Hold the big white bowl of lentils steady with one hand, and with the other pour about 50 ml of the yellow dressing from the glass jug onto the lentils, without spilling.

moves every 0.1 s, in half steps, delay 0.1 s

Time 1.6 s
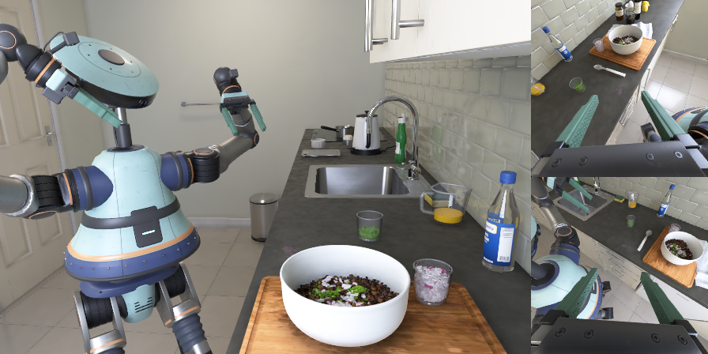C515 R416526460566567534541506409080e342543415 L484546533534566433409504458080e478563615

hold
R500496500 L500496500
R500486500e500486500 L500486500e500486500
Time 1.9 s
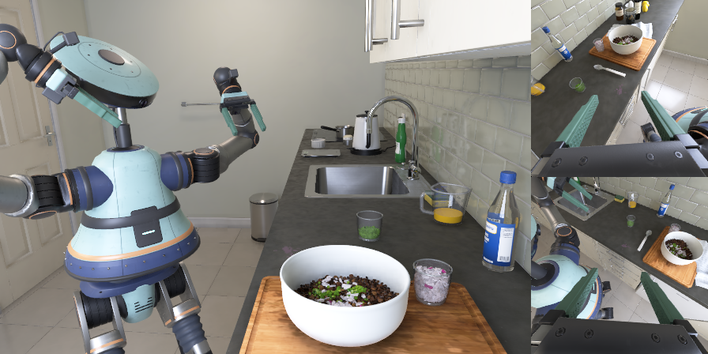C515 R417525460566567534541506409080e342543415 L484546533534566433409504458080e478563615

R500472500e498470499 L500472500e500472500
R500458500e500458500 L500458500e500458500
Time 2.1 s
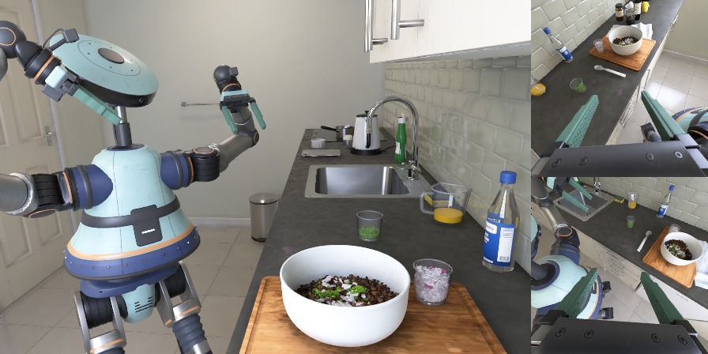C515 R417522460566567534541506409080e342539415 L484543533534566433409504458080e478560615

R500450500e504454502 L500450500e497450501
R500450500e504454502 L500450500e497450501
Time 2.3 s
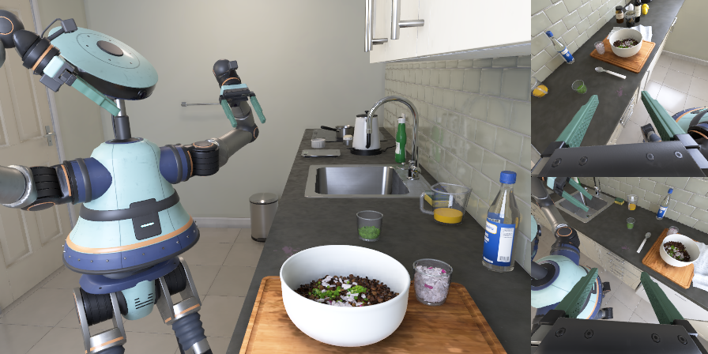C515 R417515460566567534541506409080e343534415 L484536533534566433409504458080e478555615

R500454500e502454501 L500454500e498454499
R500458500e500458500 L500458500e500458500
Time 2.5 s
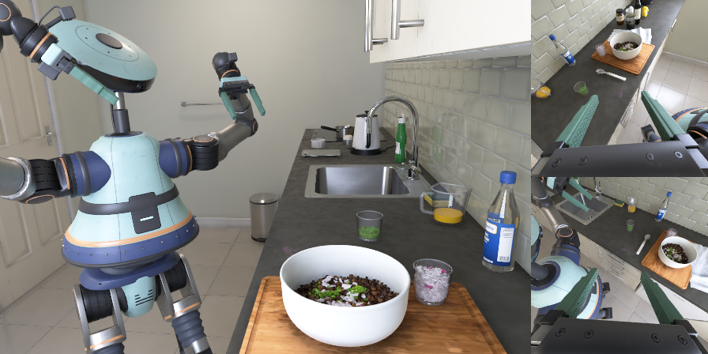C515 R416512460566567534541506409080e343529415 L484532533534566433409504458080e478549615

R500460500e500458500 L500460500e500460500
R500458500e500458500 L500458500e500458500
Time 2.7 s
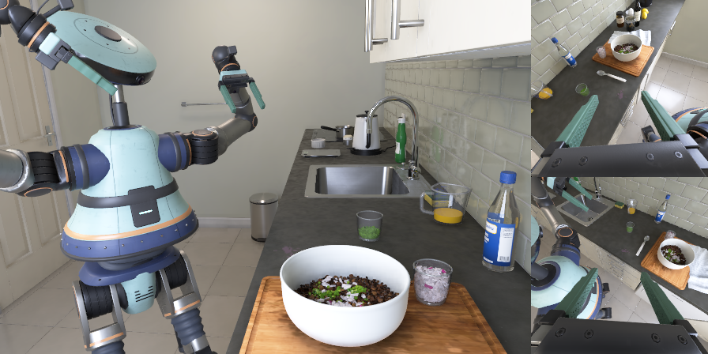C515 R417507460566567534541506409080e343525415 L484528533534566433409504458080e478545615

R500456500e500456500 L500456500e500456500
R500456500e500456500 L500456500e500456500
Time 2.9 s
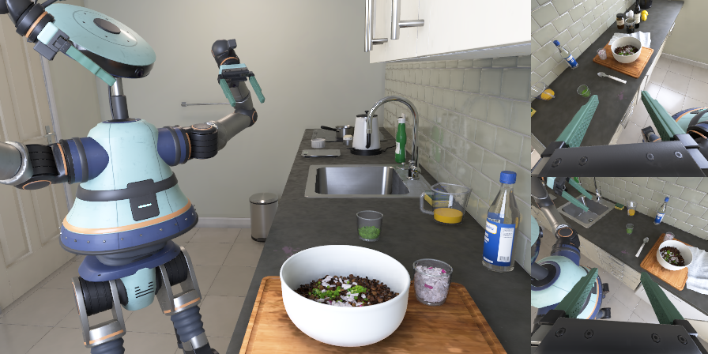C515 R416502460566567534541506409080e343520415 L484523533534566433409504458080e478540615

R500458500e498458499 L500458500e503458499
R500462500e498460499 L500462500e503462499
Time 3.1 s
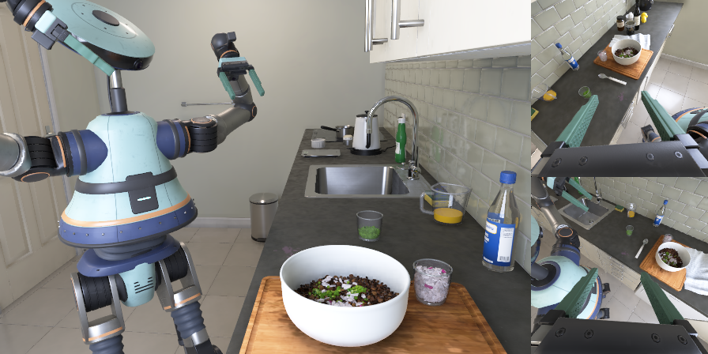C515 R416498460566567534541506409080e343515415 L484518533534566433409504458080e478536615

R500468500e495464497 L500468500e504468500
R500482500e495478497 L500482500e504480500
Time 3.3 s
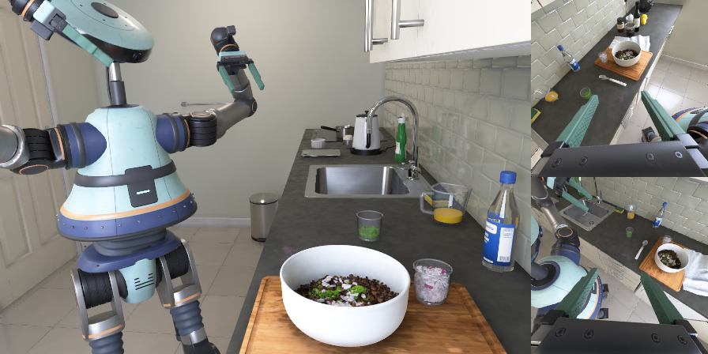C515 R417494460566567534541506409080e343511415 L484515533534566433409504458080e478532615

hold
hold
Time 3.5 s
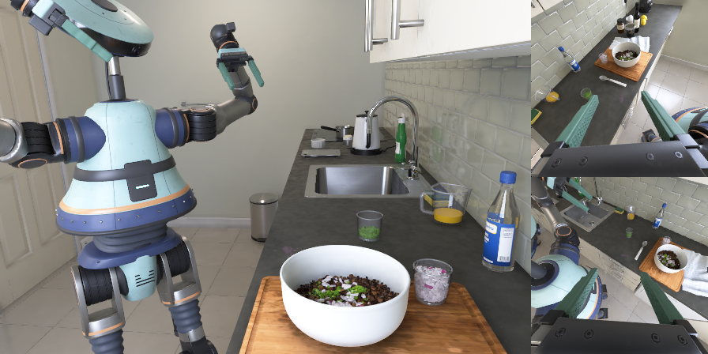C515 R416493460566567534541506409080e342510415 L484514533534566433409504458080e479531615

hold
hold
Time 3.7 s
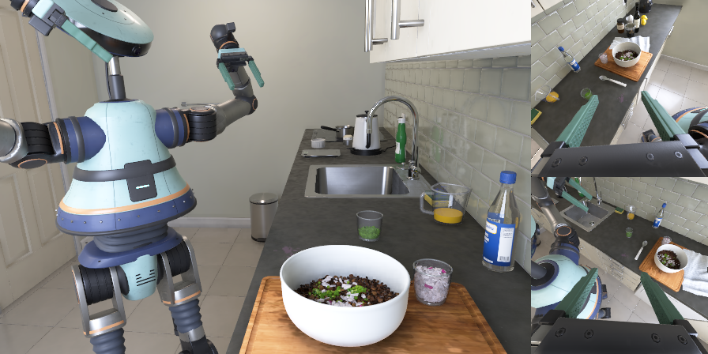C515 R417493460566567534541506409080e342510415 L484514533534566433409504458080e478531615

R510508494501504503500 L512504493501502503500
R520520485501510503500 L530510483503502508500
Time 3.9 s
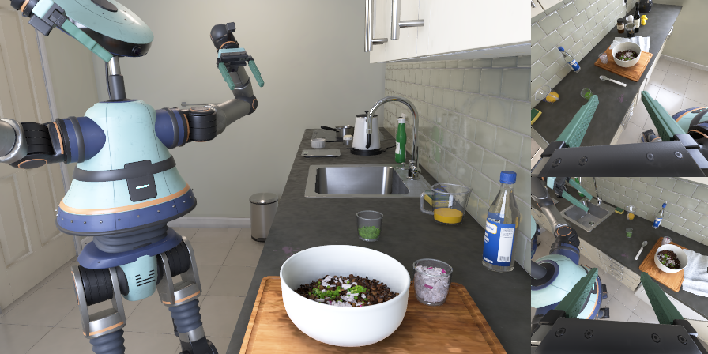C515 R417494459566568533540507408080e342510415 L485514533533566433409503458080e479531615

R536536475502516505500 L553518472505504513500
R547548465503522508497 L571526463504506515497
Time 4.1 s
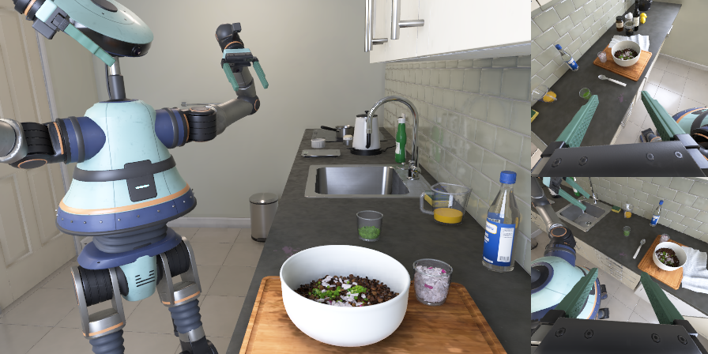C515 R421498457566569530534508406080e343512414 L490516530529569434408500460080e483531613

R558558457505526509500 L589536456502508519500
R567566452506530510500 L603542455500508520500
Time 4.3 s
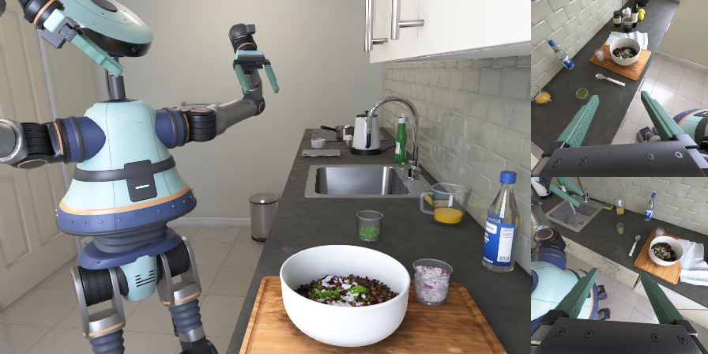C515 R427504452567570525525511404080e344513413 L500520525522571433407493463077e488533610

R569570448506534510500 L607548455494508517500
R569570448506534507500 L608552458490504513497
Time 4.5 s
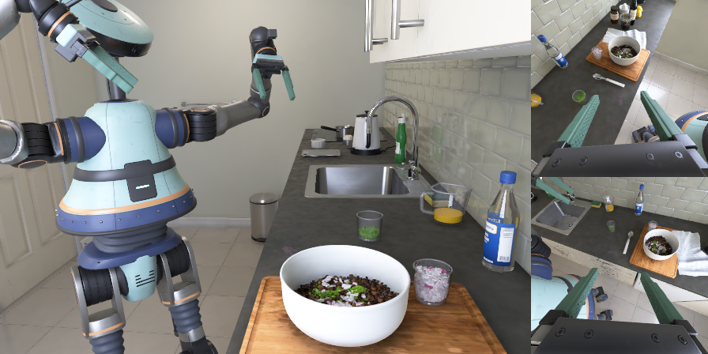C515 R434511446566572519512514402077e346515412 L511525520514572432407486466077e491534608

R569570448504534506497 L610554463487502509500
R569570448504534506500 L610556468483500508500
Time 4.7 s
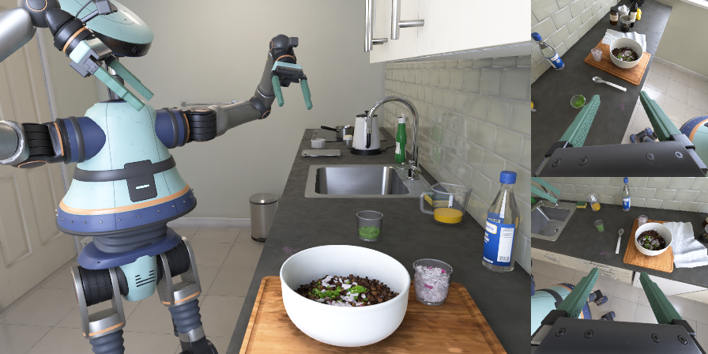C515 R444521439566574510496517401074e349517411 L526532515509568427407479469074e491535608

R571572447505536504497 L612562473479496503500
R571570447505536503500 L612564478476492500497
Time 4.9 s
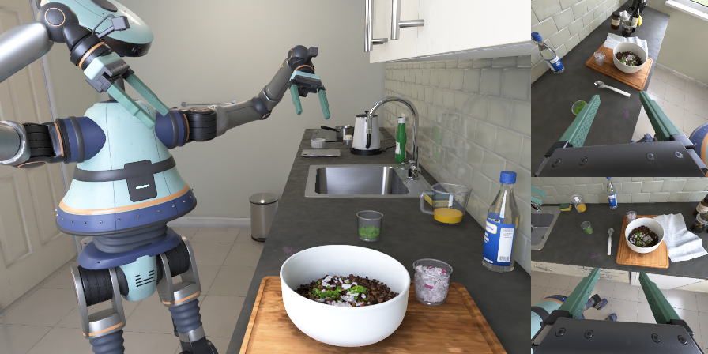C515 R450527435566575504486518403071e352518411 L535537512509564423408475469074e492535607

R569568448505534503497 L611566484475488497500
R569570448504534500500 L612570488474482494500
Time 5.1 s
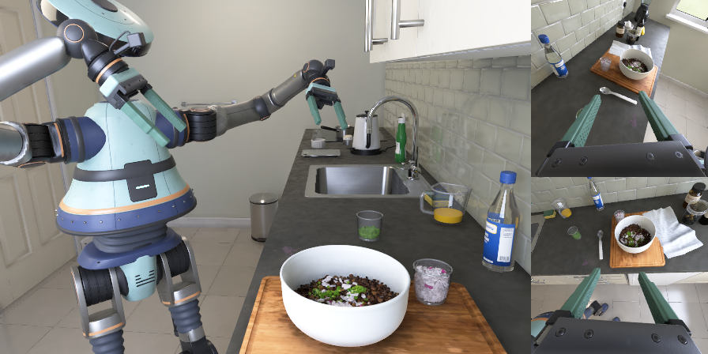C515 R459536427565576496470520407068e357520410 L549546510513554417409472468071e493536607

R569572446504536500497e543510503 L613574495474476490500
R569570446504536500500 L612574502476470486497
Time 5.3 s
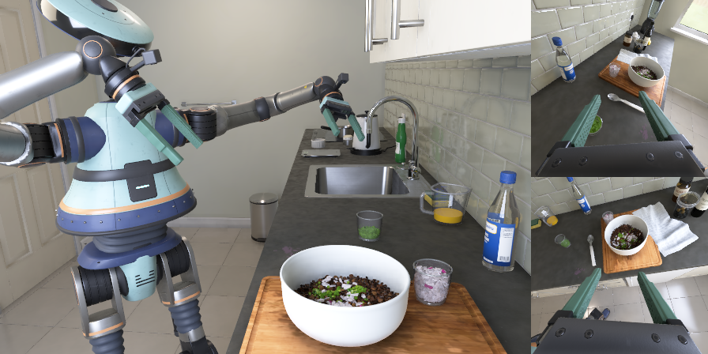C515 R465543423564576490461522411065e362522410 L558553509520548414411472464071e493537606

R569566448504536497500 L608574509478464485500
R567568447504536495497 L607578517481456484500
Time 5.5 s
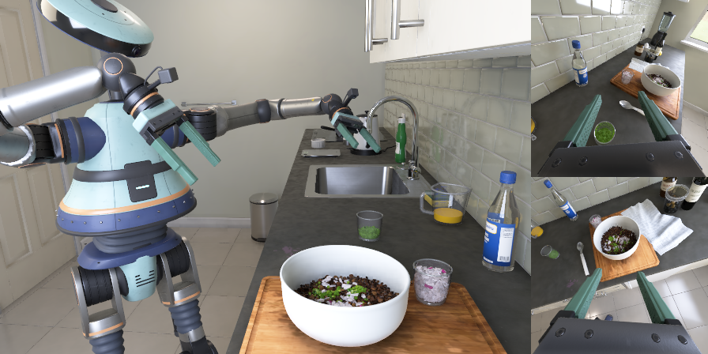C515 R472550417563576483450524417065e368523411 L570561509532540414415473456068e495539605

R567572447504536495500 L602580528486450482500
R565572451504534495497 L589578535492446483497
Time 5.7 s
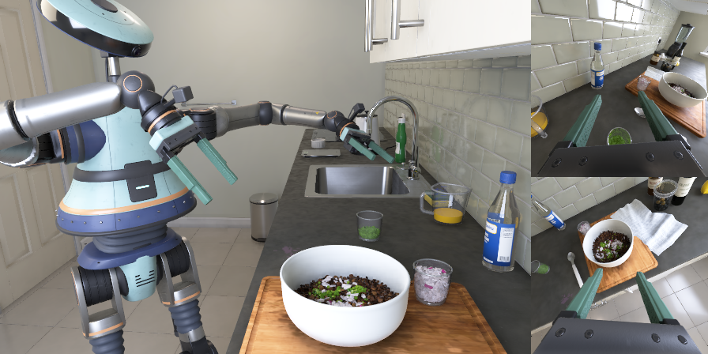C515 R482560410561575475437526427059e374527412 L583572513554531422425476439065e496541604

R562574454503534495500 L577574543498444486500
R555580458503534493500 L567572545503442488500
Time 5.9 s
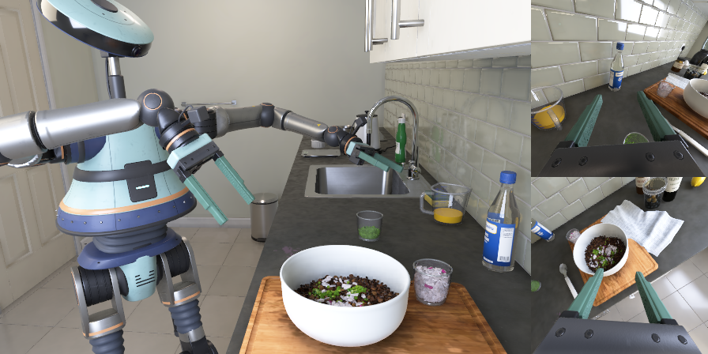C515 R488568405558575468429529436059e381530414 L591580517570528434438479424065e498542602

R544576468502526492500 L557574549508444493500
R531570477501518494500 L547580555513444500497
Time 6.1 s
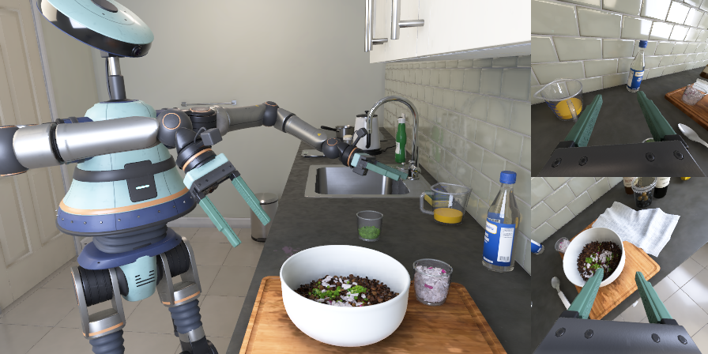C515 R492575402558574465425531442059e386535416 L596586521580528447450482415065e502540598

R518552484501510498500 L539576558517444506500
R511536492500504500497 L531570557520448509500
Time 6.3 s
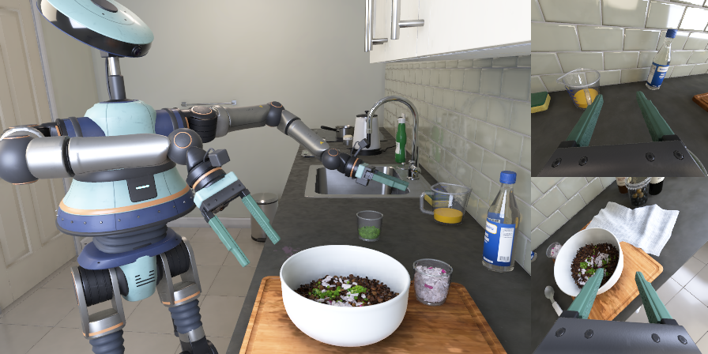C515 R494581400557573462423531445059e389538417 L600595527588532466469486406062e505541594

R506518496500500500497 L522560548522454510500
L514548540519462511500
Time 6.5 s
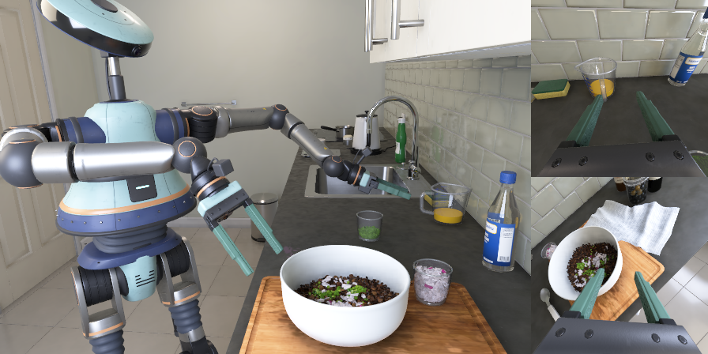C515 R495583400557573462423531445056e389539417 L603602532591538484486493401062e508544589

L509534528512472508500
L506522520507482503500
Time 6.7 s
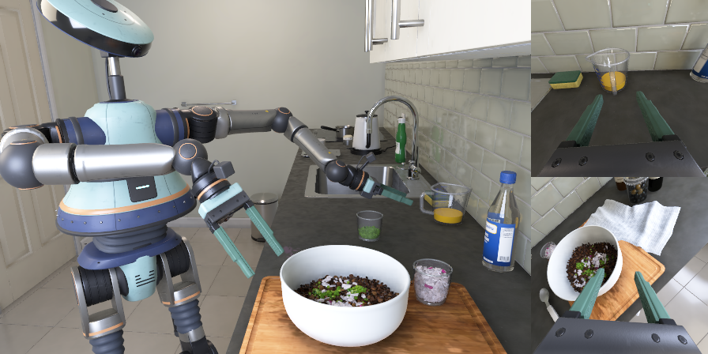C515 R495583400557573462423531445056e389539417 L604606535591541496497498400062e510546586

L502512510505490503500
R500500500 L501502503
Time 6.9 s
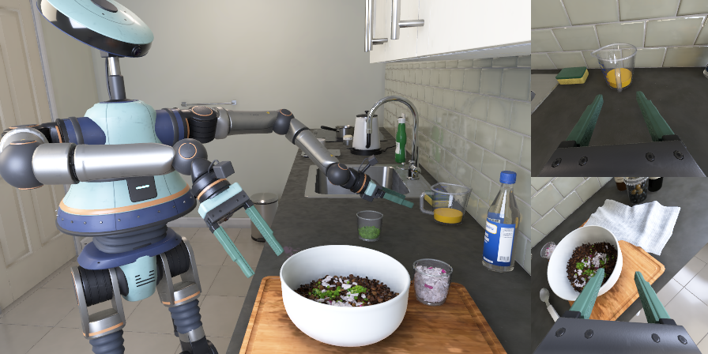C515 R495583400557573462423531445056e389539417 L604608537591542501501500400062e511546584

hold
hold
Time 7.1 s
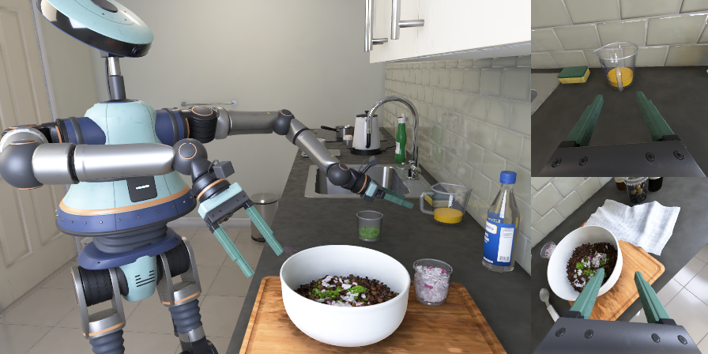C515 R495583400557573462423531445056e389539417 L604607537591542502502500400062e511546584

L512504499498500499493
L525512499500500500483
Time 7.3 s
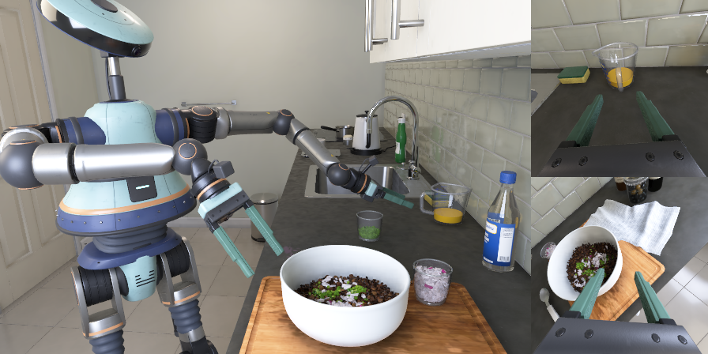C515 R495583400557573462423531445056e389539417 L606608537591542501502500400058e511547583

L540520499
L552524498500500500484
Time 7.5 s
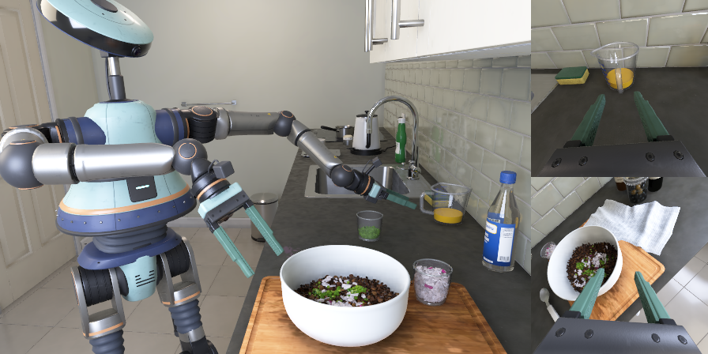C515 R495583400557573462423531445056e389539417 L610610537591542502502500400045e513548580

L558526499
L555524500500500500495
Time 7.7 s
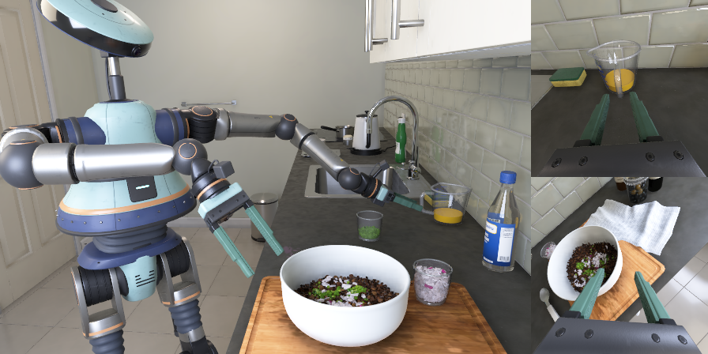C515 R495583400557573462423531445056e389539417 L616613536591542502502500400037e514551575

L546520502
L537516502
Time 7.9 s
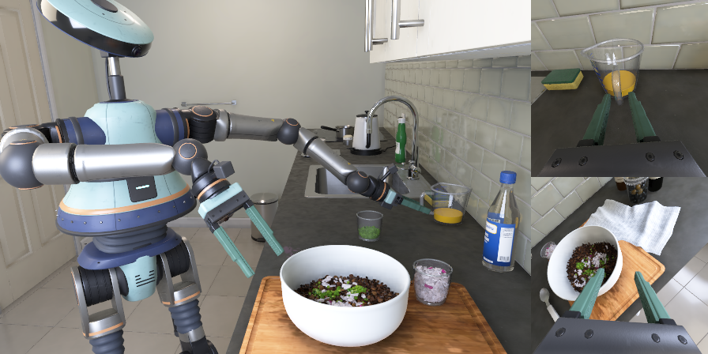C515 R495583400557573462423531445056e389539417 L621615537591542502502500400032e516554570

L529512500
L521508499
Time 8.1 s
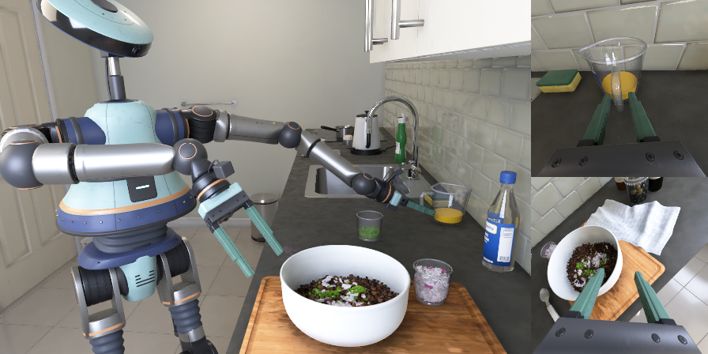C515 R495583400557573462423531445056e389539417 L625617537591542502502500400032e516556566

L511504501
L506500501500500500497
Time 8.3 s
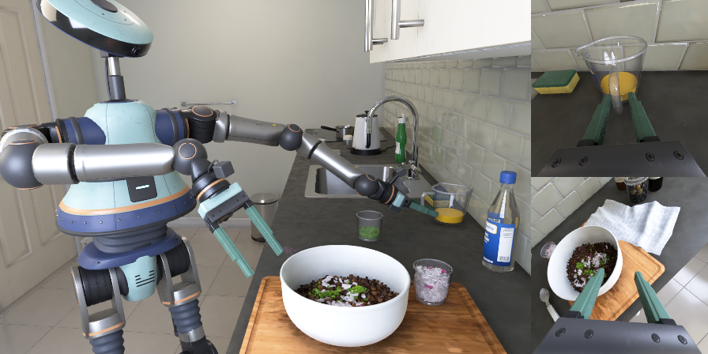C515 R495583400557573462423531445056e389539417 L626617537591542502502500400032e516557565

L502500501
L500500500500500500471
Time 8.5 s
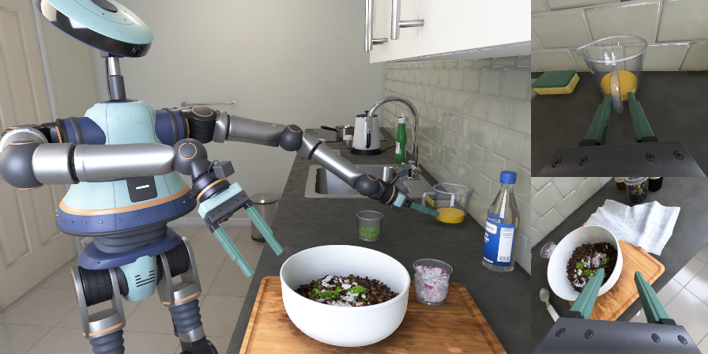C515 R495583400557573462423531445056e389539417 L626617537590543502502500400029e516557565

hold
hold
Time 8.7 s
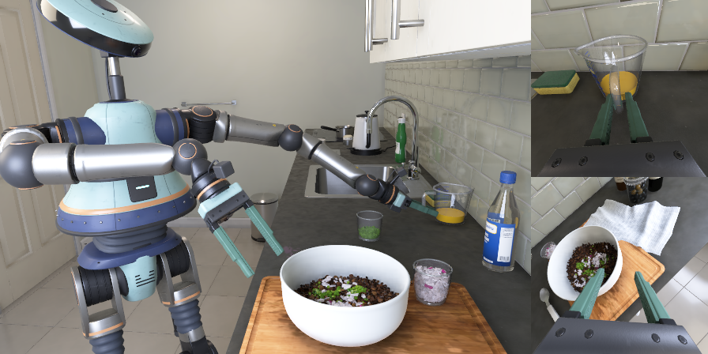C515 R495583400557573462423531445056e389539417 L626617537590543502502500400012e516557565

hold
L502498501
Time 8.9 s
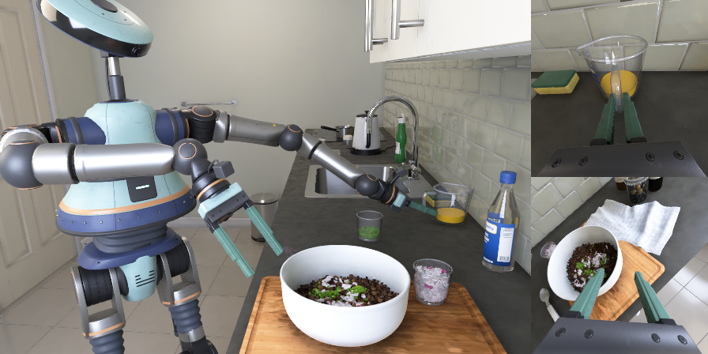C515 R495583400557573462423531445056e389539417 L626617537590543501502500400012e516557565

L497490501
L495478502
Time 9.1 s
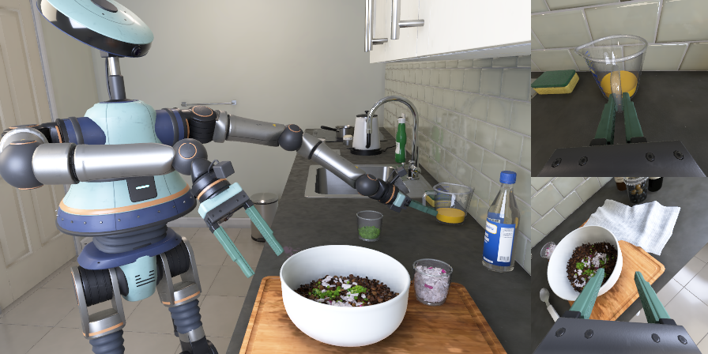C515 R495583400557573462423531445056e389539417 L626617537590543501501500400012e516556565

L491464500
L488454501
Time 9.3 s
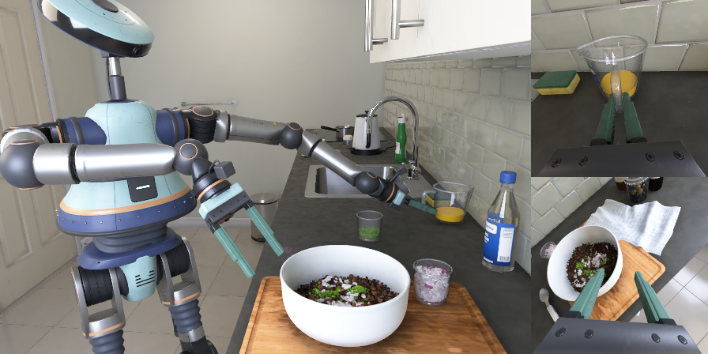C515 R495583400557573462423531445056e389539417 L625614537590544502502500400012e516554568

L489458499
L491468500
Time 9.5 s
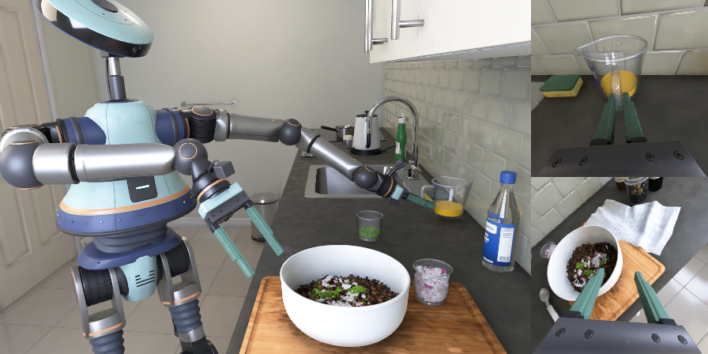C515 R495583400557573462423531445056e389539417 L623610537590544502502500400012e516552571

L495480497
hold
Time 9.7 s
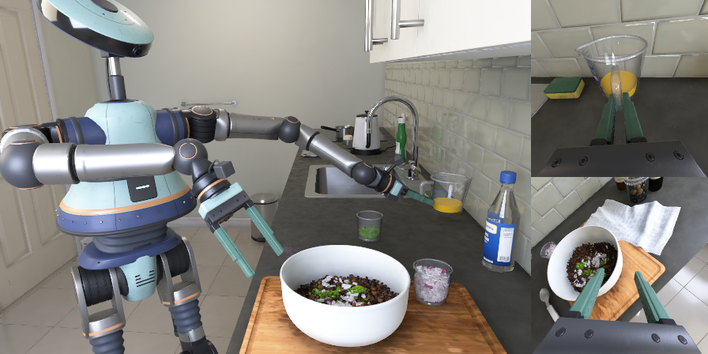C515 R495583400557573462423531445056e389539417 L623608537590543502502500400012e515551572

hold
L500498500500500496500
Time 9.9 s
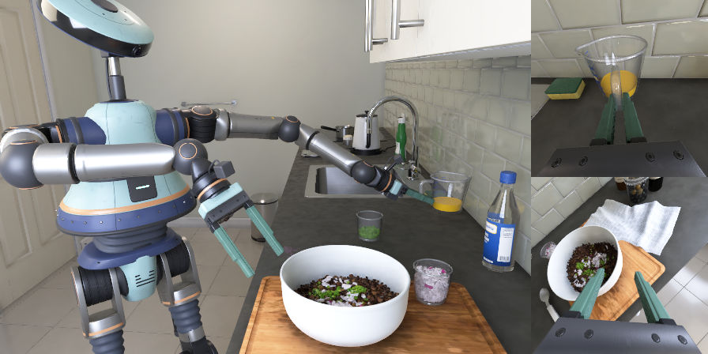C515 R495583400557573462423531445056e389539417 L623608537590543502502500400012e515551572

hold
hold
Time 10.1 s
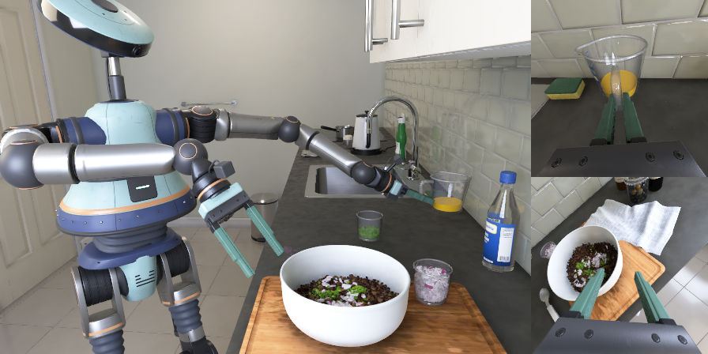C515 R495583400557573462423531445056e389539417 L623608537590543501502500400012e515551572

hold
hold
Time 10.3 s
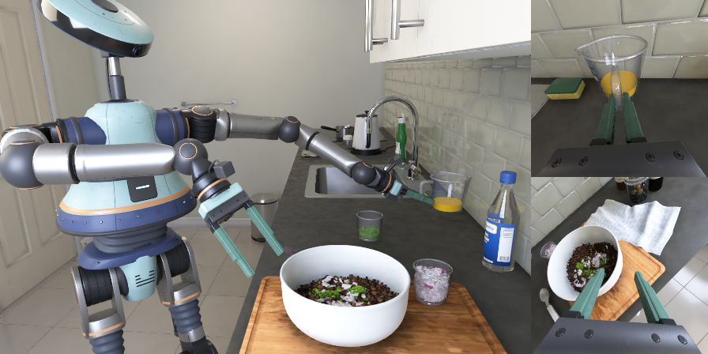C515 R495583400557573462423531445056e389539417 L623608537590543501502500400012e515551572

L500494500
L500492500
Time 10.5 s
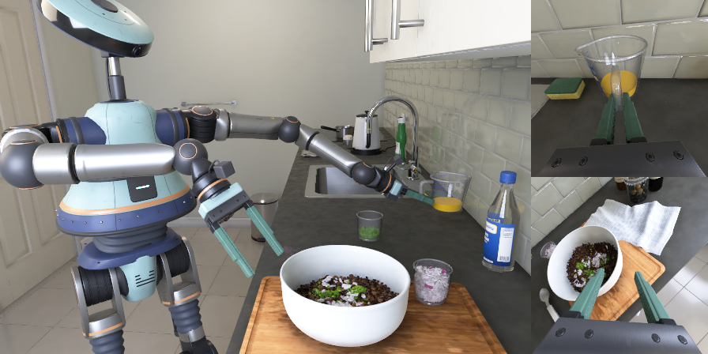C515 R495583400557573462423531445056e389539417 L623608537590543501502500400012e515551572

hold
hold
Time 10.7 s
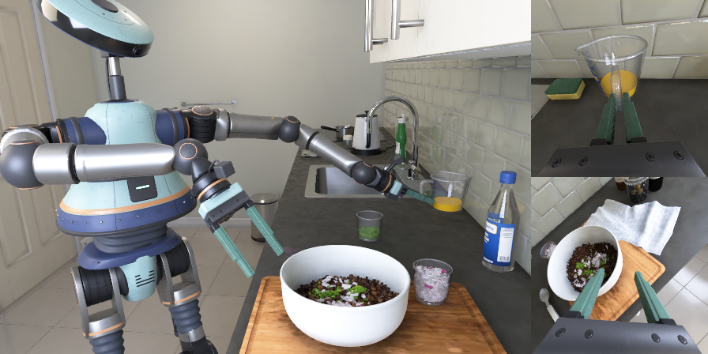C515 R495583400557573462423531445056e389539417 L623607537590543501502500400012e515551572

hold
R506508496 L495484496500498496500
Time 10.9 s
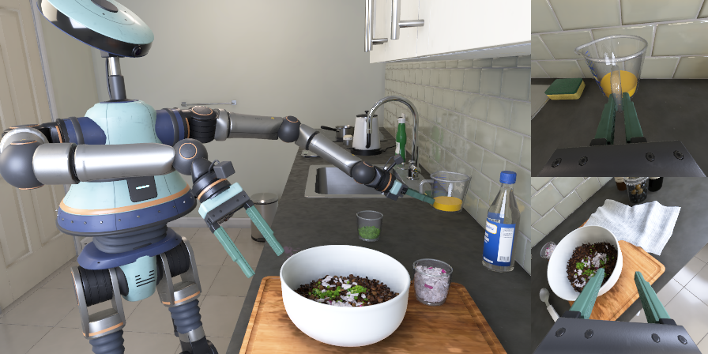C515 R495583400557573462423531445056e389539417 L623607537590543501502500400012e515551572

R513518491500500500497 L491468491500496496500
R522530486 L488452488500494496500
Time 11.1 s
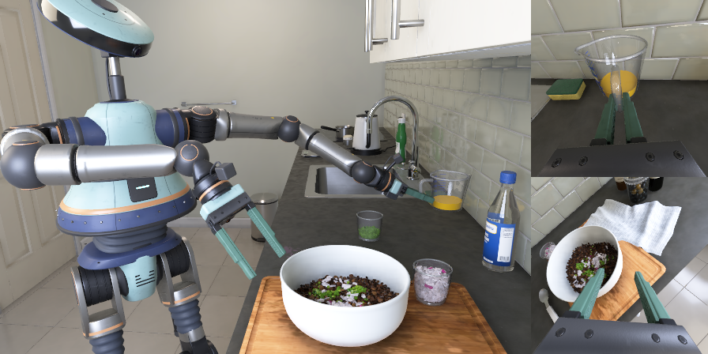C515 R496585399556574462423531445056e391540418 L622605536591542503503500400012e515550573

R528538482 L483436485499492497500
R532542480498500499497 L473422476499490497500
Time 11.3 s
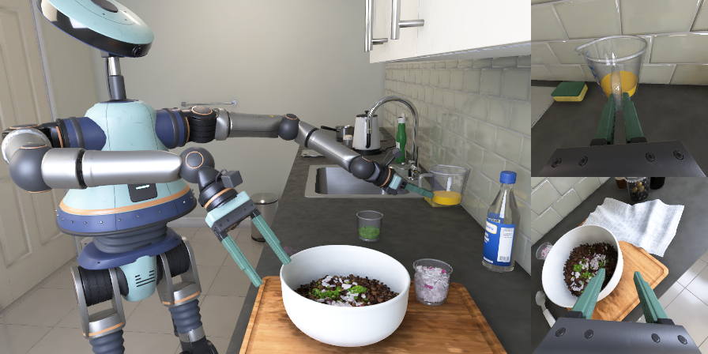C515 R499589397556574463423531445053e394543420 L620598534591542506506500400012e515548575

R532540480 L464414468499490497500
R526532483501500498497 L449422454501490498500
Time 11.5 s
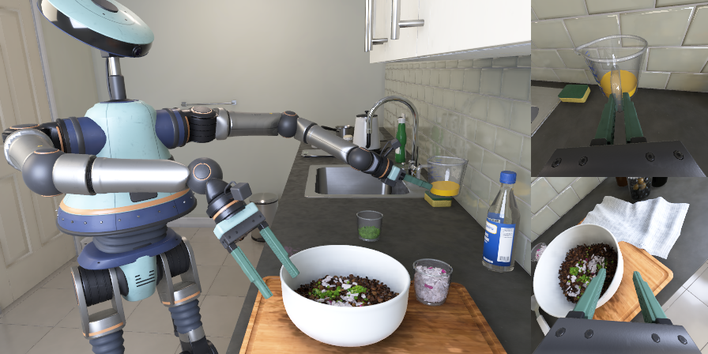C515 R503594395556573462423531445050e398546423 L616589531590542509510500401012e515546576

R519524487 L433438444501492498500e505484494
R516520490 L421456434500496496500
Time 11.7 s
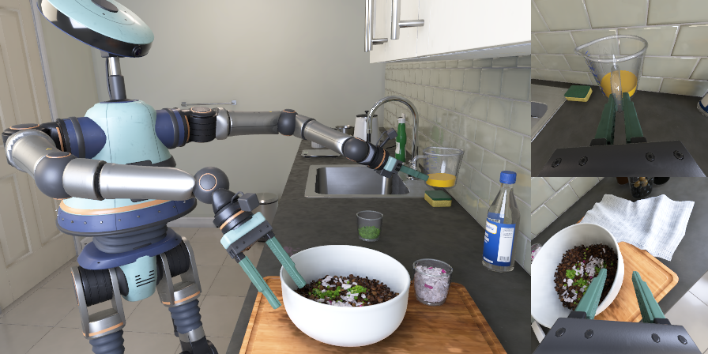C515 R505597393557573463423532445047e401548426 L609583525590542513514500401012e515545575

R512516493498500499497 L414472433
R507508494 L411488431501504498500
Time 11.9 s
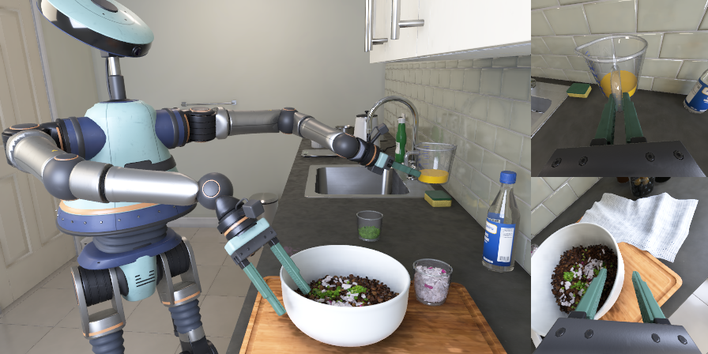C515 R507599392557573462423532445044e403549428 L598579517590541513514500401012e515544574

R502502496500500500497 L406496432501508498500
L404500431501514498500
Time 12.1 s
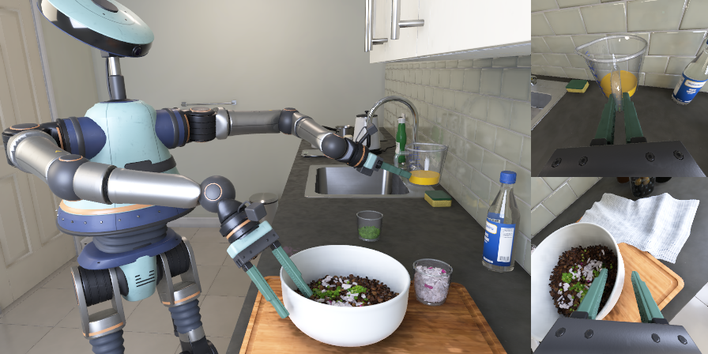C515 R507599392557573462423532445041e403549428 L590580512590542511512500401012e516544573

R499498502500500500497 L405500429499518497500
L406498427499524497500
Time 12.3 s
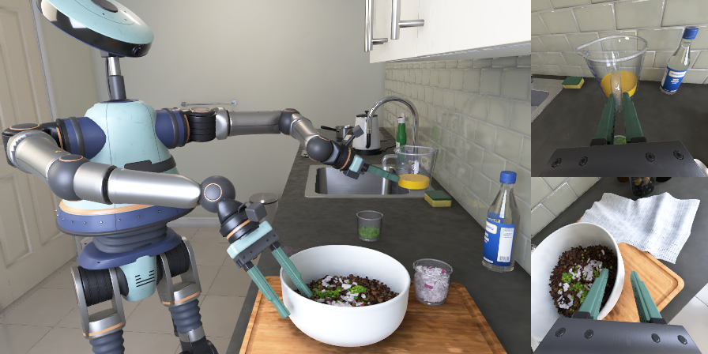C515 R507599392557573463423532445038e403549428 L580580505591542505506500400012e516545572

R498500499500500500497 L407498425501530498500e505496485
L413500426501534498500
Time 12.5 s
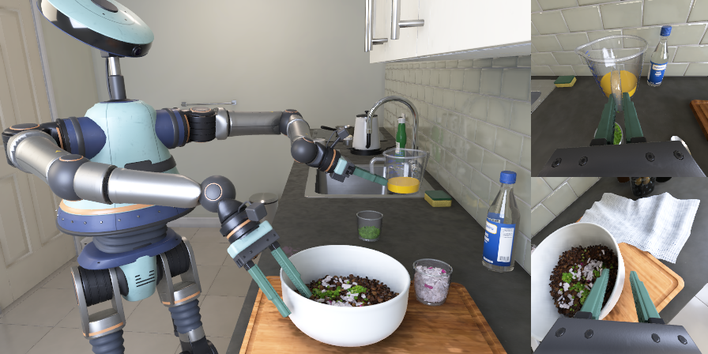C515 R507599392557573463423531445035e403549428 L567580495591542493492500400012e517545570

R498500499500500500497 L418500426499538497500
L426500432500538500500
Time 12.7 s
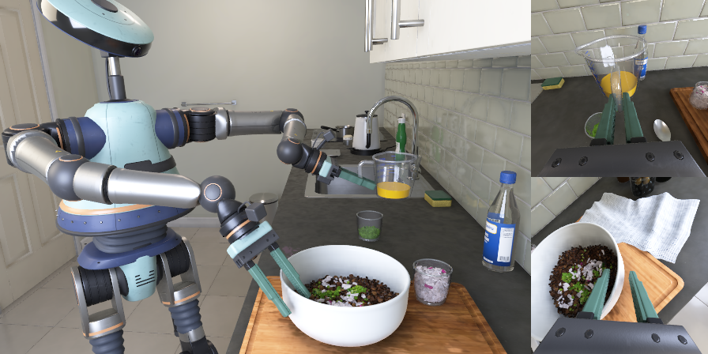C515 R507599392557573463423531445032e403549428 L561580489590541483481500402012e517545569

R500498500500500500497 L429498436500536500500
L431494441501536503500
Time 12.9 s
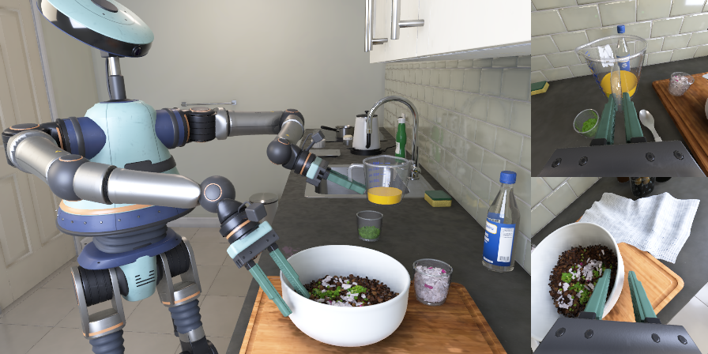C515 R507599392557573463423531445029e403549428 L553580482586542471468500405012e517545569

R499498502500500500497 L432490443503536508500
L437484451507532512500
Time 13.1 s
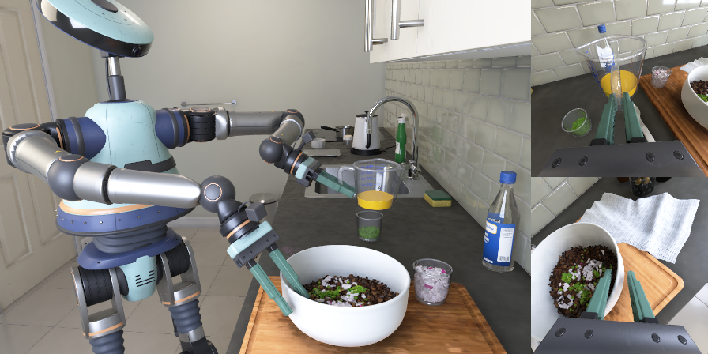C515 R507599392557573463423531445026e403549428 L546579476580546460455500411012e517545569

R500500500498502499497 L438482453509530513500
L439478456510528516500
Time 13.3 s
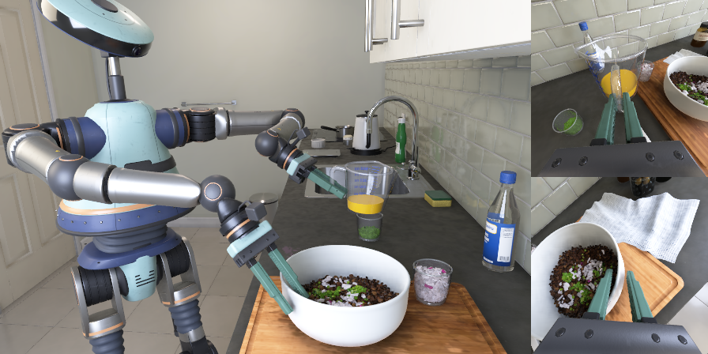C515 R507599392556573462422531445023e403549428 L539578471571552454445501416012e518544567

R499500502500500500497 L443476462512526517500
L445476463514524518500
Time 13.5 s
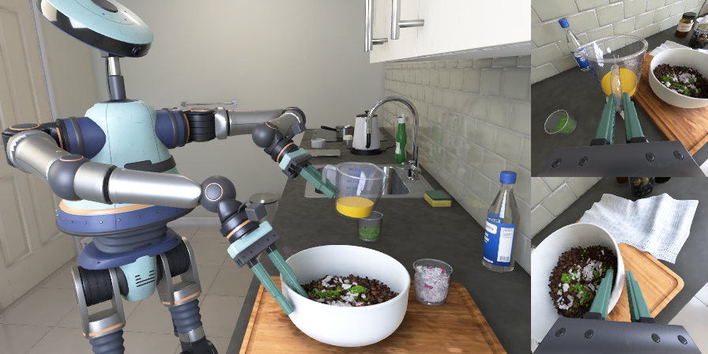C515 R507599392556573462422531445020e403549428 L532576467562560450437501422012e518542565

R498498499500500500497e498500499 L447478462516522518500e507474461
Re498496499 L448476460517522519500
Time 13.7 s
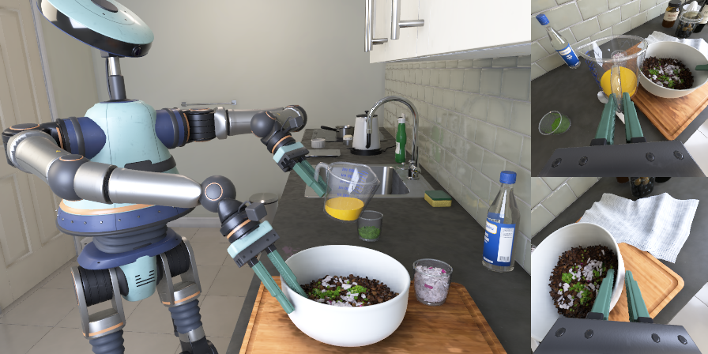C515 R507599392557573462422531445018e403549428 L527574463553568449431501428012e519539560

R497500496500500500497 L447476462520520518500
L448476460521518516500
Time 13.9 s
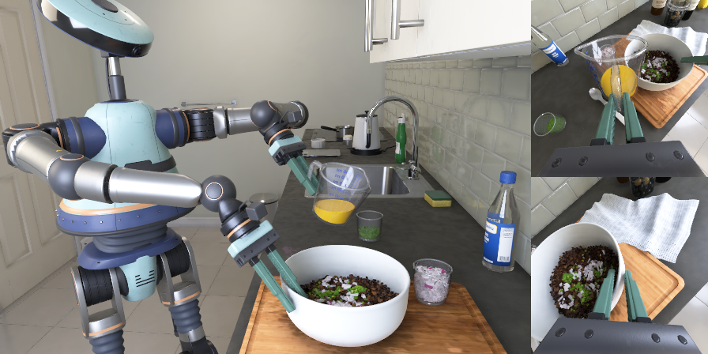C515 R507599392556573462422531445017e404548428 L521572459543576452425501434012e520536554

L451478459521516516500
L453478458523514517500
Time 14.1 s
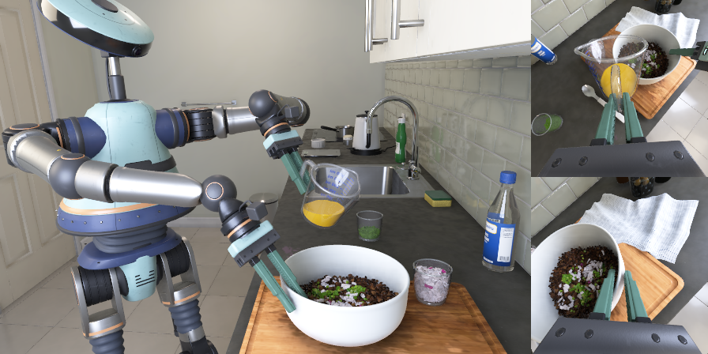C515 R507599392556573462422531445017e404548429 L515569455534583457421501439012e519534546

L455480459521512516500
L461480462518510513500
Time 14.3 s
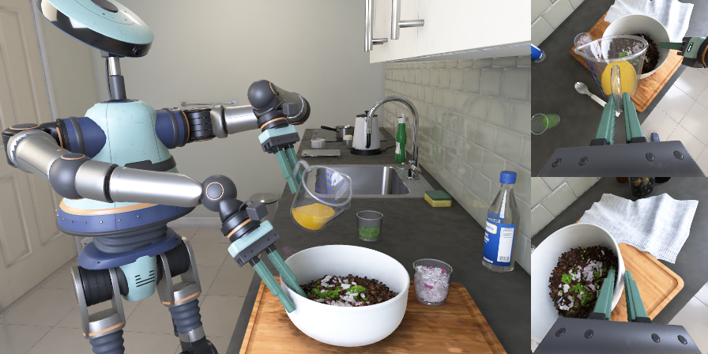C515 R507599392556573462422531445017e404548429 L510568450526589463418501443012e518531537

L467486467515506509500
L477488474512504508500
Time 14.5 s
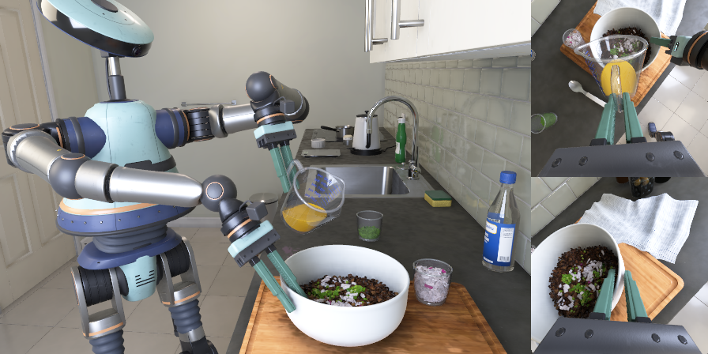C515 R507599392556573461422531445017e404548429 L507567447521593469416501446012e516530530

L483490483506502505500
L491494491502500501500
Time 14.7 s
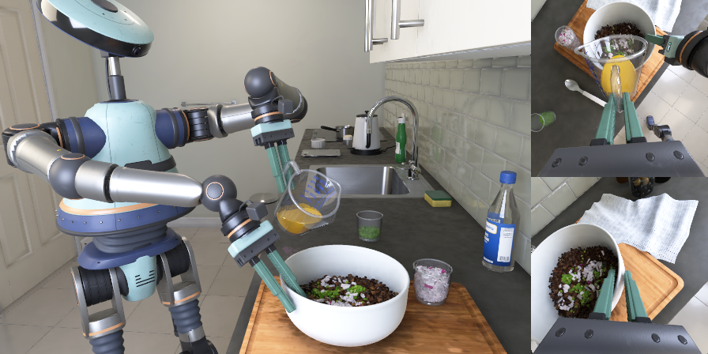C515 R507599392556573462422531445017e404548429 L505566444518595473416501446012e515529526

hold
L500496500
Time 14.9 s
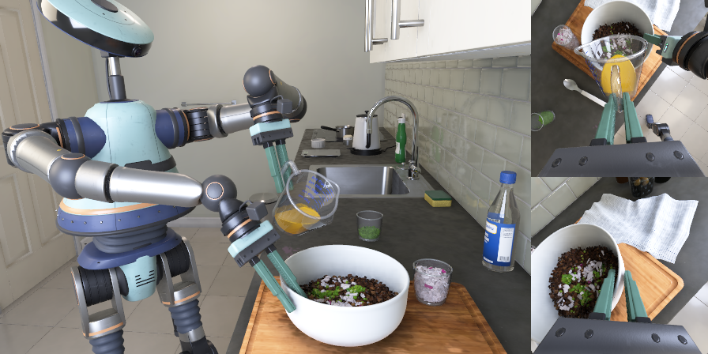C515 R507599392556573461422531445017e404548429 L504566444518595473416501446012e515528525

hold
hold
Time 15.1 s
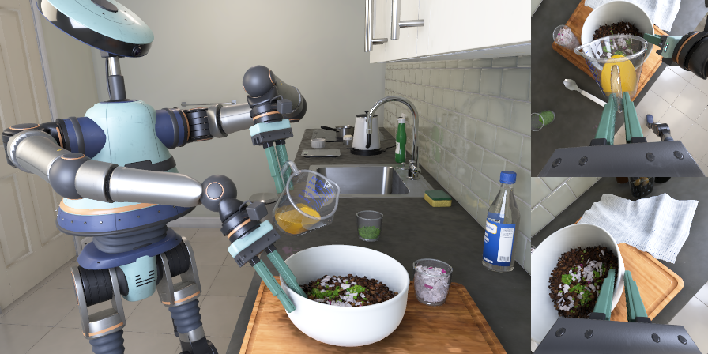C515 R507599392556573461422531445017e404548429 L505566444518595473416501446012e515528526

hold
hold
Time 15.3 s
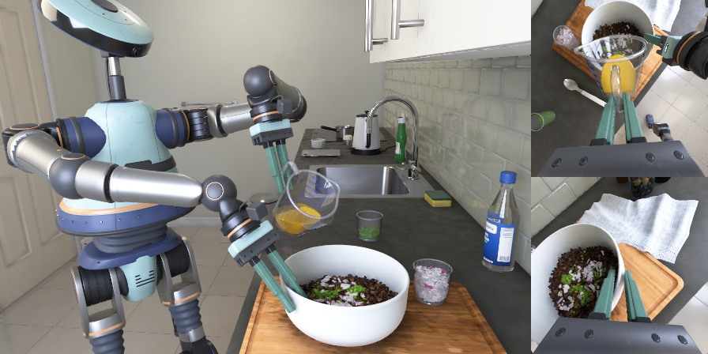C515 R507599392556573462422531445017e404548429 L505566444518595473416501446012e515528526

hold
hold
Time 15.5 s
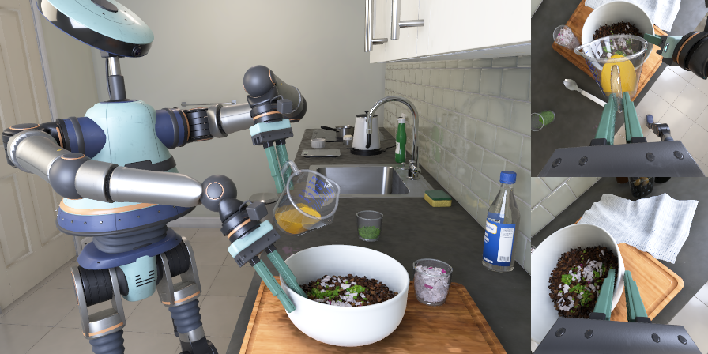C515 R507599392556573462422531445017e404548429 L505566444518595473416501446012e515528526

hold
L502492496508500506500
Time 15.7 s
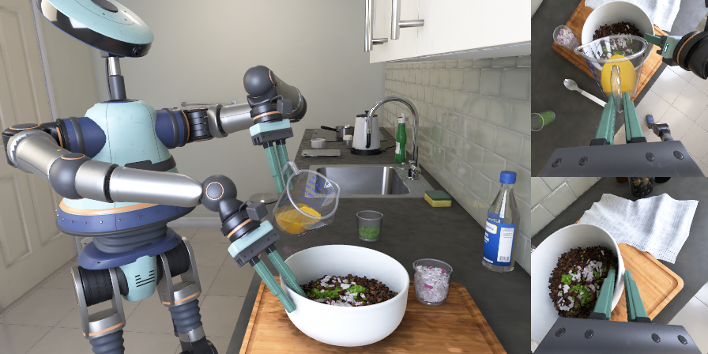C515 R507599392556573462422531445017e404548429 L505566444518595473416501446012e515529526

L503486493520500514500
L503484488525500516500
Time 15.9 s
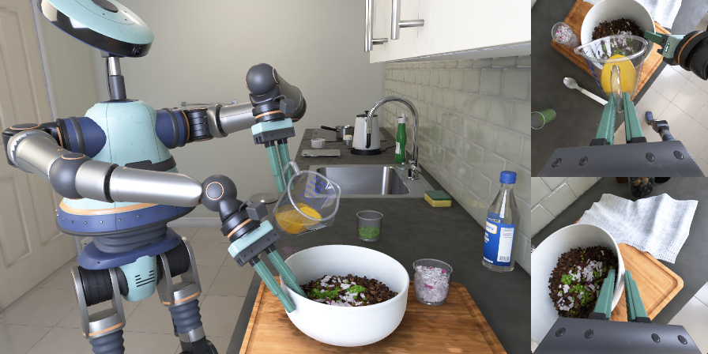C515 R507599392556573461422531445017e404548429 L505565444513597481416501446012e513527521

L505486489525500516500
L507488490523500513500
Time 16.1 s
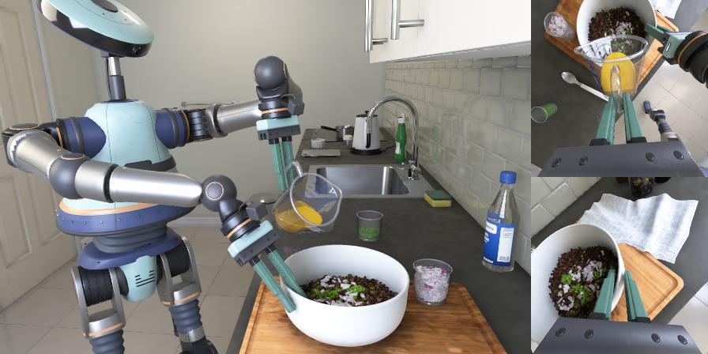C515 R507599392556573462422531445017e404548429 L506564442506599492415500447012e509526515

L507490490519500511500
L504492491514500509500
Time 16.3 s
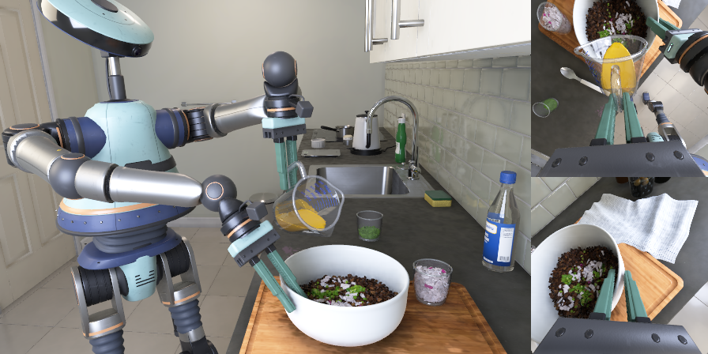C515 R507599392556573461422531445017e404548429 L506563441501600500415501447012e506525509

L503496493509498504500
hold
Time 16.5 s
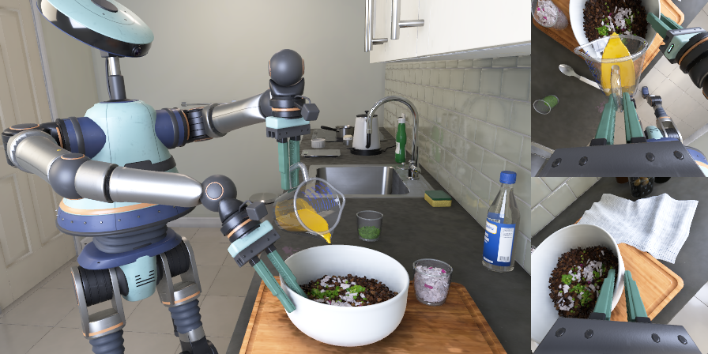C515 R507599392556573462422531445017e404548429 L507563440498600504415501447012e503524506

hold
L500496500498500499500
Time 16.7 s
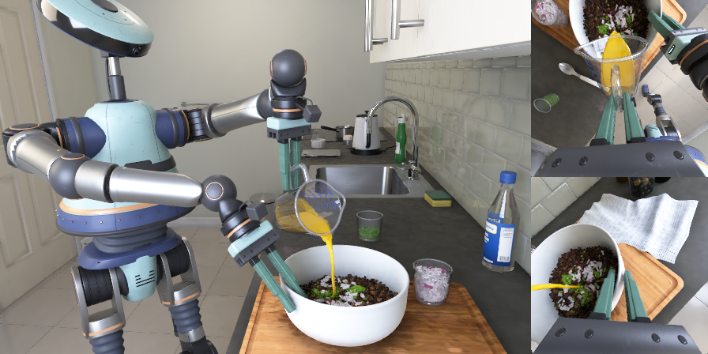C515 R507599392556573462422531445016e404548429 L507563440499600505416501447012e503524506

hold
hold
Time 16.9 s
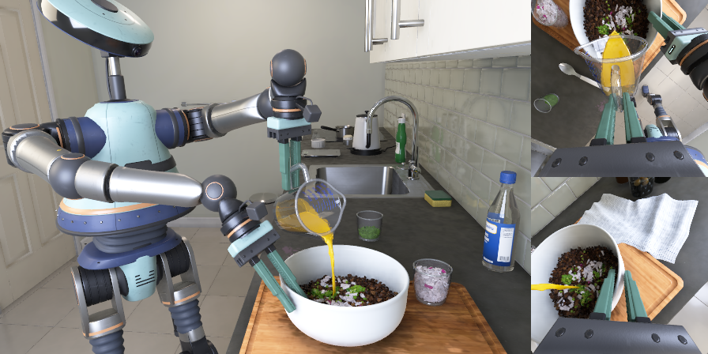C515 R507599392556573462422531445016e404548429 L507563440498600504415501447012e503524506

hold
hold
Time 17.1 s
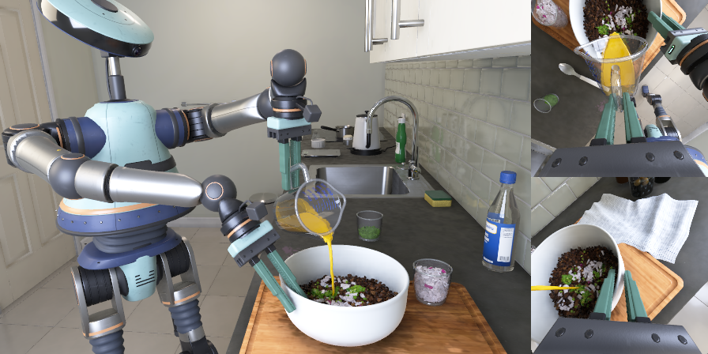C515 R507599392556573462422531445016e404548429 L507563440498600504415501447012e503524506

hold
hold
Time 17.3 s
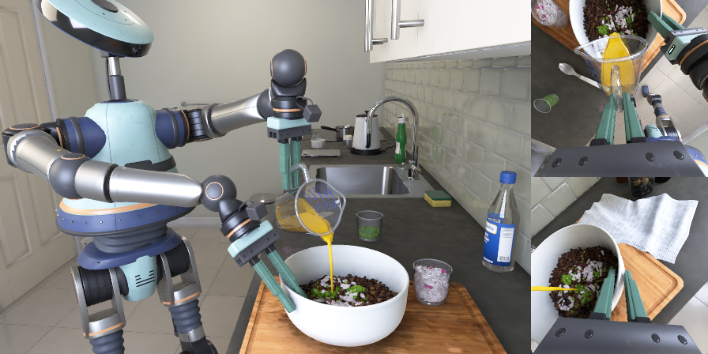C515 R507599392556573462422531445016e404548429 L507563440498600504416501447012e503524506

hold
hold
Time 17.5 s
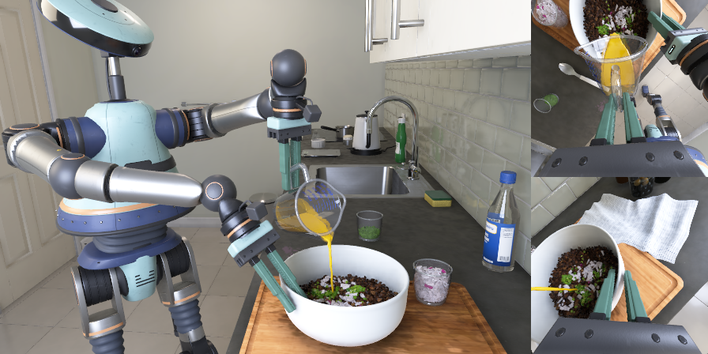C515 R507599392556573462422531445016e404548429 L507563440498600504416501447012e503524506

hold
hold
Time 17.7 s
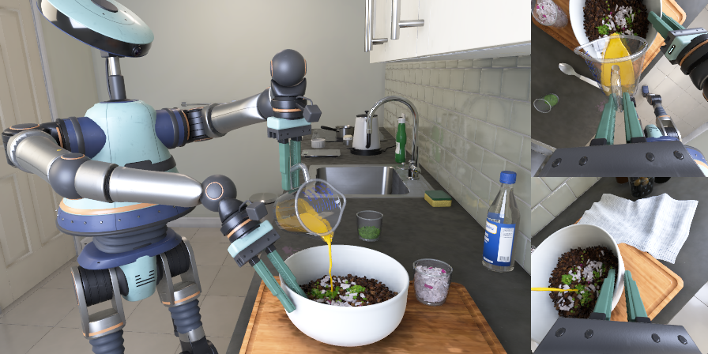C515 R507599392556573462422531445016e404548429 L507563440498600504416501447012e503524506

hold
hold
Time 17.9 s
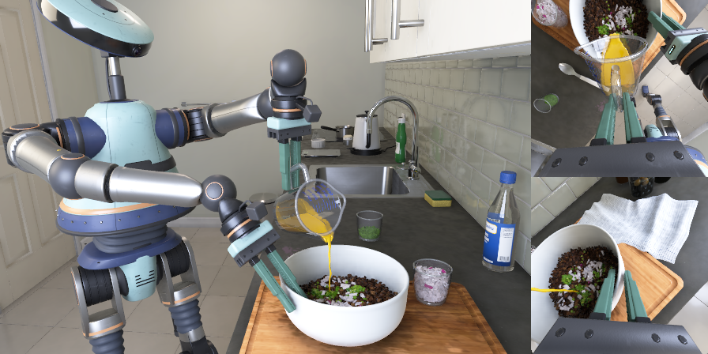C515 R507599392556573462422531445016e404548429 L507563440498600504416501447012e503524506

hold
hold
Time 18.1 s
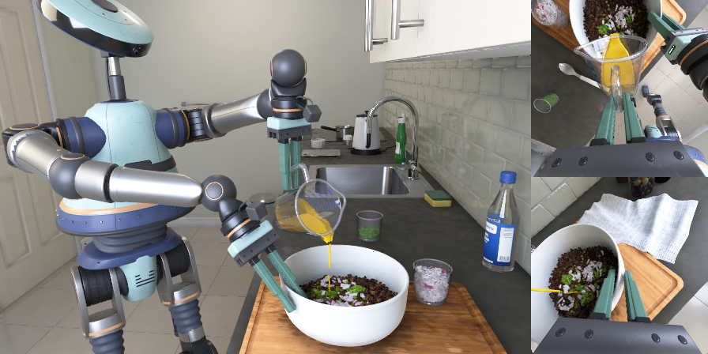C515 R507599392556573462422531445016e404548429 L507563440498600504416501447012e503524506

hold
hold
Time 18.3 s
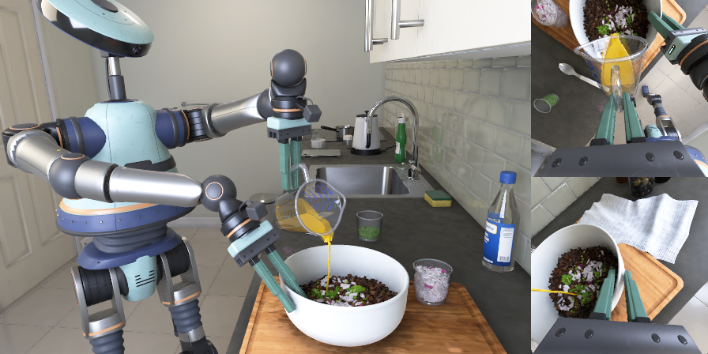C515 R507599392556573462422531445016e404548429 L507563440498600504416501447012e503524506

hold
hold
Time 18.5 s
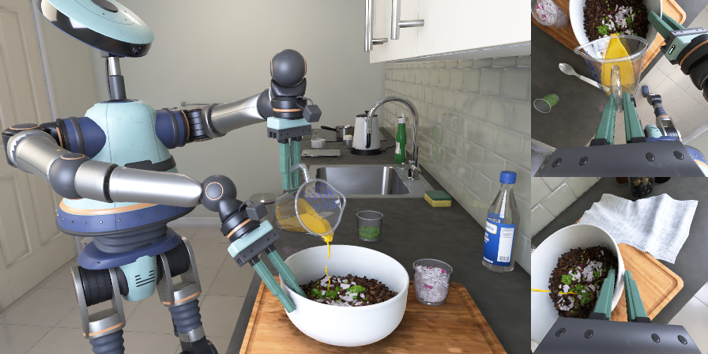C515 R507599392556573462422531445016e404548429 L507563440498600504416501447012e503524506

hold
hold
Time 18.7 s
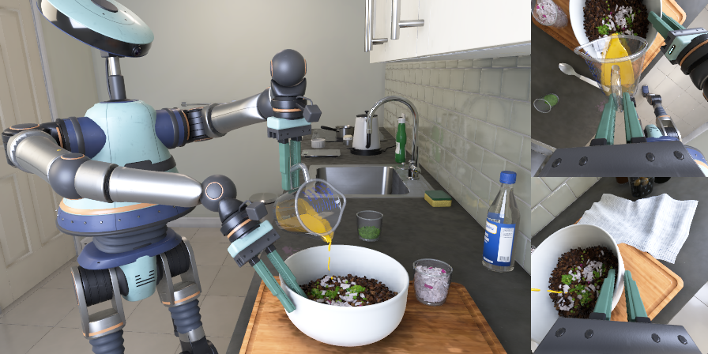C515 R507599392556573462422531445016e404548429 L507563440498600504416501447012e503524506

hold
hold
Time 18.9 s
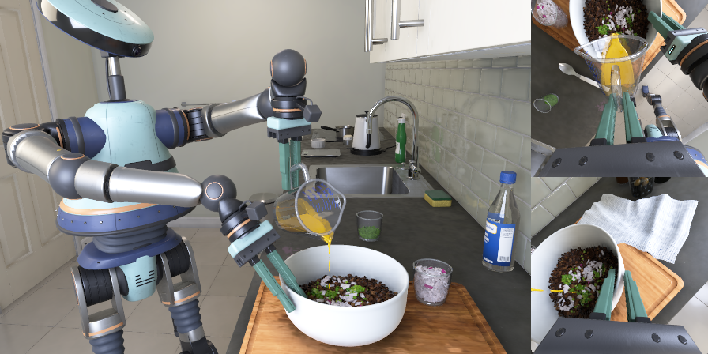C515 R507599392556573462422531445016e404548429 L507563440498600504416501447012e503524506

hold
hold
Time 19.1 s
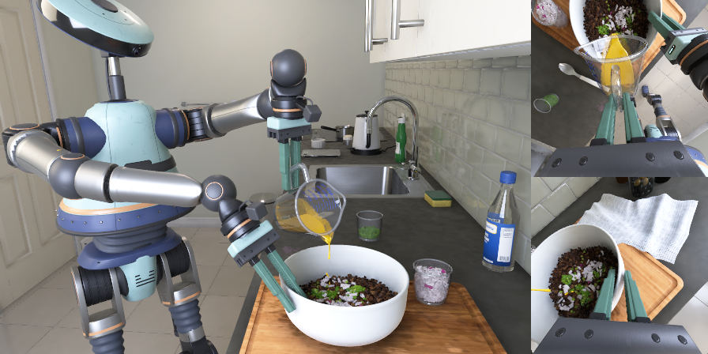C515 R507599392556573462422531445016e404548429 L507563440498600504416501447012e503524506

hold
hold
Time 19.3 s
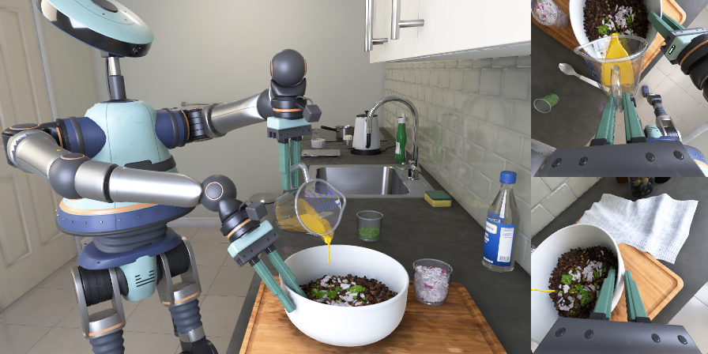C515 R507599392556573462422531445016e404548429 L507563440498600504416501447012e503524506

hold
hold
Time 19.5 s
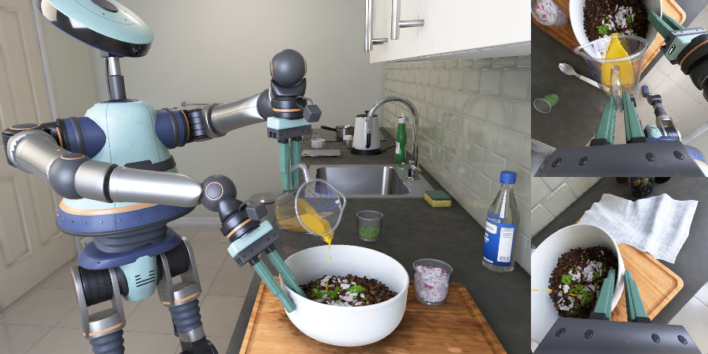C515 R507599392556573462422531445016e404548429 L507563440498600504416501447012e503524506

L499496502498500499500
L497498505492500494500e517498526
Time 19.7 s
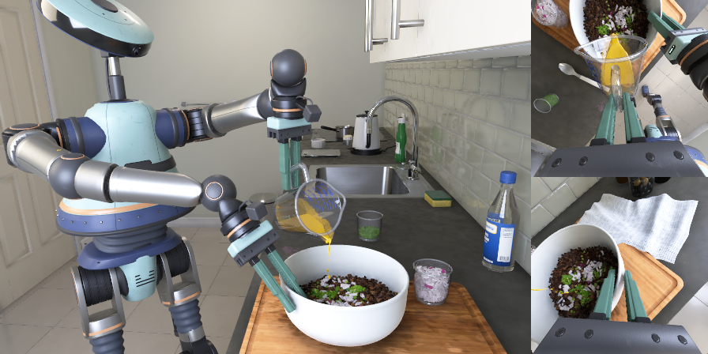C515 R507599392556573462422531445016e404548429 L507563440499600504416501447012e503524506

L494500508483500490500
L492500512476500484500
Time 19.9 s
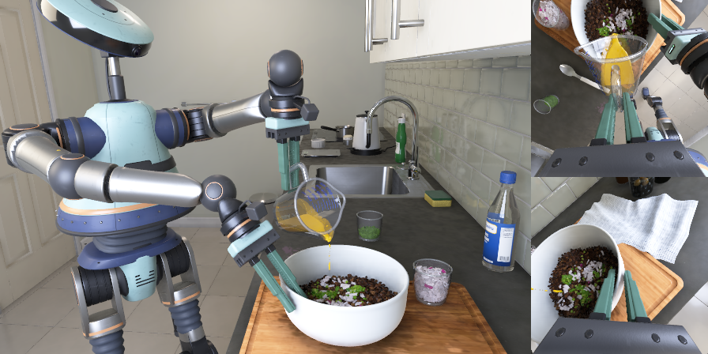C515 R507599392556573462422531445016e404548429 L506564441502600498416501446012e506524511

L491504514471502482500
L490506511471502482500
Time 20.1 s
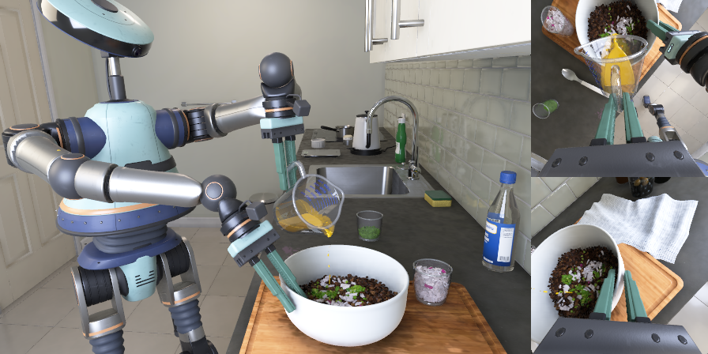C515 R507599392556573462422531445016e404548429 L506564443511598484415501447012e511526518

L491508509471500482500e527512559
L492510507469500481500e524514558
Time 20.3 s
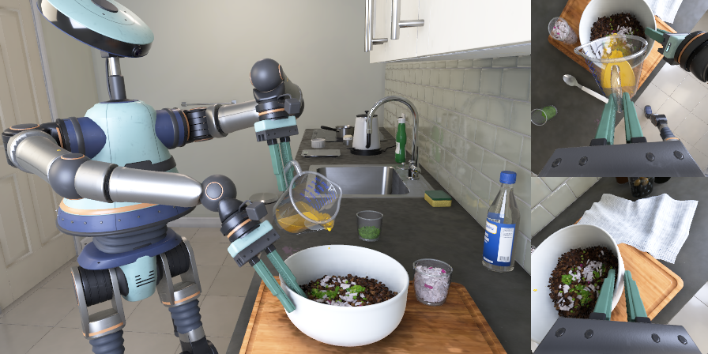C515 R507599392556573462422531445016e404548429 L505565444516596476416501446012e514527524

L494512508470502479500e520514556
L495514506472502480500e516518550
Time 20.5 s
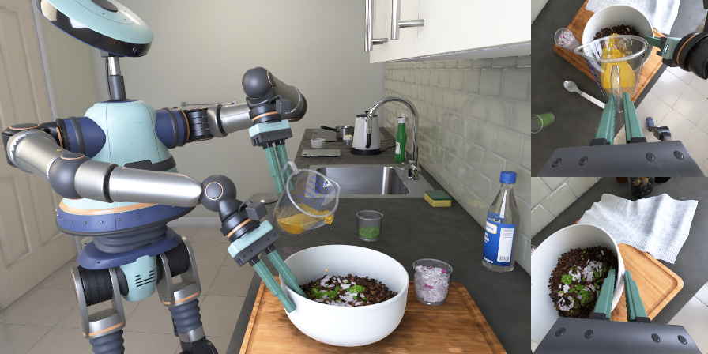C515 R507599392556573462422531445016e404548429 L505567445523591465416501446012e516529530

L496516505471500482500e514520546
L496518503469500481500
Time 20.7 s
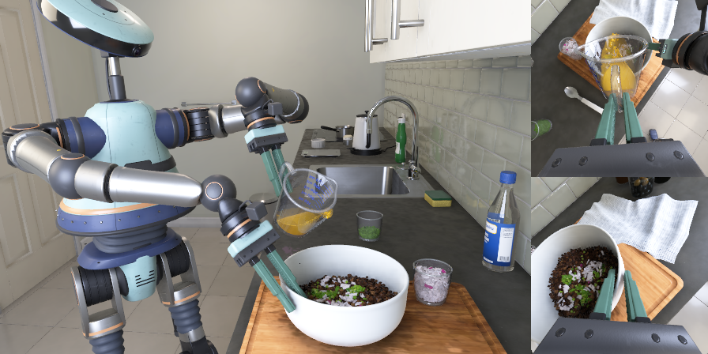C515 R507599392556573462422531445016e404548429 L504570445531583453416501446012e518531535

L499518502470502479500
L501520498470502479500
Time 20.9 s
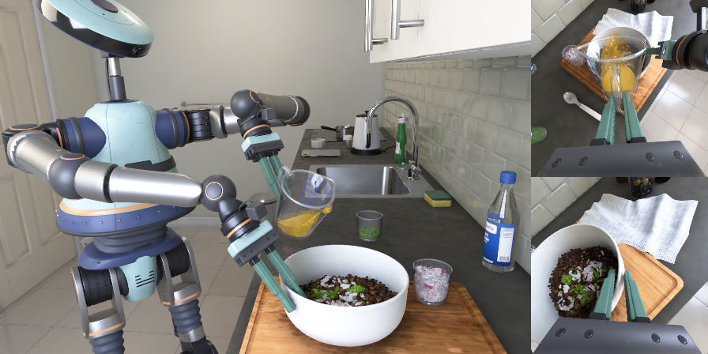C515 R507599392556573462422531445016e404548428 L504571445535577446415501447012e519534539

L503520495469500481500
L503520493470500479500
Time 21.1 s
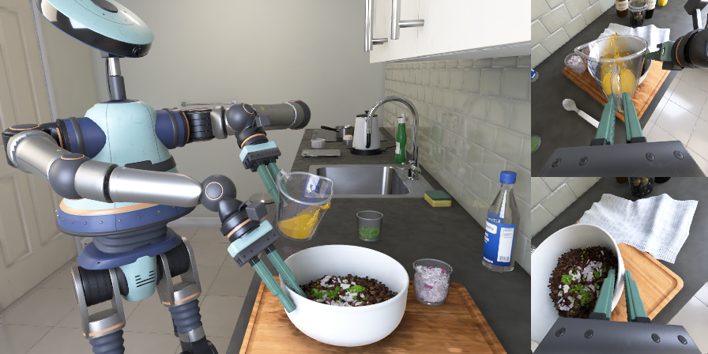C515 R507599392556573462422531445016e404548429 L504574445540567438416501447012e519538542

L504520491472500480500
L505520489473502483500
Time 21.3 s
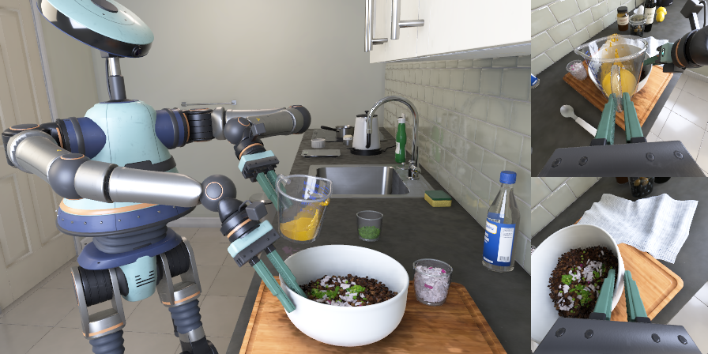C515 R507599392556573462422531445016e404548428 L505577444544558431416501446012e520542543

L508518488475502484500
L507512490480500486500
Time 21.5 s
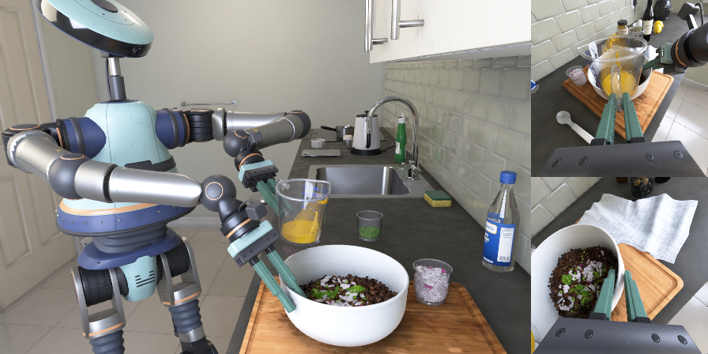C515 R507599392556573462422531445016e404548428 L506579443547548426415500447012e519546545

L503506493487500490500
R499502502501498498497 L502500496492500494500
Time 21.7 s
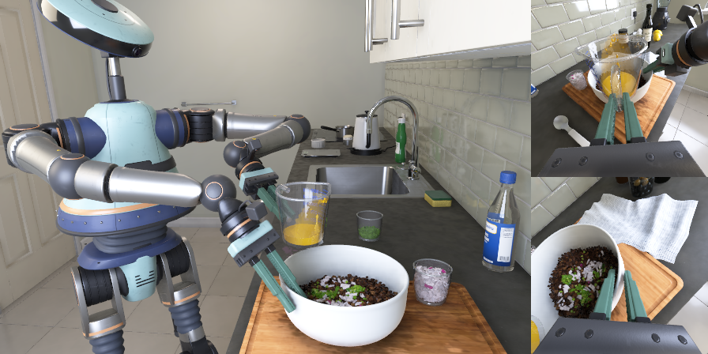C515 R507599392556573462422531445016e404548428 L506580442548543424415501447012e519548545

hold
hold
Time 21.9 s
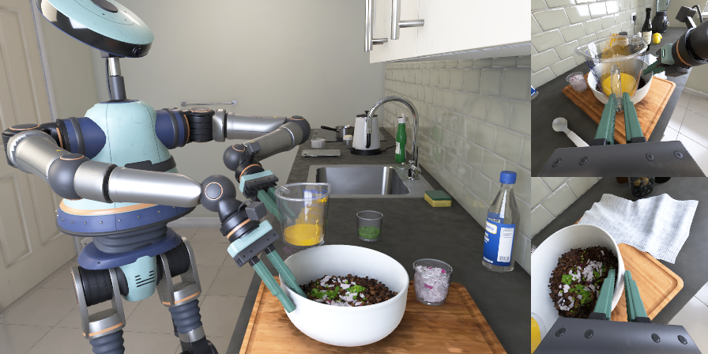C515 R507599392556573462422531445016e404548428 L506581442549542423415501447012e519548545

hold
hold
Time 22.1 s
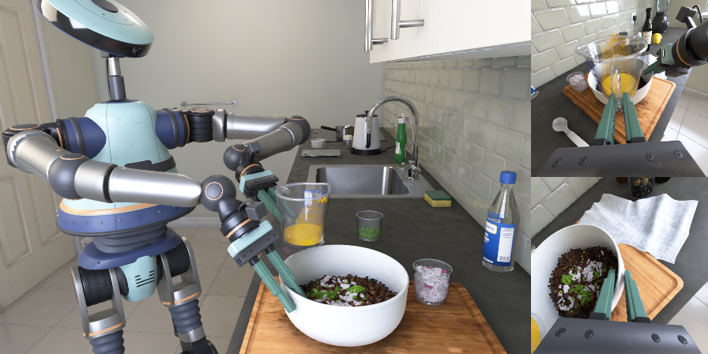C515 R507599392556573462422531445016e404548428 L506581442549542423415501447012e519548545

hold
hold
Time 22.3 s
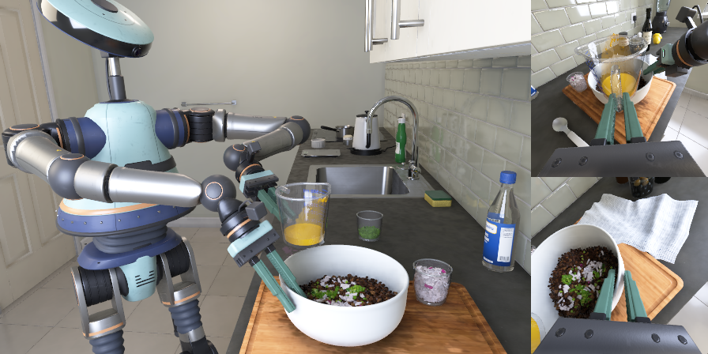C515 R507599392556573462422531445016e404548428 L506580442549542423415501447012e519548545

hold
hold
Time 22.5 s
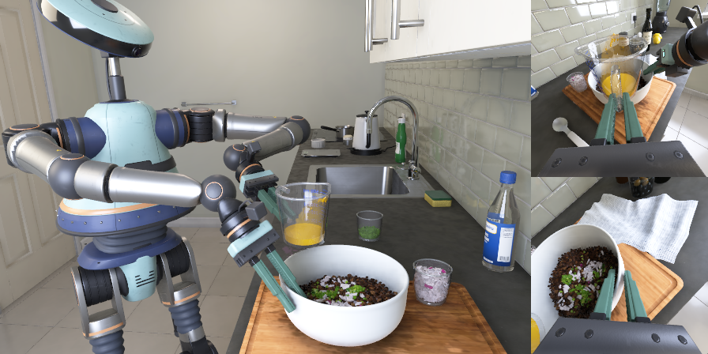C515 R507599392556573462422531445016e404548428 L506580442549542423415501447012e519548545

hold
hold
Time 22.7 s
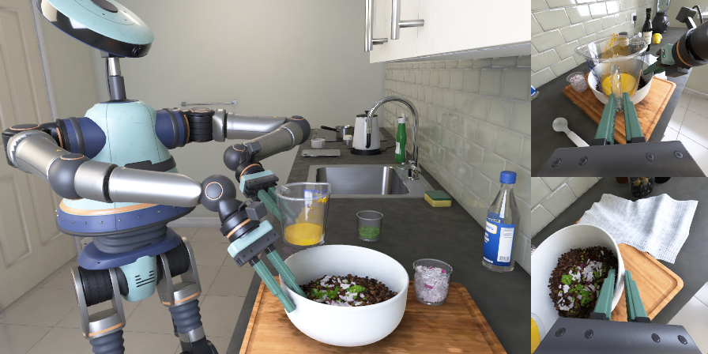C515 R507599392556573462422531445016e404548428 L506580442549542423415501447012e519548545

hold
hold
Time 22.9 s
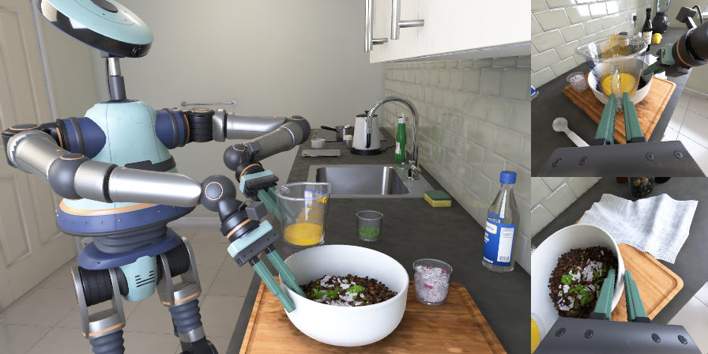C515 R507599392556573462422531445016e404548428 L506580442549542423415501447012e519548545

hold
hold
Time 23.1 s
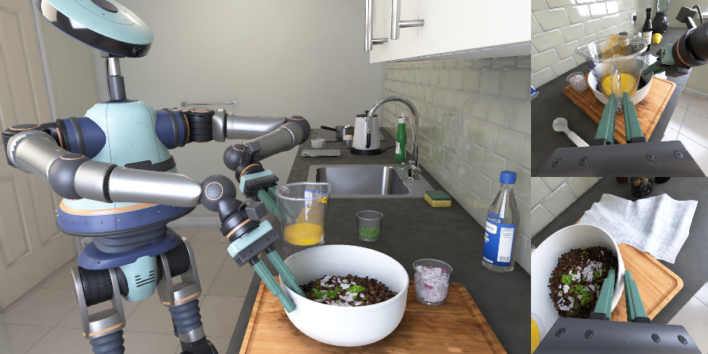C515 R507599392556573462422531445016e404548428 L506580442549542423415501447012e519548545

hold
hold
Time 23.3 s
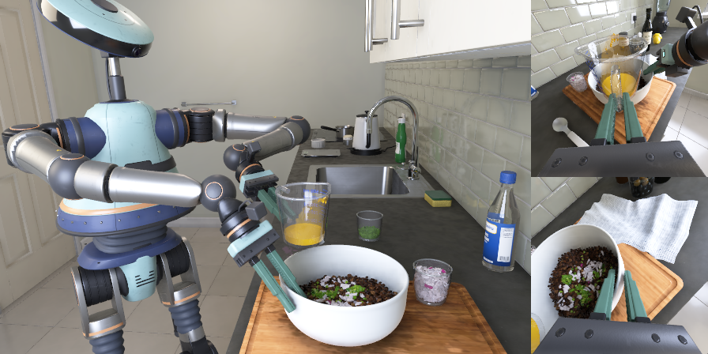C515 R507599392556573462422531445016e404548428 L506580442549542423415501447012e519548545

hold
R499502502 L509498509
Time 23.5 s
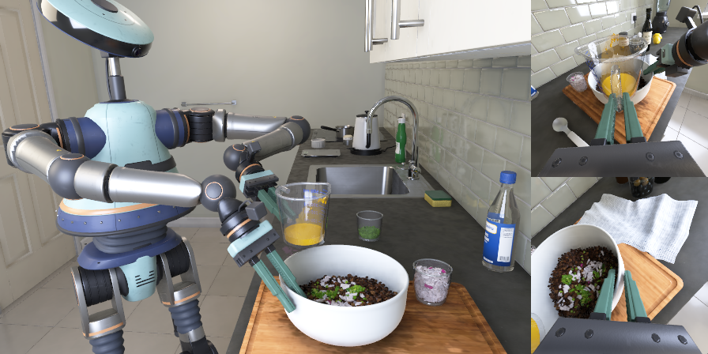C515 R507599392556573462422531445016e404548428 L506580442549542423415501447012e519548545

L523498522
L538496538498498499500
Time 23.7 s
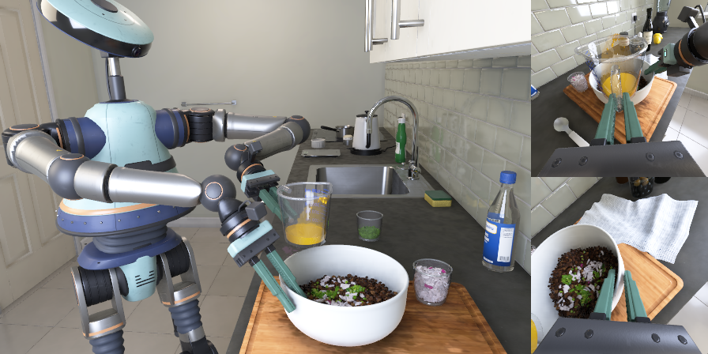C515 R507599392556573462422531445016e404548428 L509581444549542423415501447012e519548548

L549496547498496499500
L564496561498494499500
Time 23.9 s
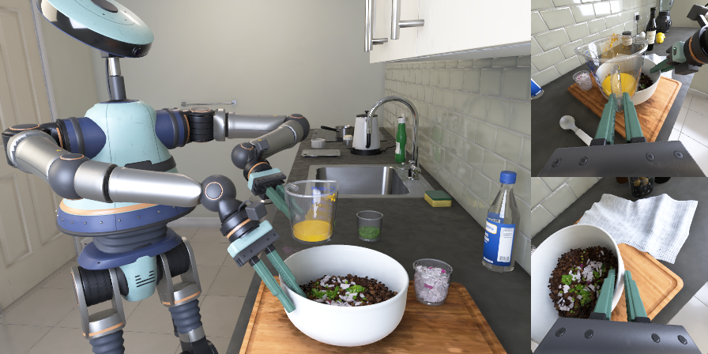C515 R507599392556573462422531445016e404548428 L514580449549542424416501446012e519547556

L574498572498490499500
L578496579498486499500
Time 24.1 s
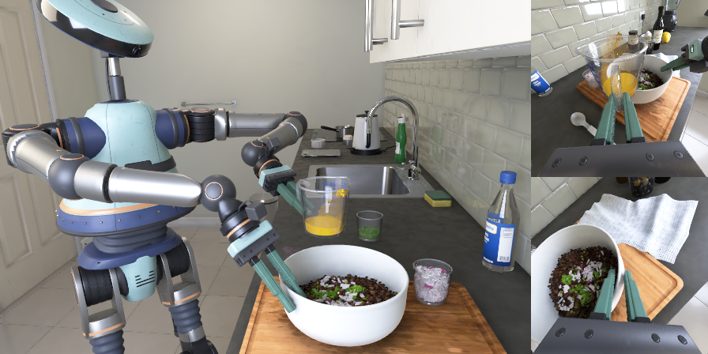C515 R507599392556573462422531445016e404548428 L524580458553542426418500442012e518546567

L580496579499482497500
L584496579499478497500
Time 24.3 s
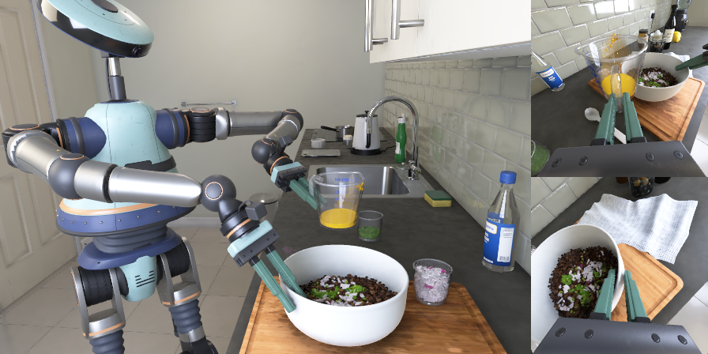C515 R507599392556573462422531445016e404548428 L531580465556542429422501438012e515545576

L584496579498474499500
L585494578498472499500
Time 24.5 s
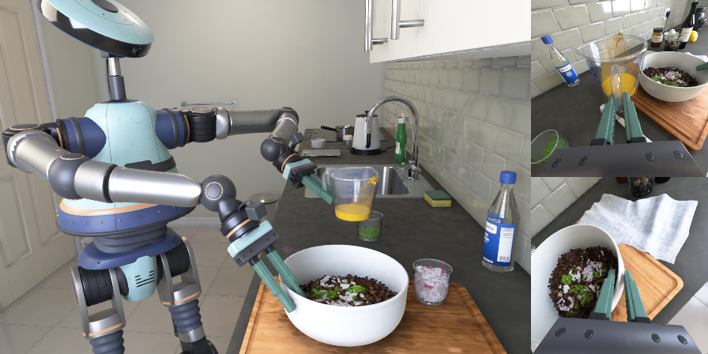C515 R507599392556573462422531445016e404548428 L540580473563542435428500431012e512544583

L587494578499470497500
L589496579497466496500
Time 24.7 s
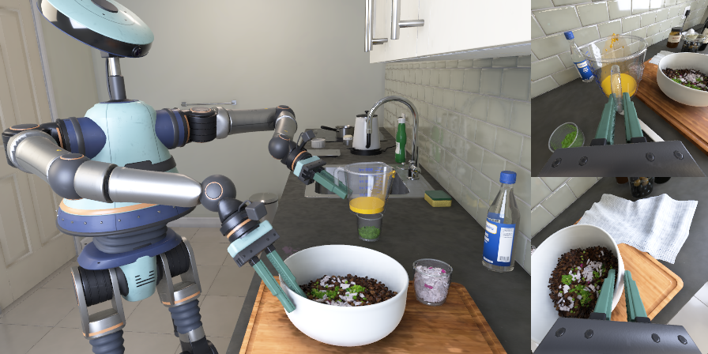C515 R507599392556573462422531445016e404548428 L550580482570542442436501423012e510543587

L590496577497464496500
L589494573499464497500
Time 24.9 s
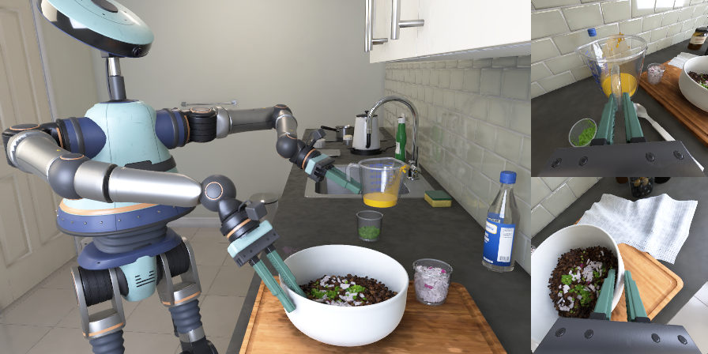C515 R507599392556573462422531445016e404548428 L560580490577542452447500415012e508542589

L592494572498464499500
L593496570498466499500
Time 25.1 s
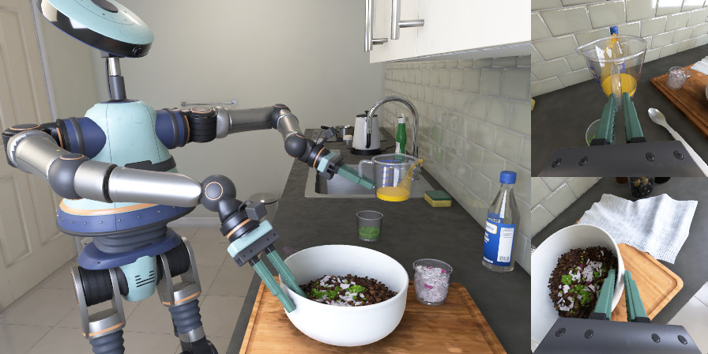C515 R507599392556573462422531445016e404548428 L570580498583542463459500409012e508542589

L591496569499468497500
L592494568500470496500
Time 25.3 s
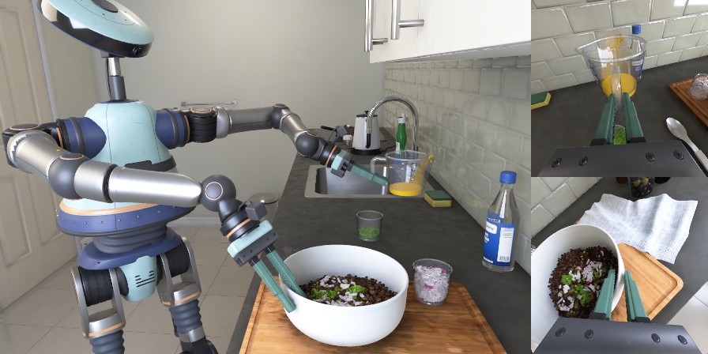C515 R507599392556573462422531445016e404548428 L581580505587542473470500404012e509542589

L592494568500472496500
L592498568499474497500
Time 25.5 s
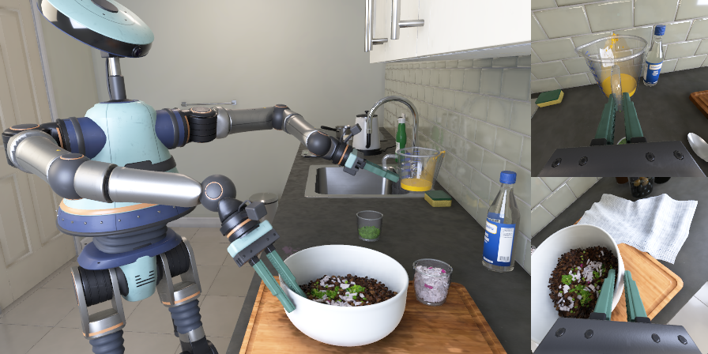C515 R507599392556573462422531445016e403548428 L591580513589542483481500402012e509542587

L588504566499476497500
L587512565500480496500e515502478
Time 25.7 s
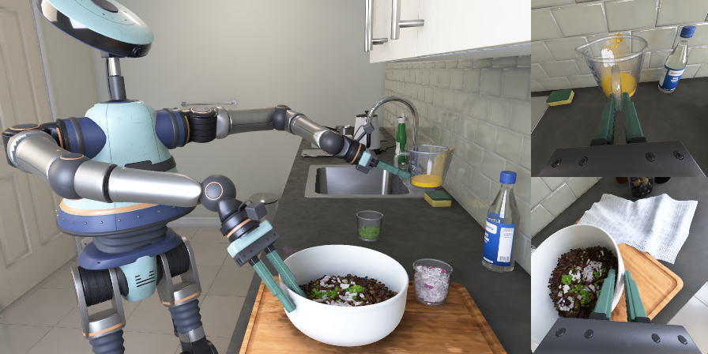C515 R507599392556573462422531445016e403548428 L604581522591542493492500400012e511543585

L579526562502484496500e516502476
L571548556501488498500e516508470
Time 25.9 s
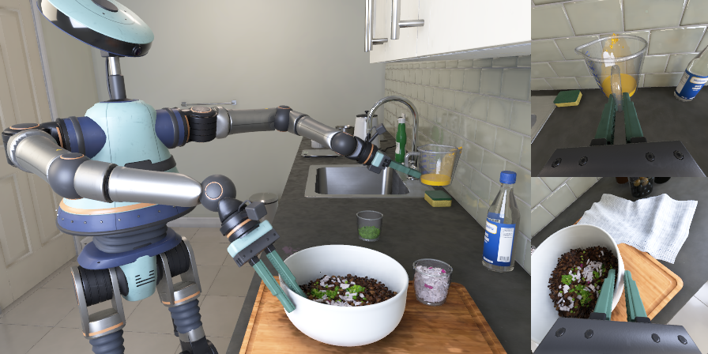C515 R507599392556573462422531445016e404548428 L611584527591542497497500400012e512543583

L559570548499490497500e516516466
L543584536
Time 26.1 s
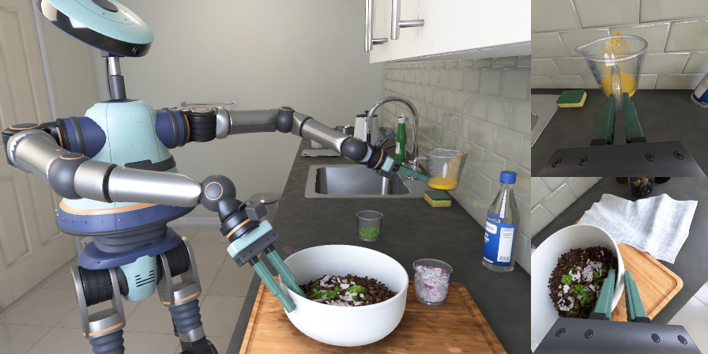C515 R507599392556573462422531445016e403548428 L619594533591542501501500400012e514545579

L530590525502498496500
L517582515
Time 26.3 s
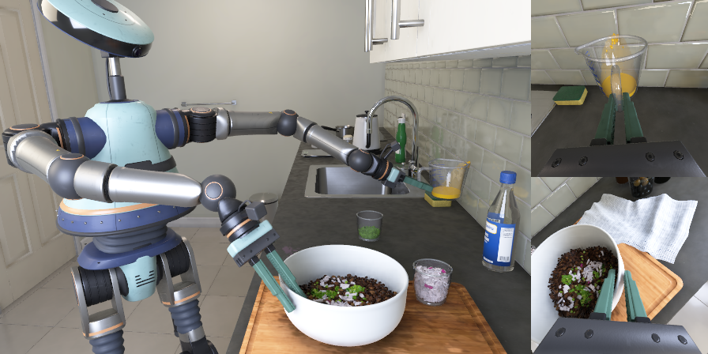C515 R507599392556573462422531445016e403548428 L622601535591541502502500400012e515548575

L509572509
L503554504
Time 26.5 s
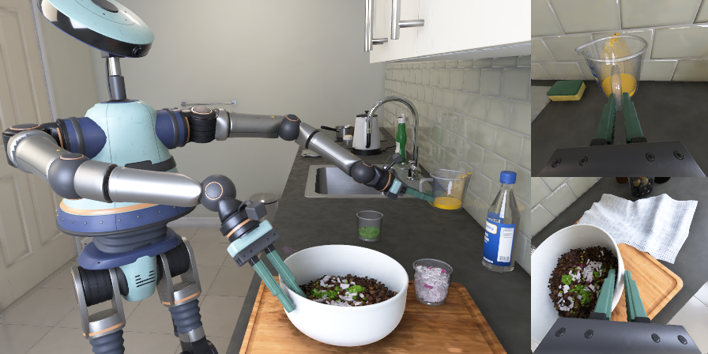C515 R507599392556573462422531445016e403548428 L623611537591541502502500400012e516551571

L500538500
L498524499
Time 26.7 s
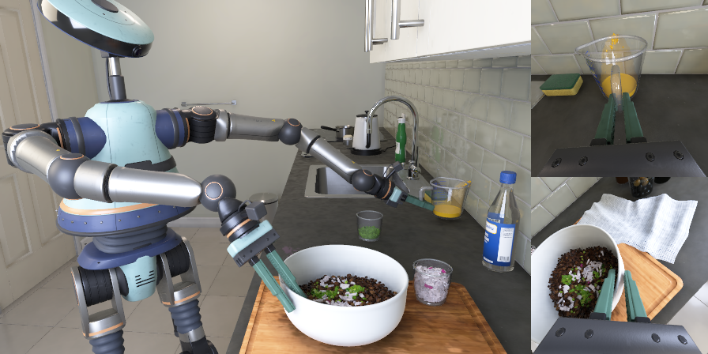C515 R507599392556573462422531445016e403548428 L623615537591541502502500400012e516553569

L498518499
L498508499
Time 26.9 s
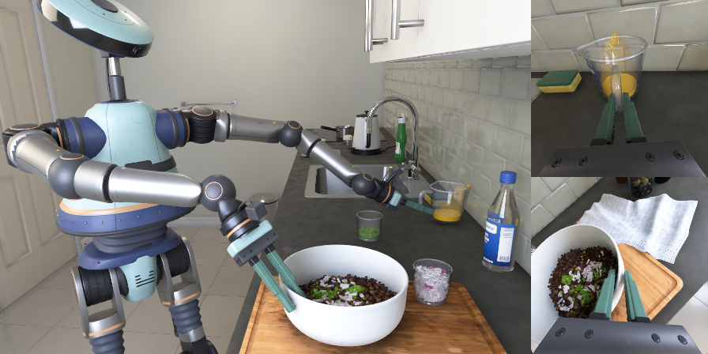C515 R507599392556573462422531445016e403548428 L623617536591542502502500400012e516555567

hold
hold
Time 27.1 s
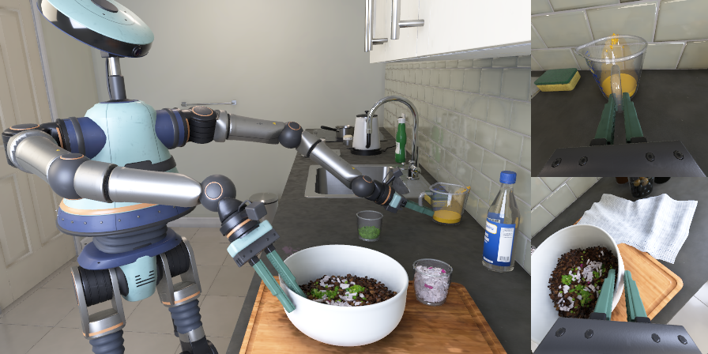C515 R507599392556573462422531445016e404548428 L623617536591541502502500400012e516555567

hold
R500500500500500500500
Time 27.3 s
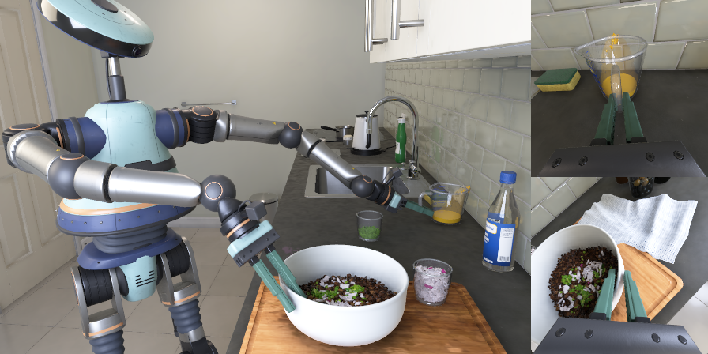C515 R507599392556573462422531445016e403548428 L623617536591541502502500400012e516555567

hold
hold
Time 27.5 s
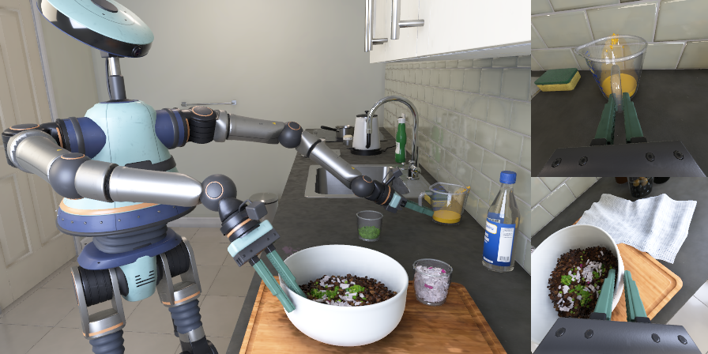C515 R507599392555574461422530446015e404548429 L623617537591541502502500400012e516555567

hold
R500500500501498498532 L500498500500500500523
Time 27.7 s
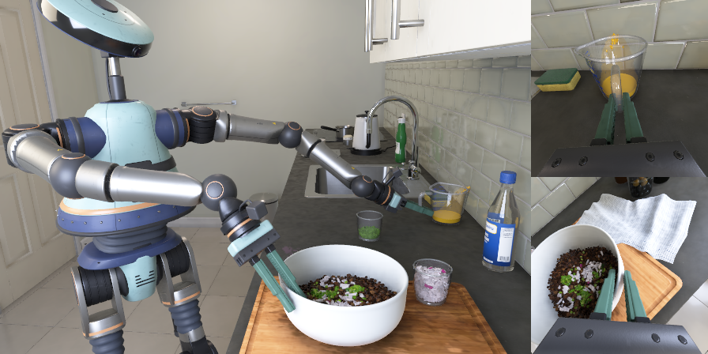C515 R507599392555574461422530446015e404548429 L623617537591541502502500400012e516555567

hold
hold
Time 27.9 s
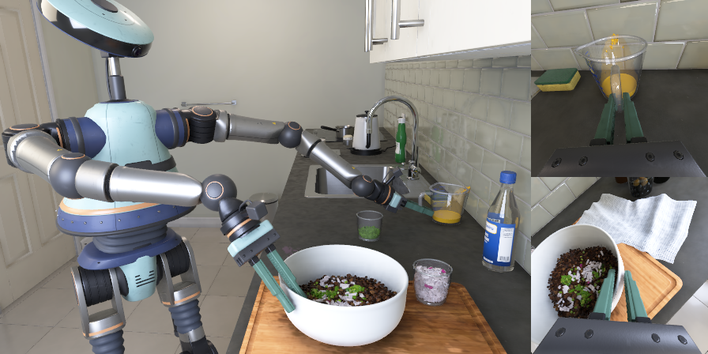C515 R507599392556574461422531445026e404548429 L623617537591542502502500400021e516555567

hold
hold
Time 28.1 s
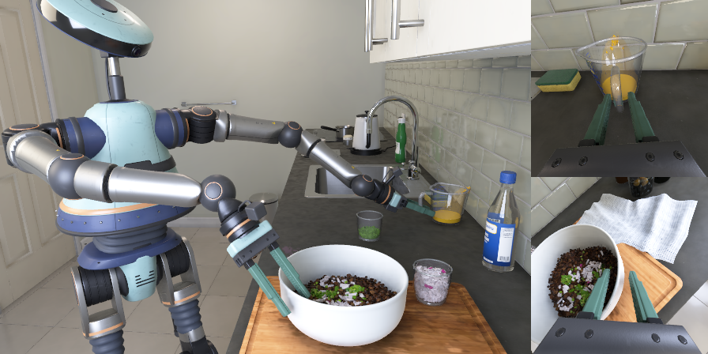C515 R507599392556573462422531445044e404548428 L623617537591541502502500400035e516555567

hold
R496496503 L496500498500500500507
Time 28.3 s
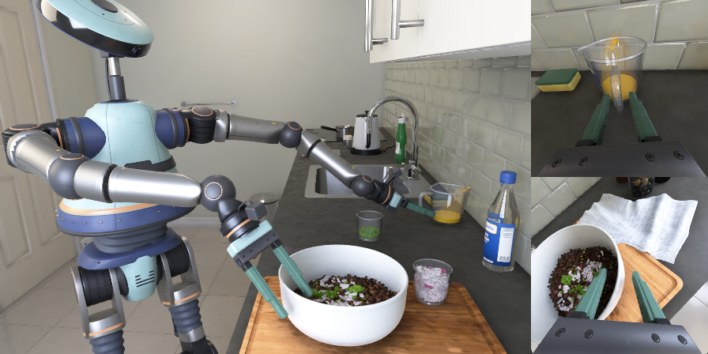C515 R507599392556573462422531445047e404548428 L623617537591541502502500400035e516555567

R489488508 L486496498
R480476515501500498508 L473488501500500500505
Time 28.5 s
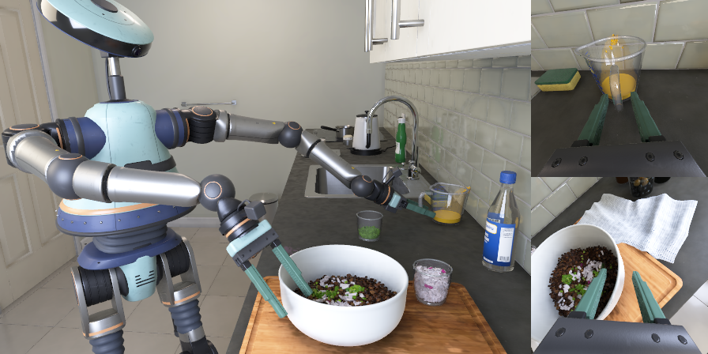C515 R506598392556573462422531445047e402548427 L622617536591541502502500400042e516554569

R468462520 L458480500
R459450525500500500511 L445470499500500500507
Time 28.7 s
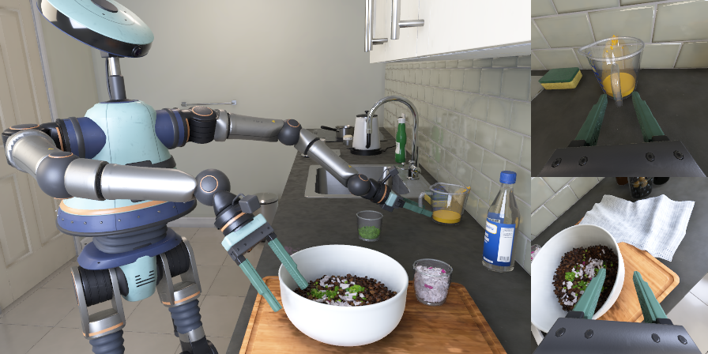C515 R503594395557573462423532445055e398545423 L617615536591541502502500400046e515552573

R454440532 L439458498
R452436532500500500506 L441446499499500502508
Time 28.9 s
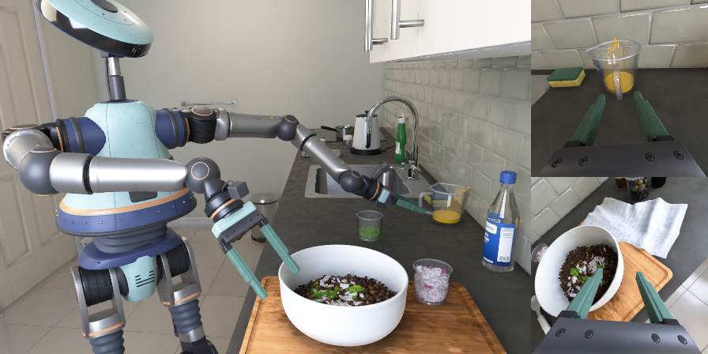C515 R498588398557573462423532445062e392542419 L611610536591541502502500400053e513549579

R453440529 L447436499
R462452524 L459432498500500500506
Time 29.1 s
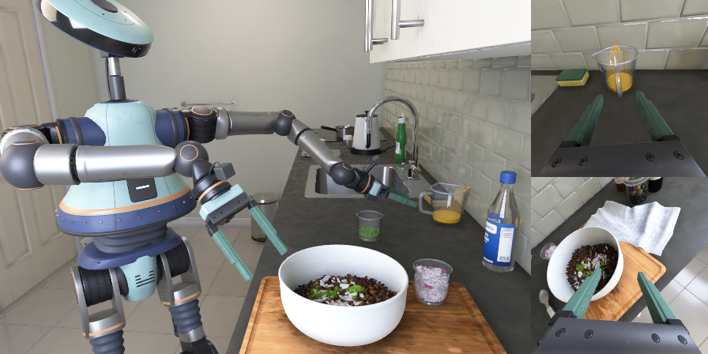C515 R492579402557572462423532445068e388538416 L603601536591542501502500400065e511545585

R474466519 L468438498
R483478512 L474448499500498500503
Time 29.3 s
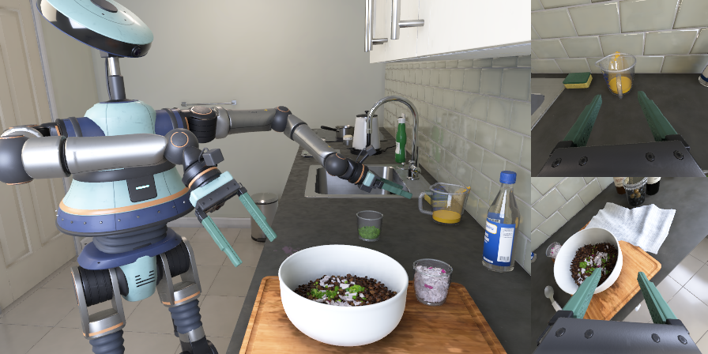C515 R490577404557573462423532445068e385536415 L601596536591542501502500400067e508543589

R491490505 L480462500
R499496502502498501503 L489476499
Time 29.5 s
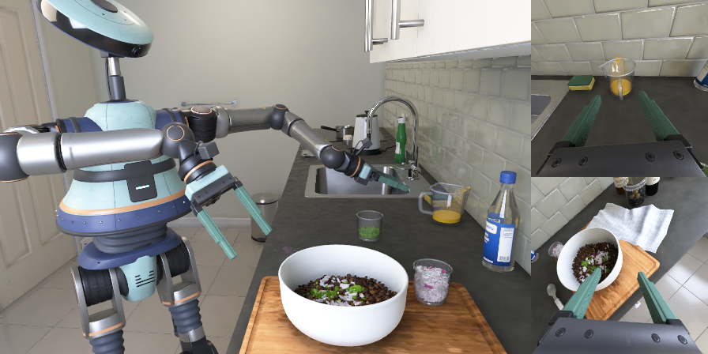C515 R488575404557573462423532445068e384535415 L598591536591542502502500400070e507542591

L496488500
R501500498500500500500
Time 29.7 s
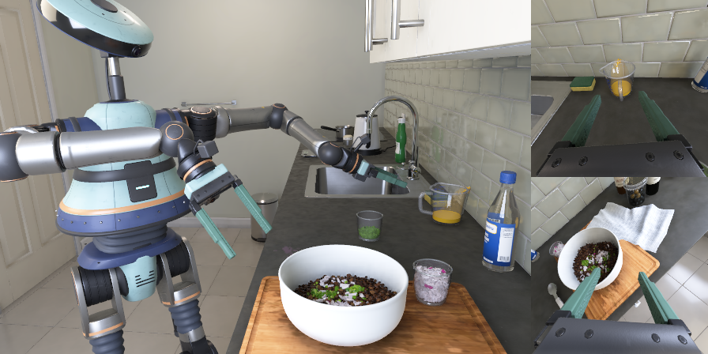C515 R489575404557573463423532445071e384535415 L598590536591542502502500400070e507542592

R500502500
hold
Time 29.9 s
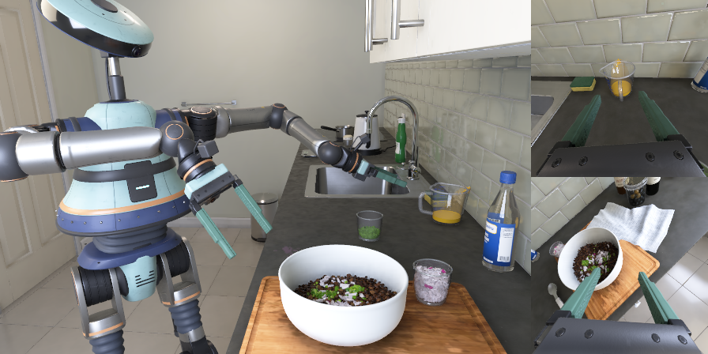C515 R489575404557573462423532445071e384535415 L598590536591542502502500400070e507542592

hold
hold
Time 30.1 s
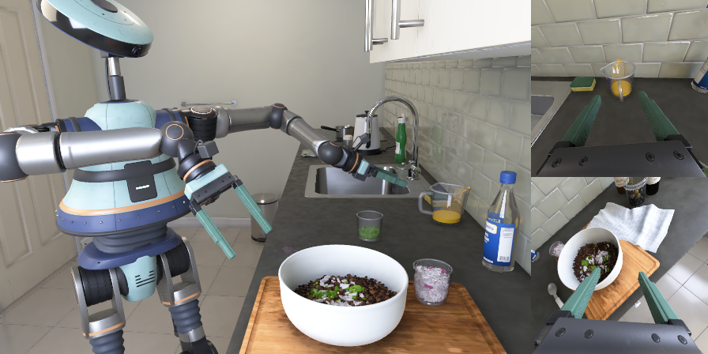C515 R489575404557573462423532445071e384535415 L598590536591541502502500400070e507542592

hold
hold
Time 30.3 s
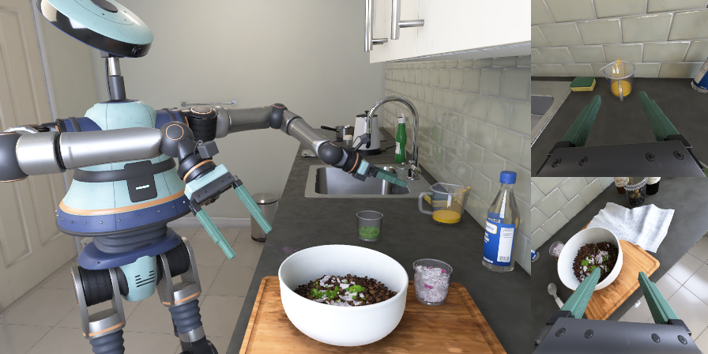C515 R489576404557573462423532445071e384535415 L598590536591541502502500400070e507542592

L500502500
hold
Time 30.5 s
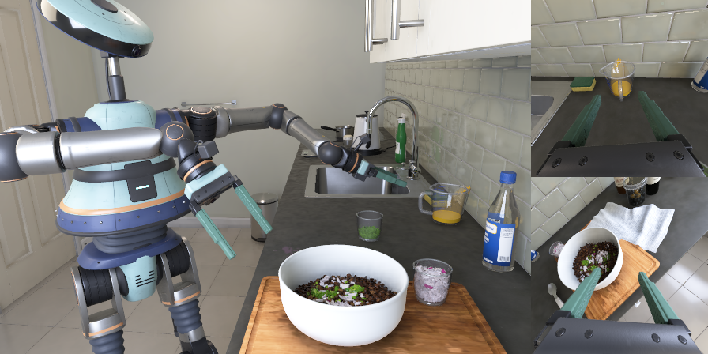C515 R489576404557573462423532445071e384535415 L598590536591541502502500400070e507542592

L500502500
hold
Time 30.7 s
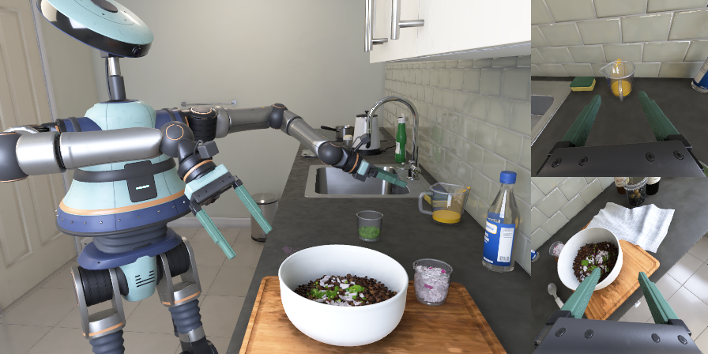C515 R489576404557573462423532445071e384535415 L598590536591541502502500400070e507542592

hold
hold
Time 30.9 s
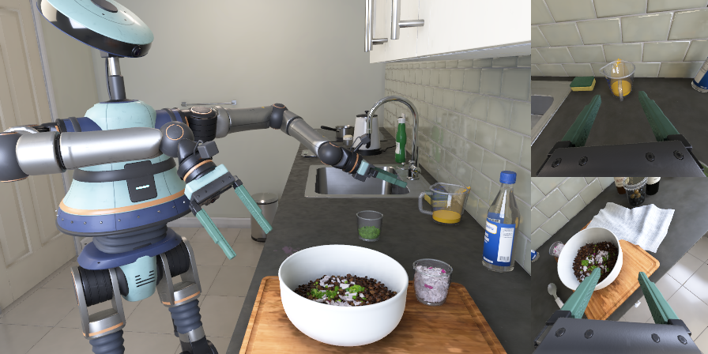C515 R489576404557573462423532445071e384535415 L598590536591541502502500400070e507542592

hold
hold
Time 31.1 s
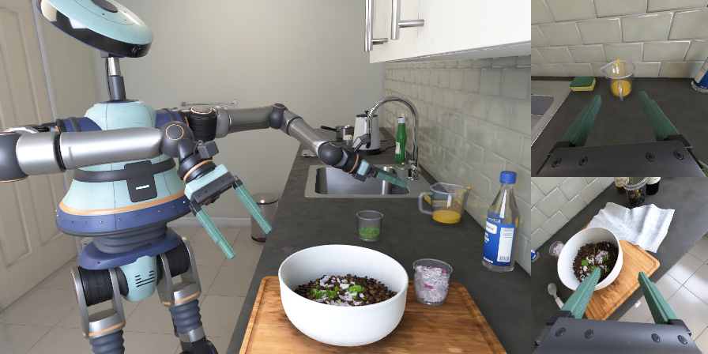C515 R489576404557573462423532445071e384535415 L598590536591541502502500400070e507542592

hold
hold
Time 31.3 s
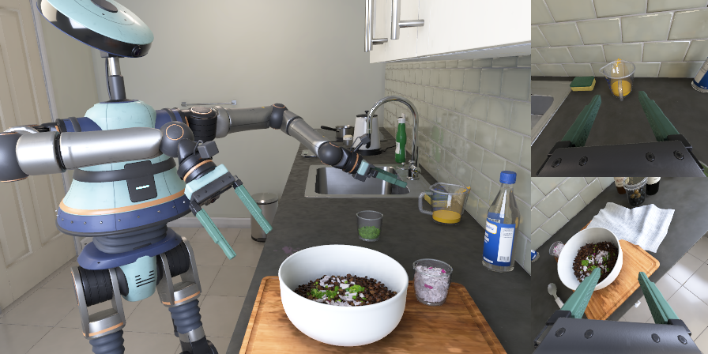C515 R489576404557573462423532445071e384535415 L598590536591541502502500400070e507542592

hold
hold
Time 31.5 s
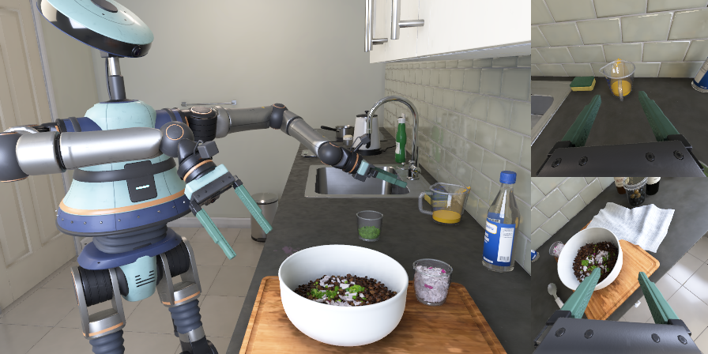C515 R489576404557573462423532445071e384535415 L598590536591541502502500400070e507542592

hold
hold
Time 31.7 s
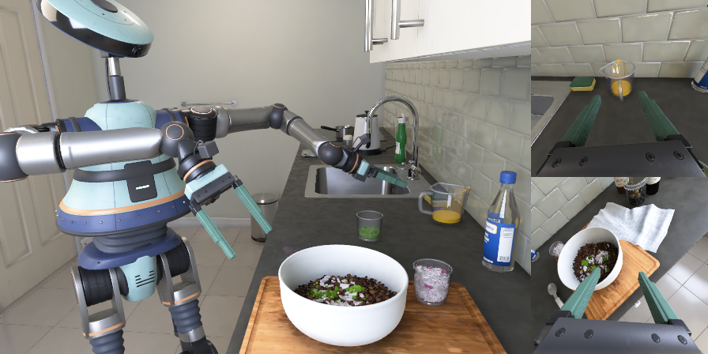C515 R489576404557573462423532445071e384535415 L598590536591541502502500400070e507542592

hold
hold
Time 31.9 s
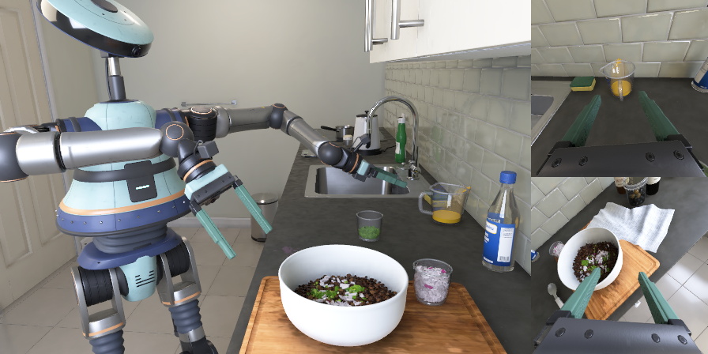C515 R489576404557573462423532445071e384535415 L598590536591541502502500400070e507542592

hold
hold
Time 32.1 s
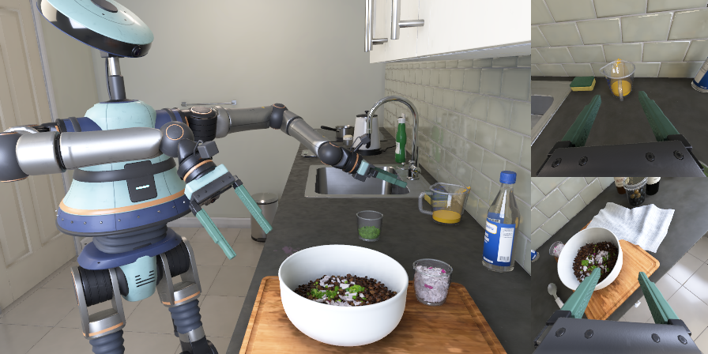C515 R489576404557573462423532445071e384535415 L598590536591541502502500400070e507542592

done
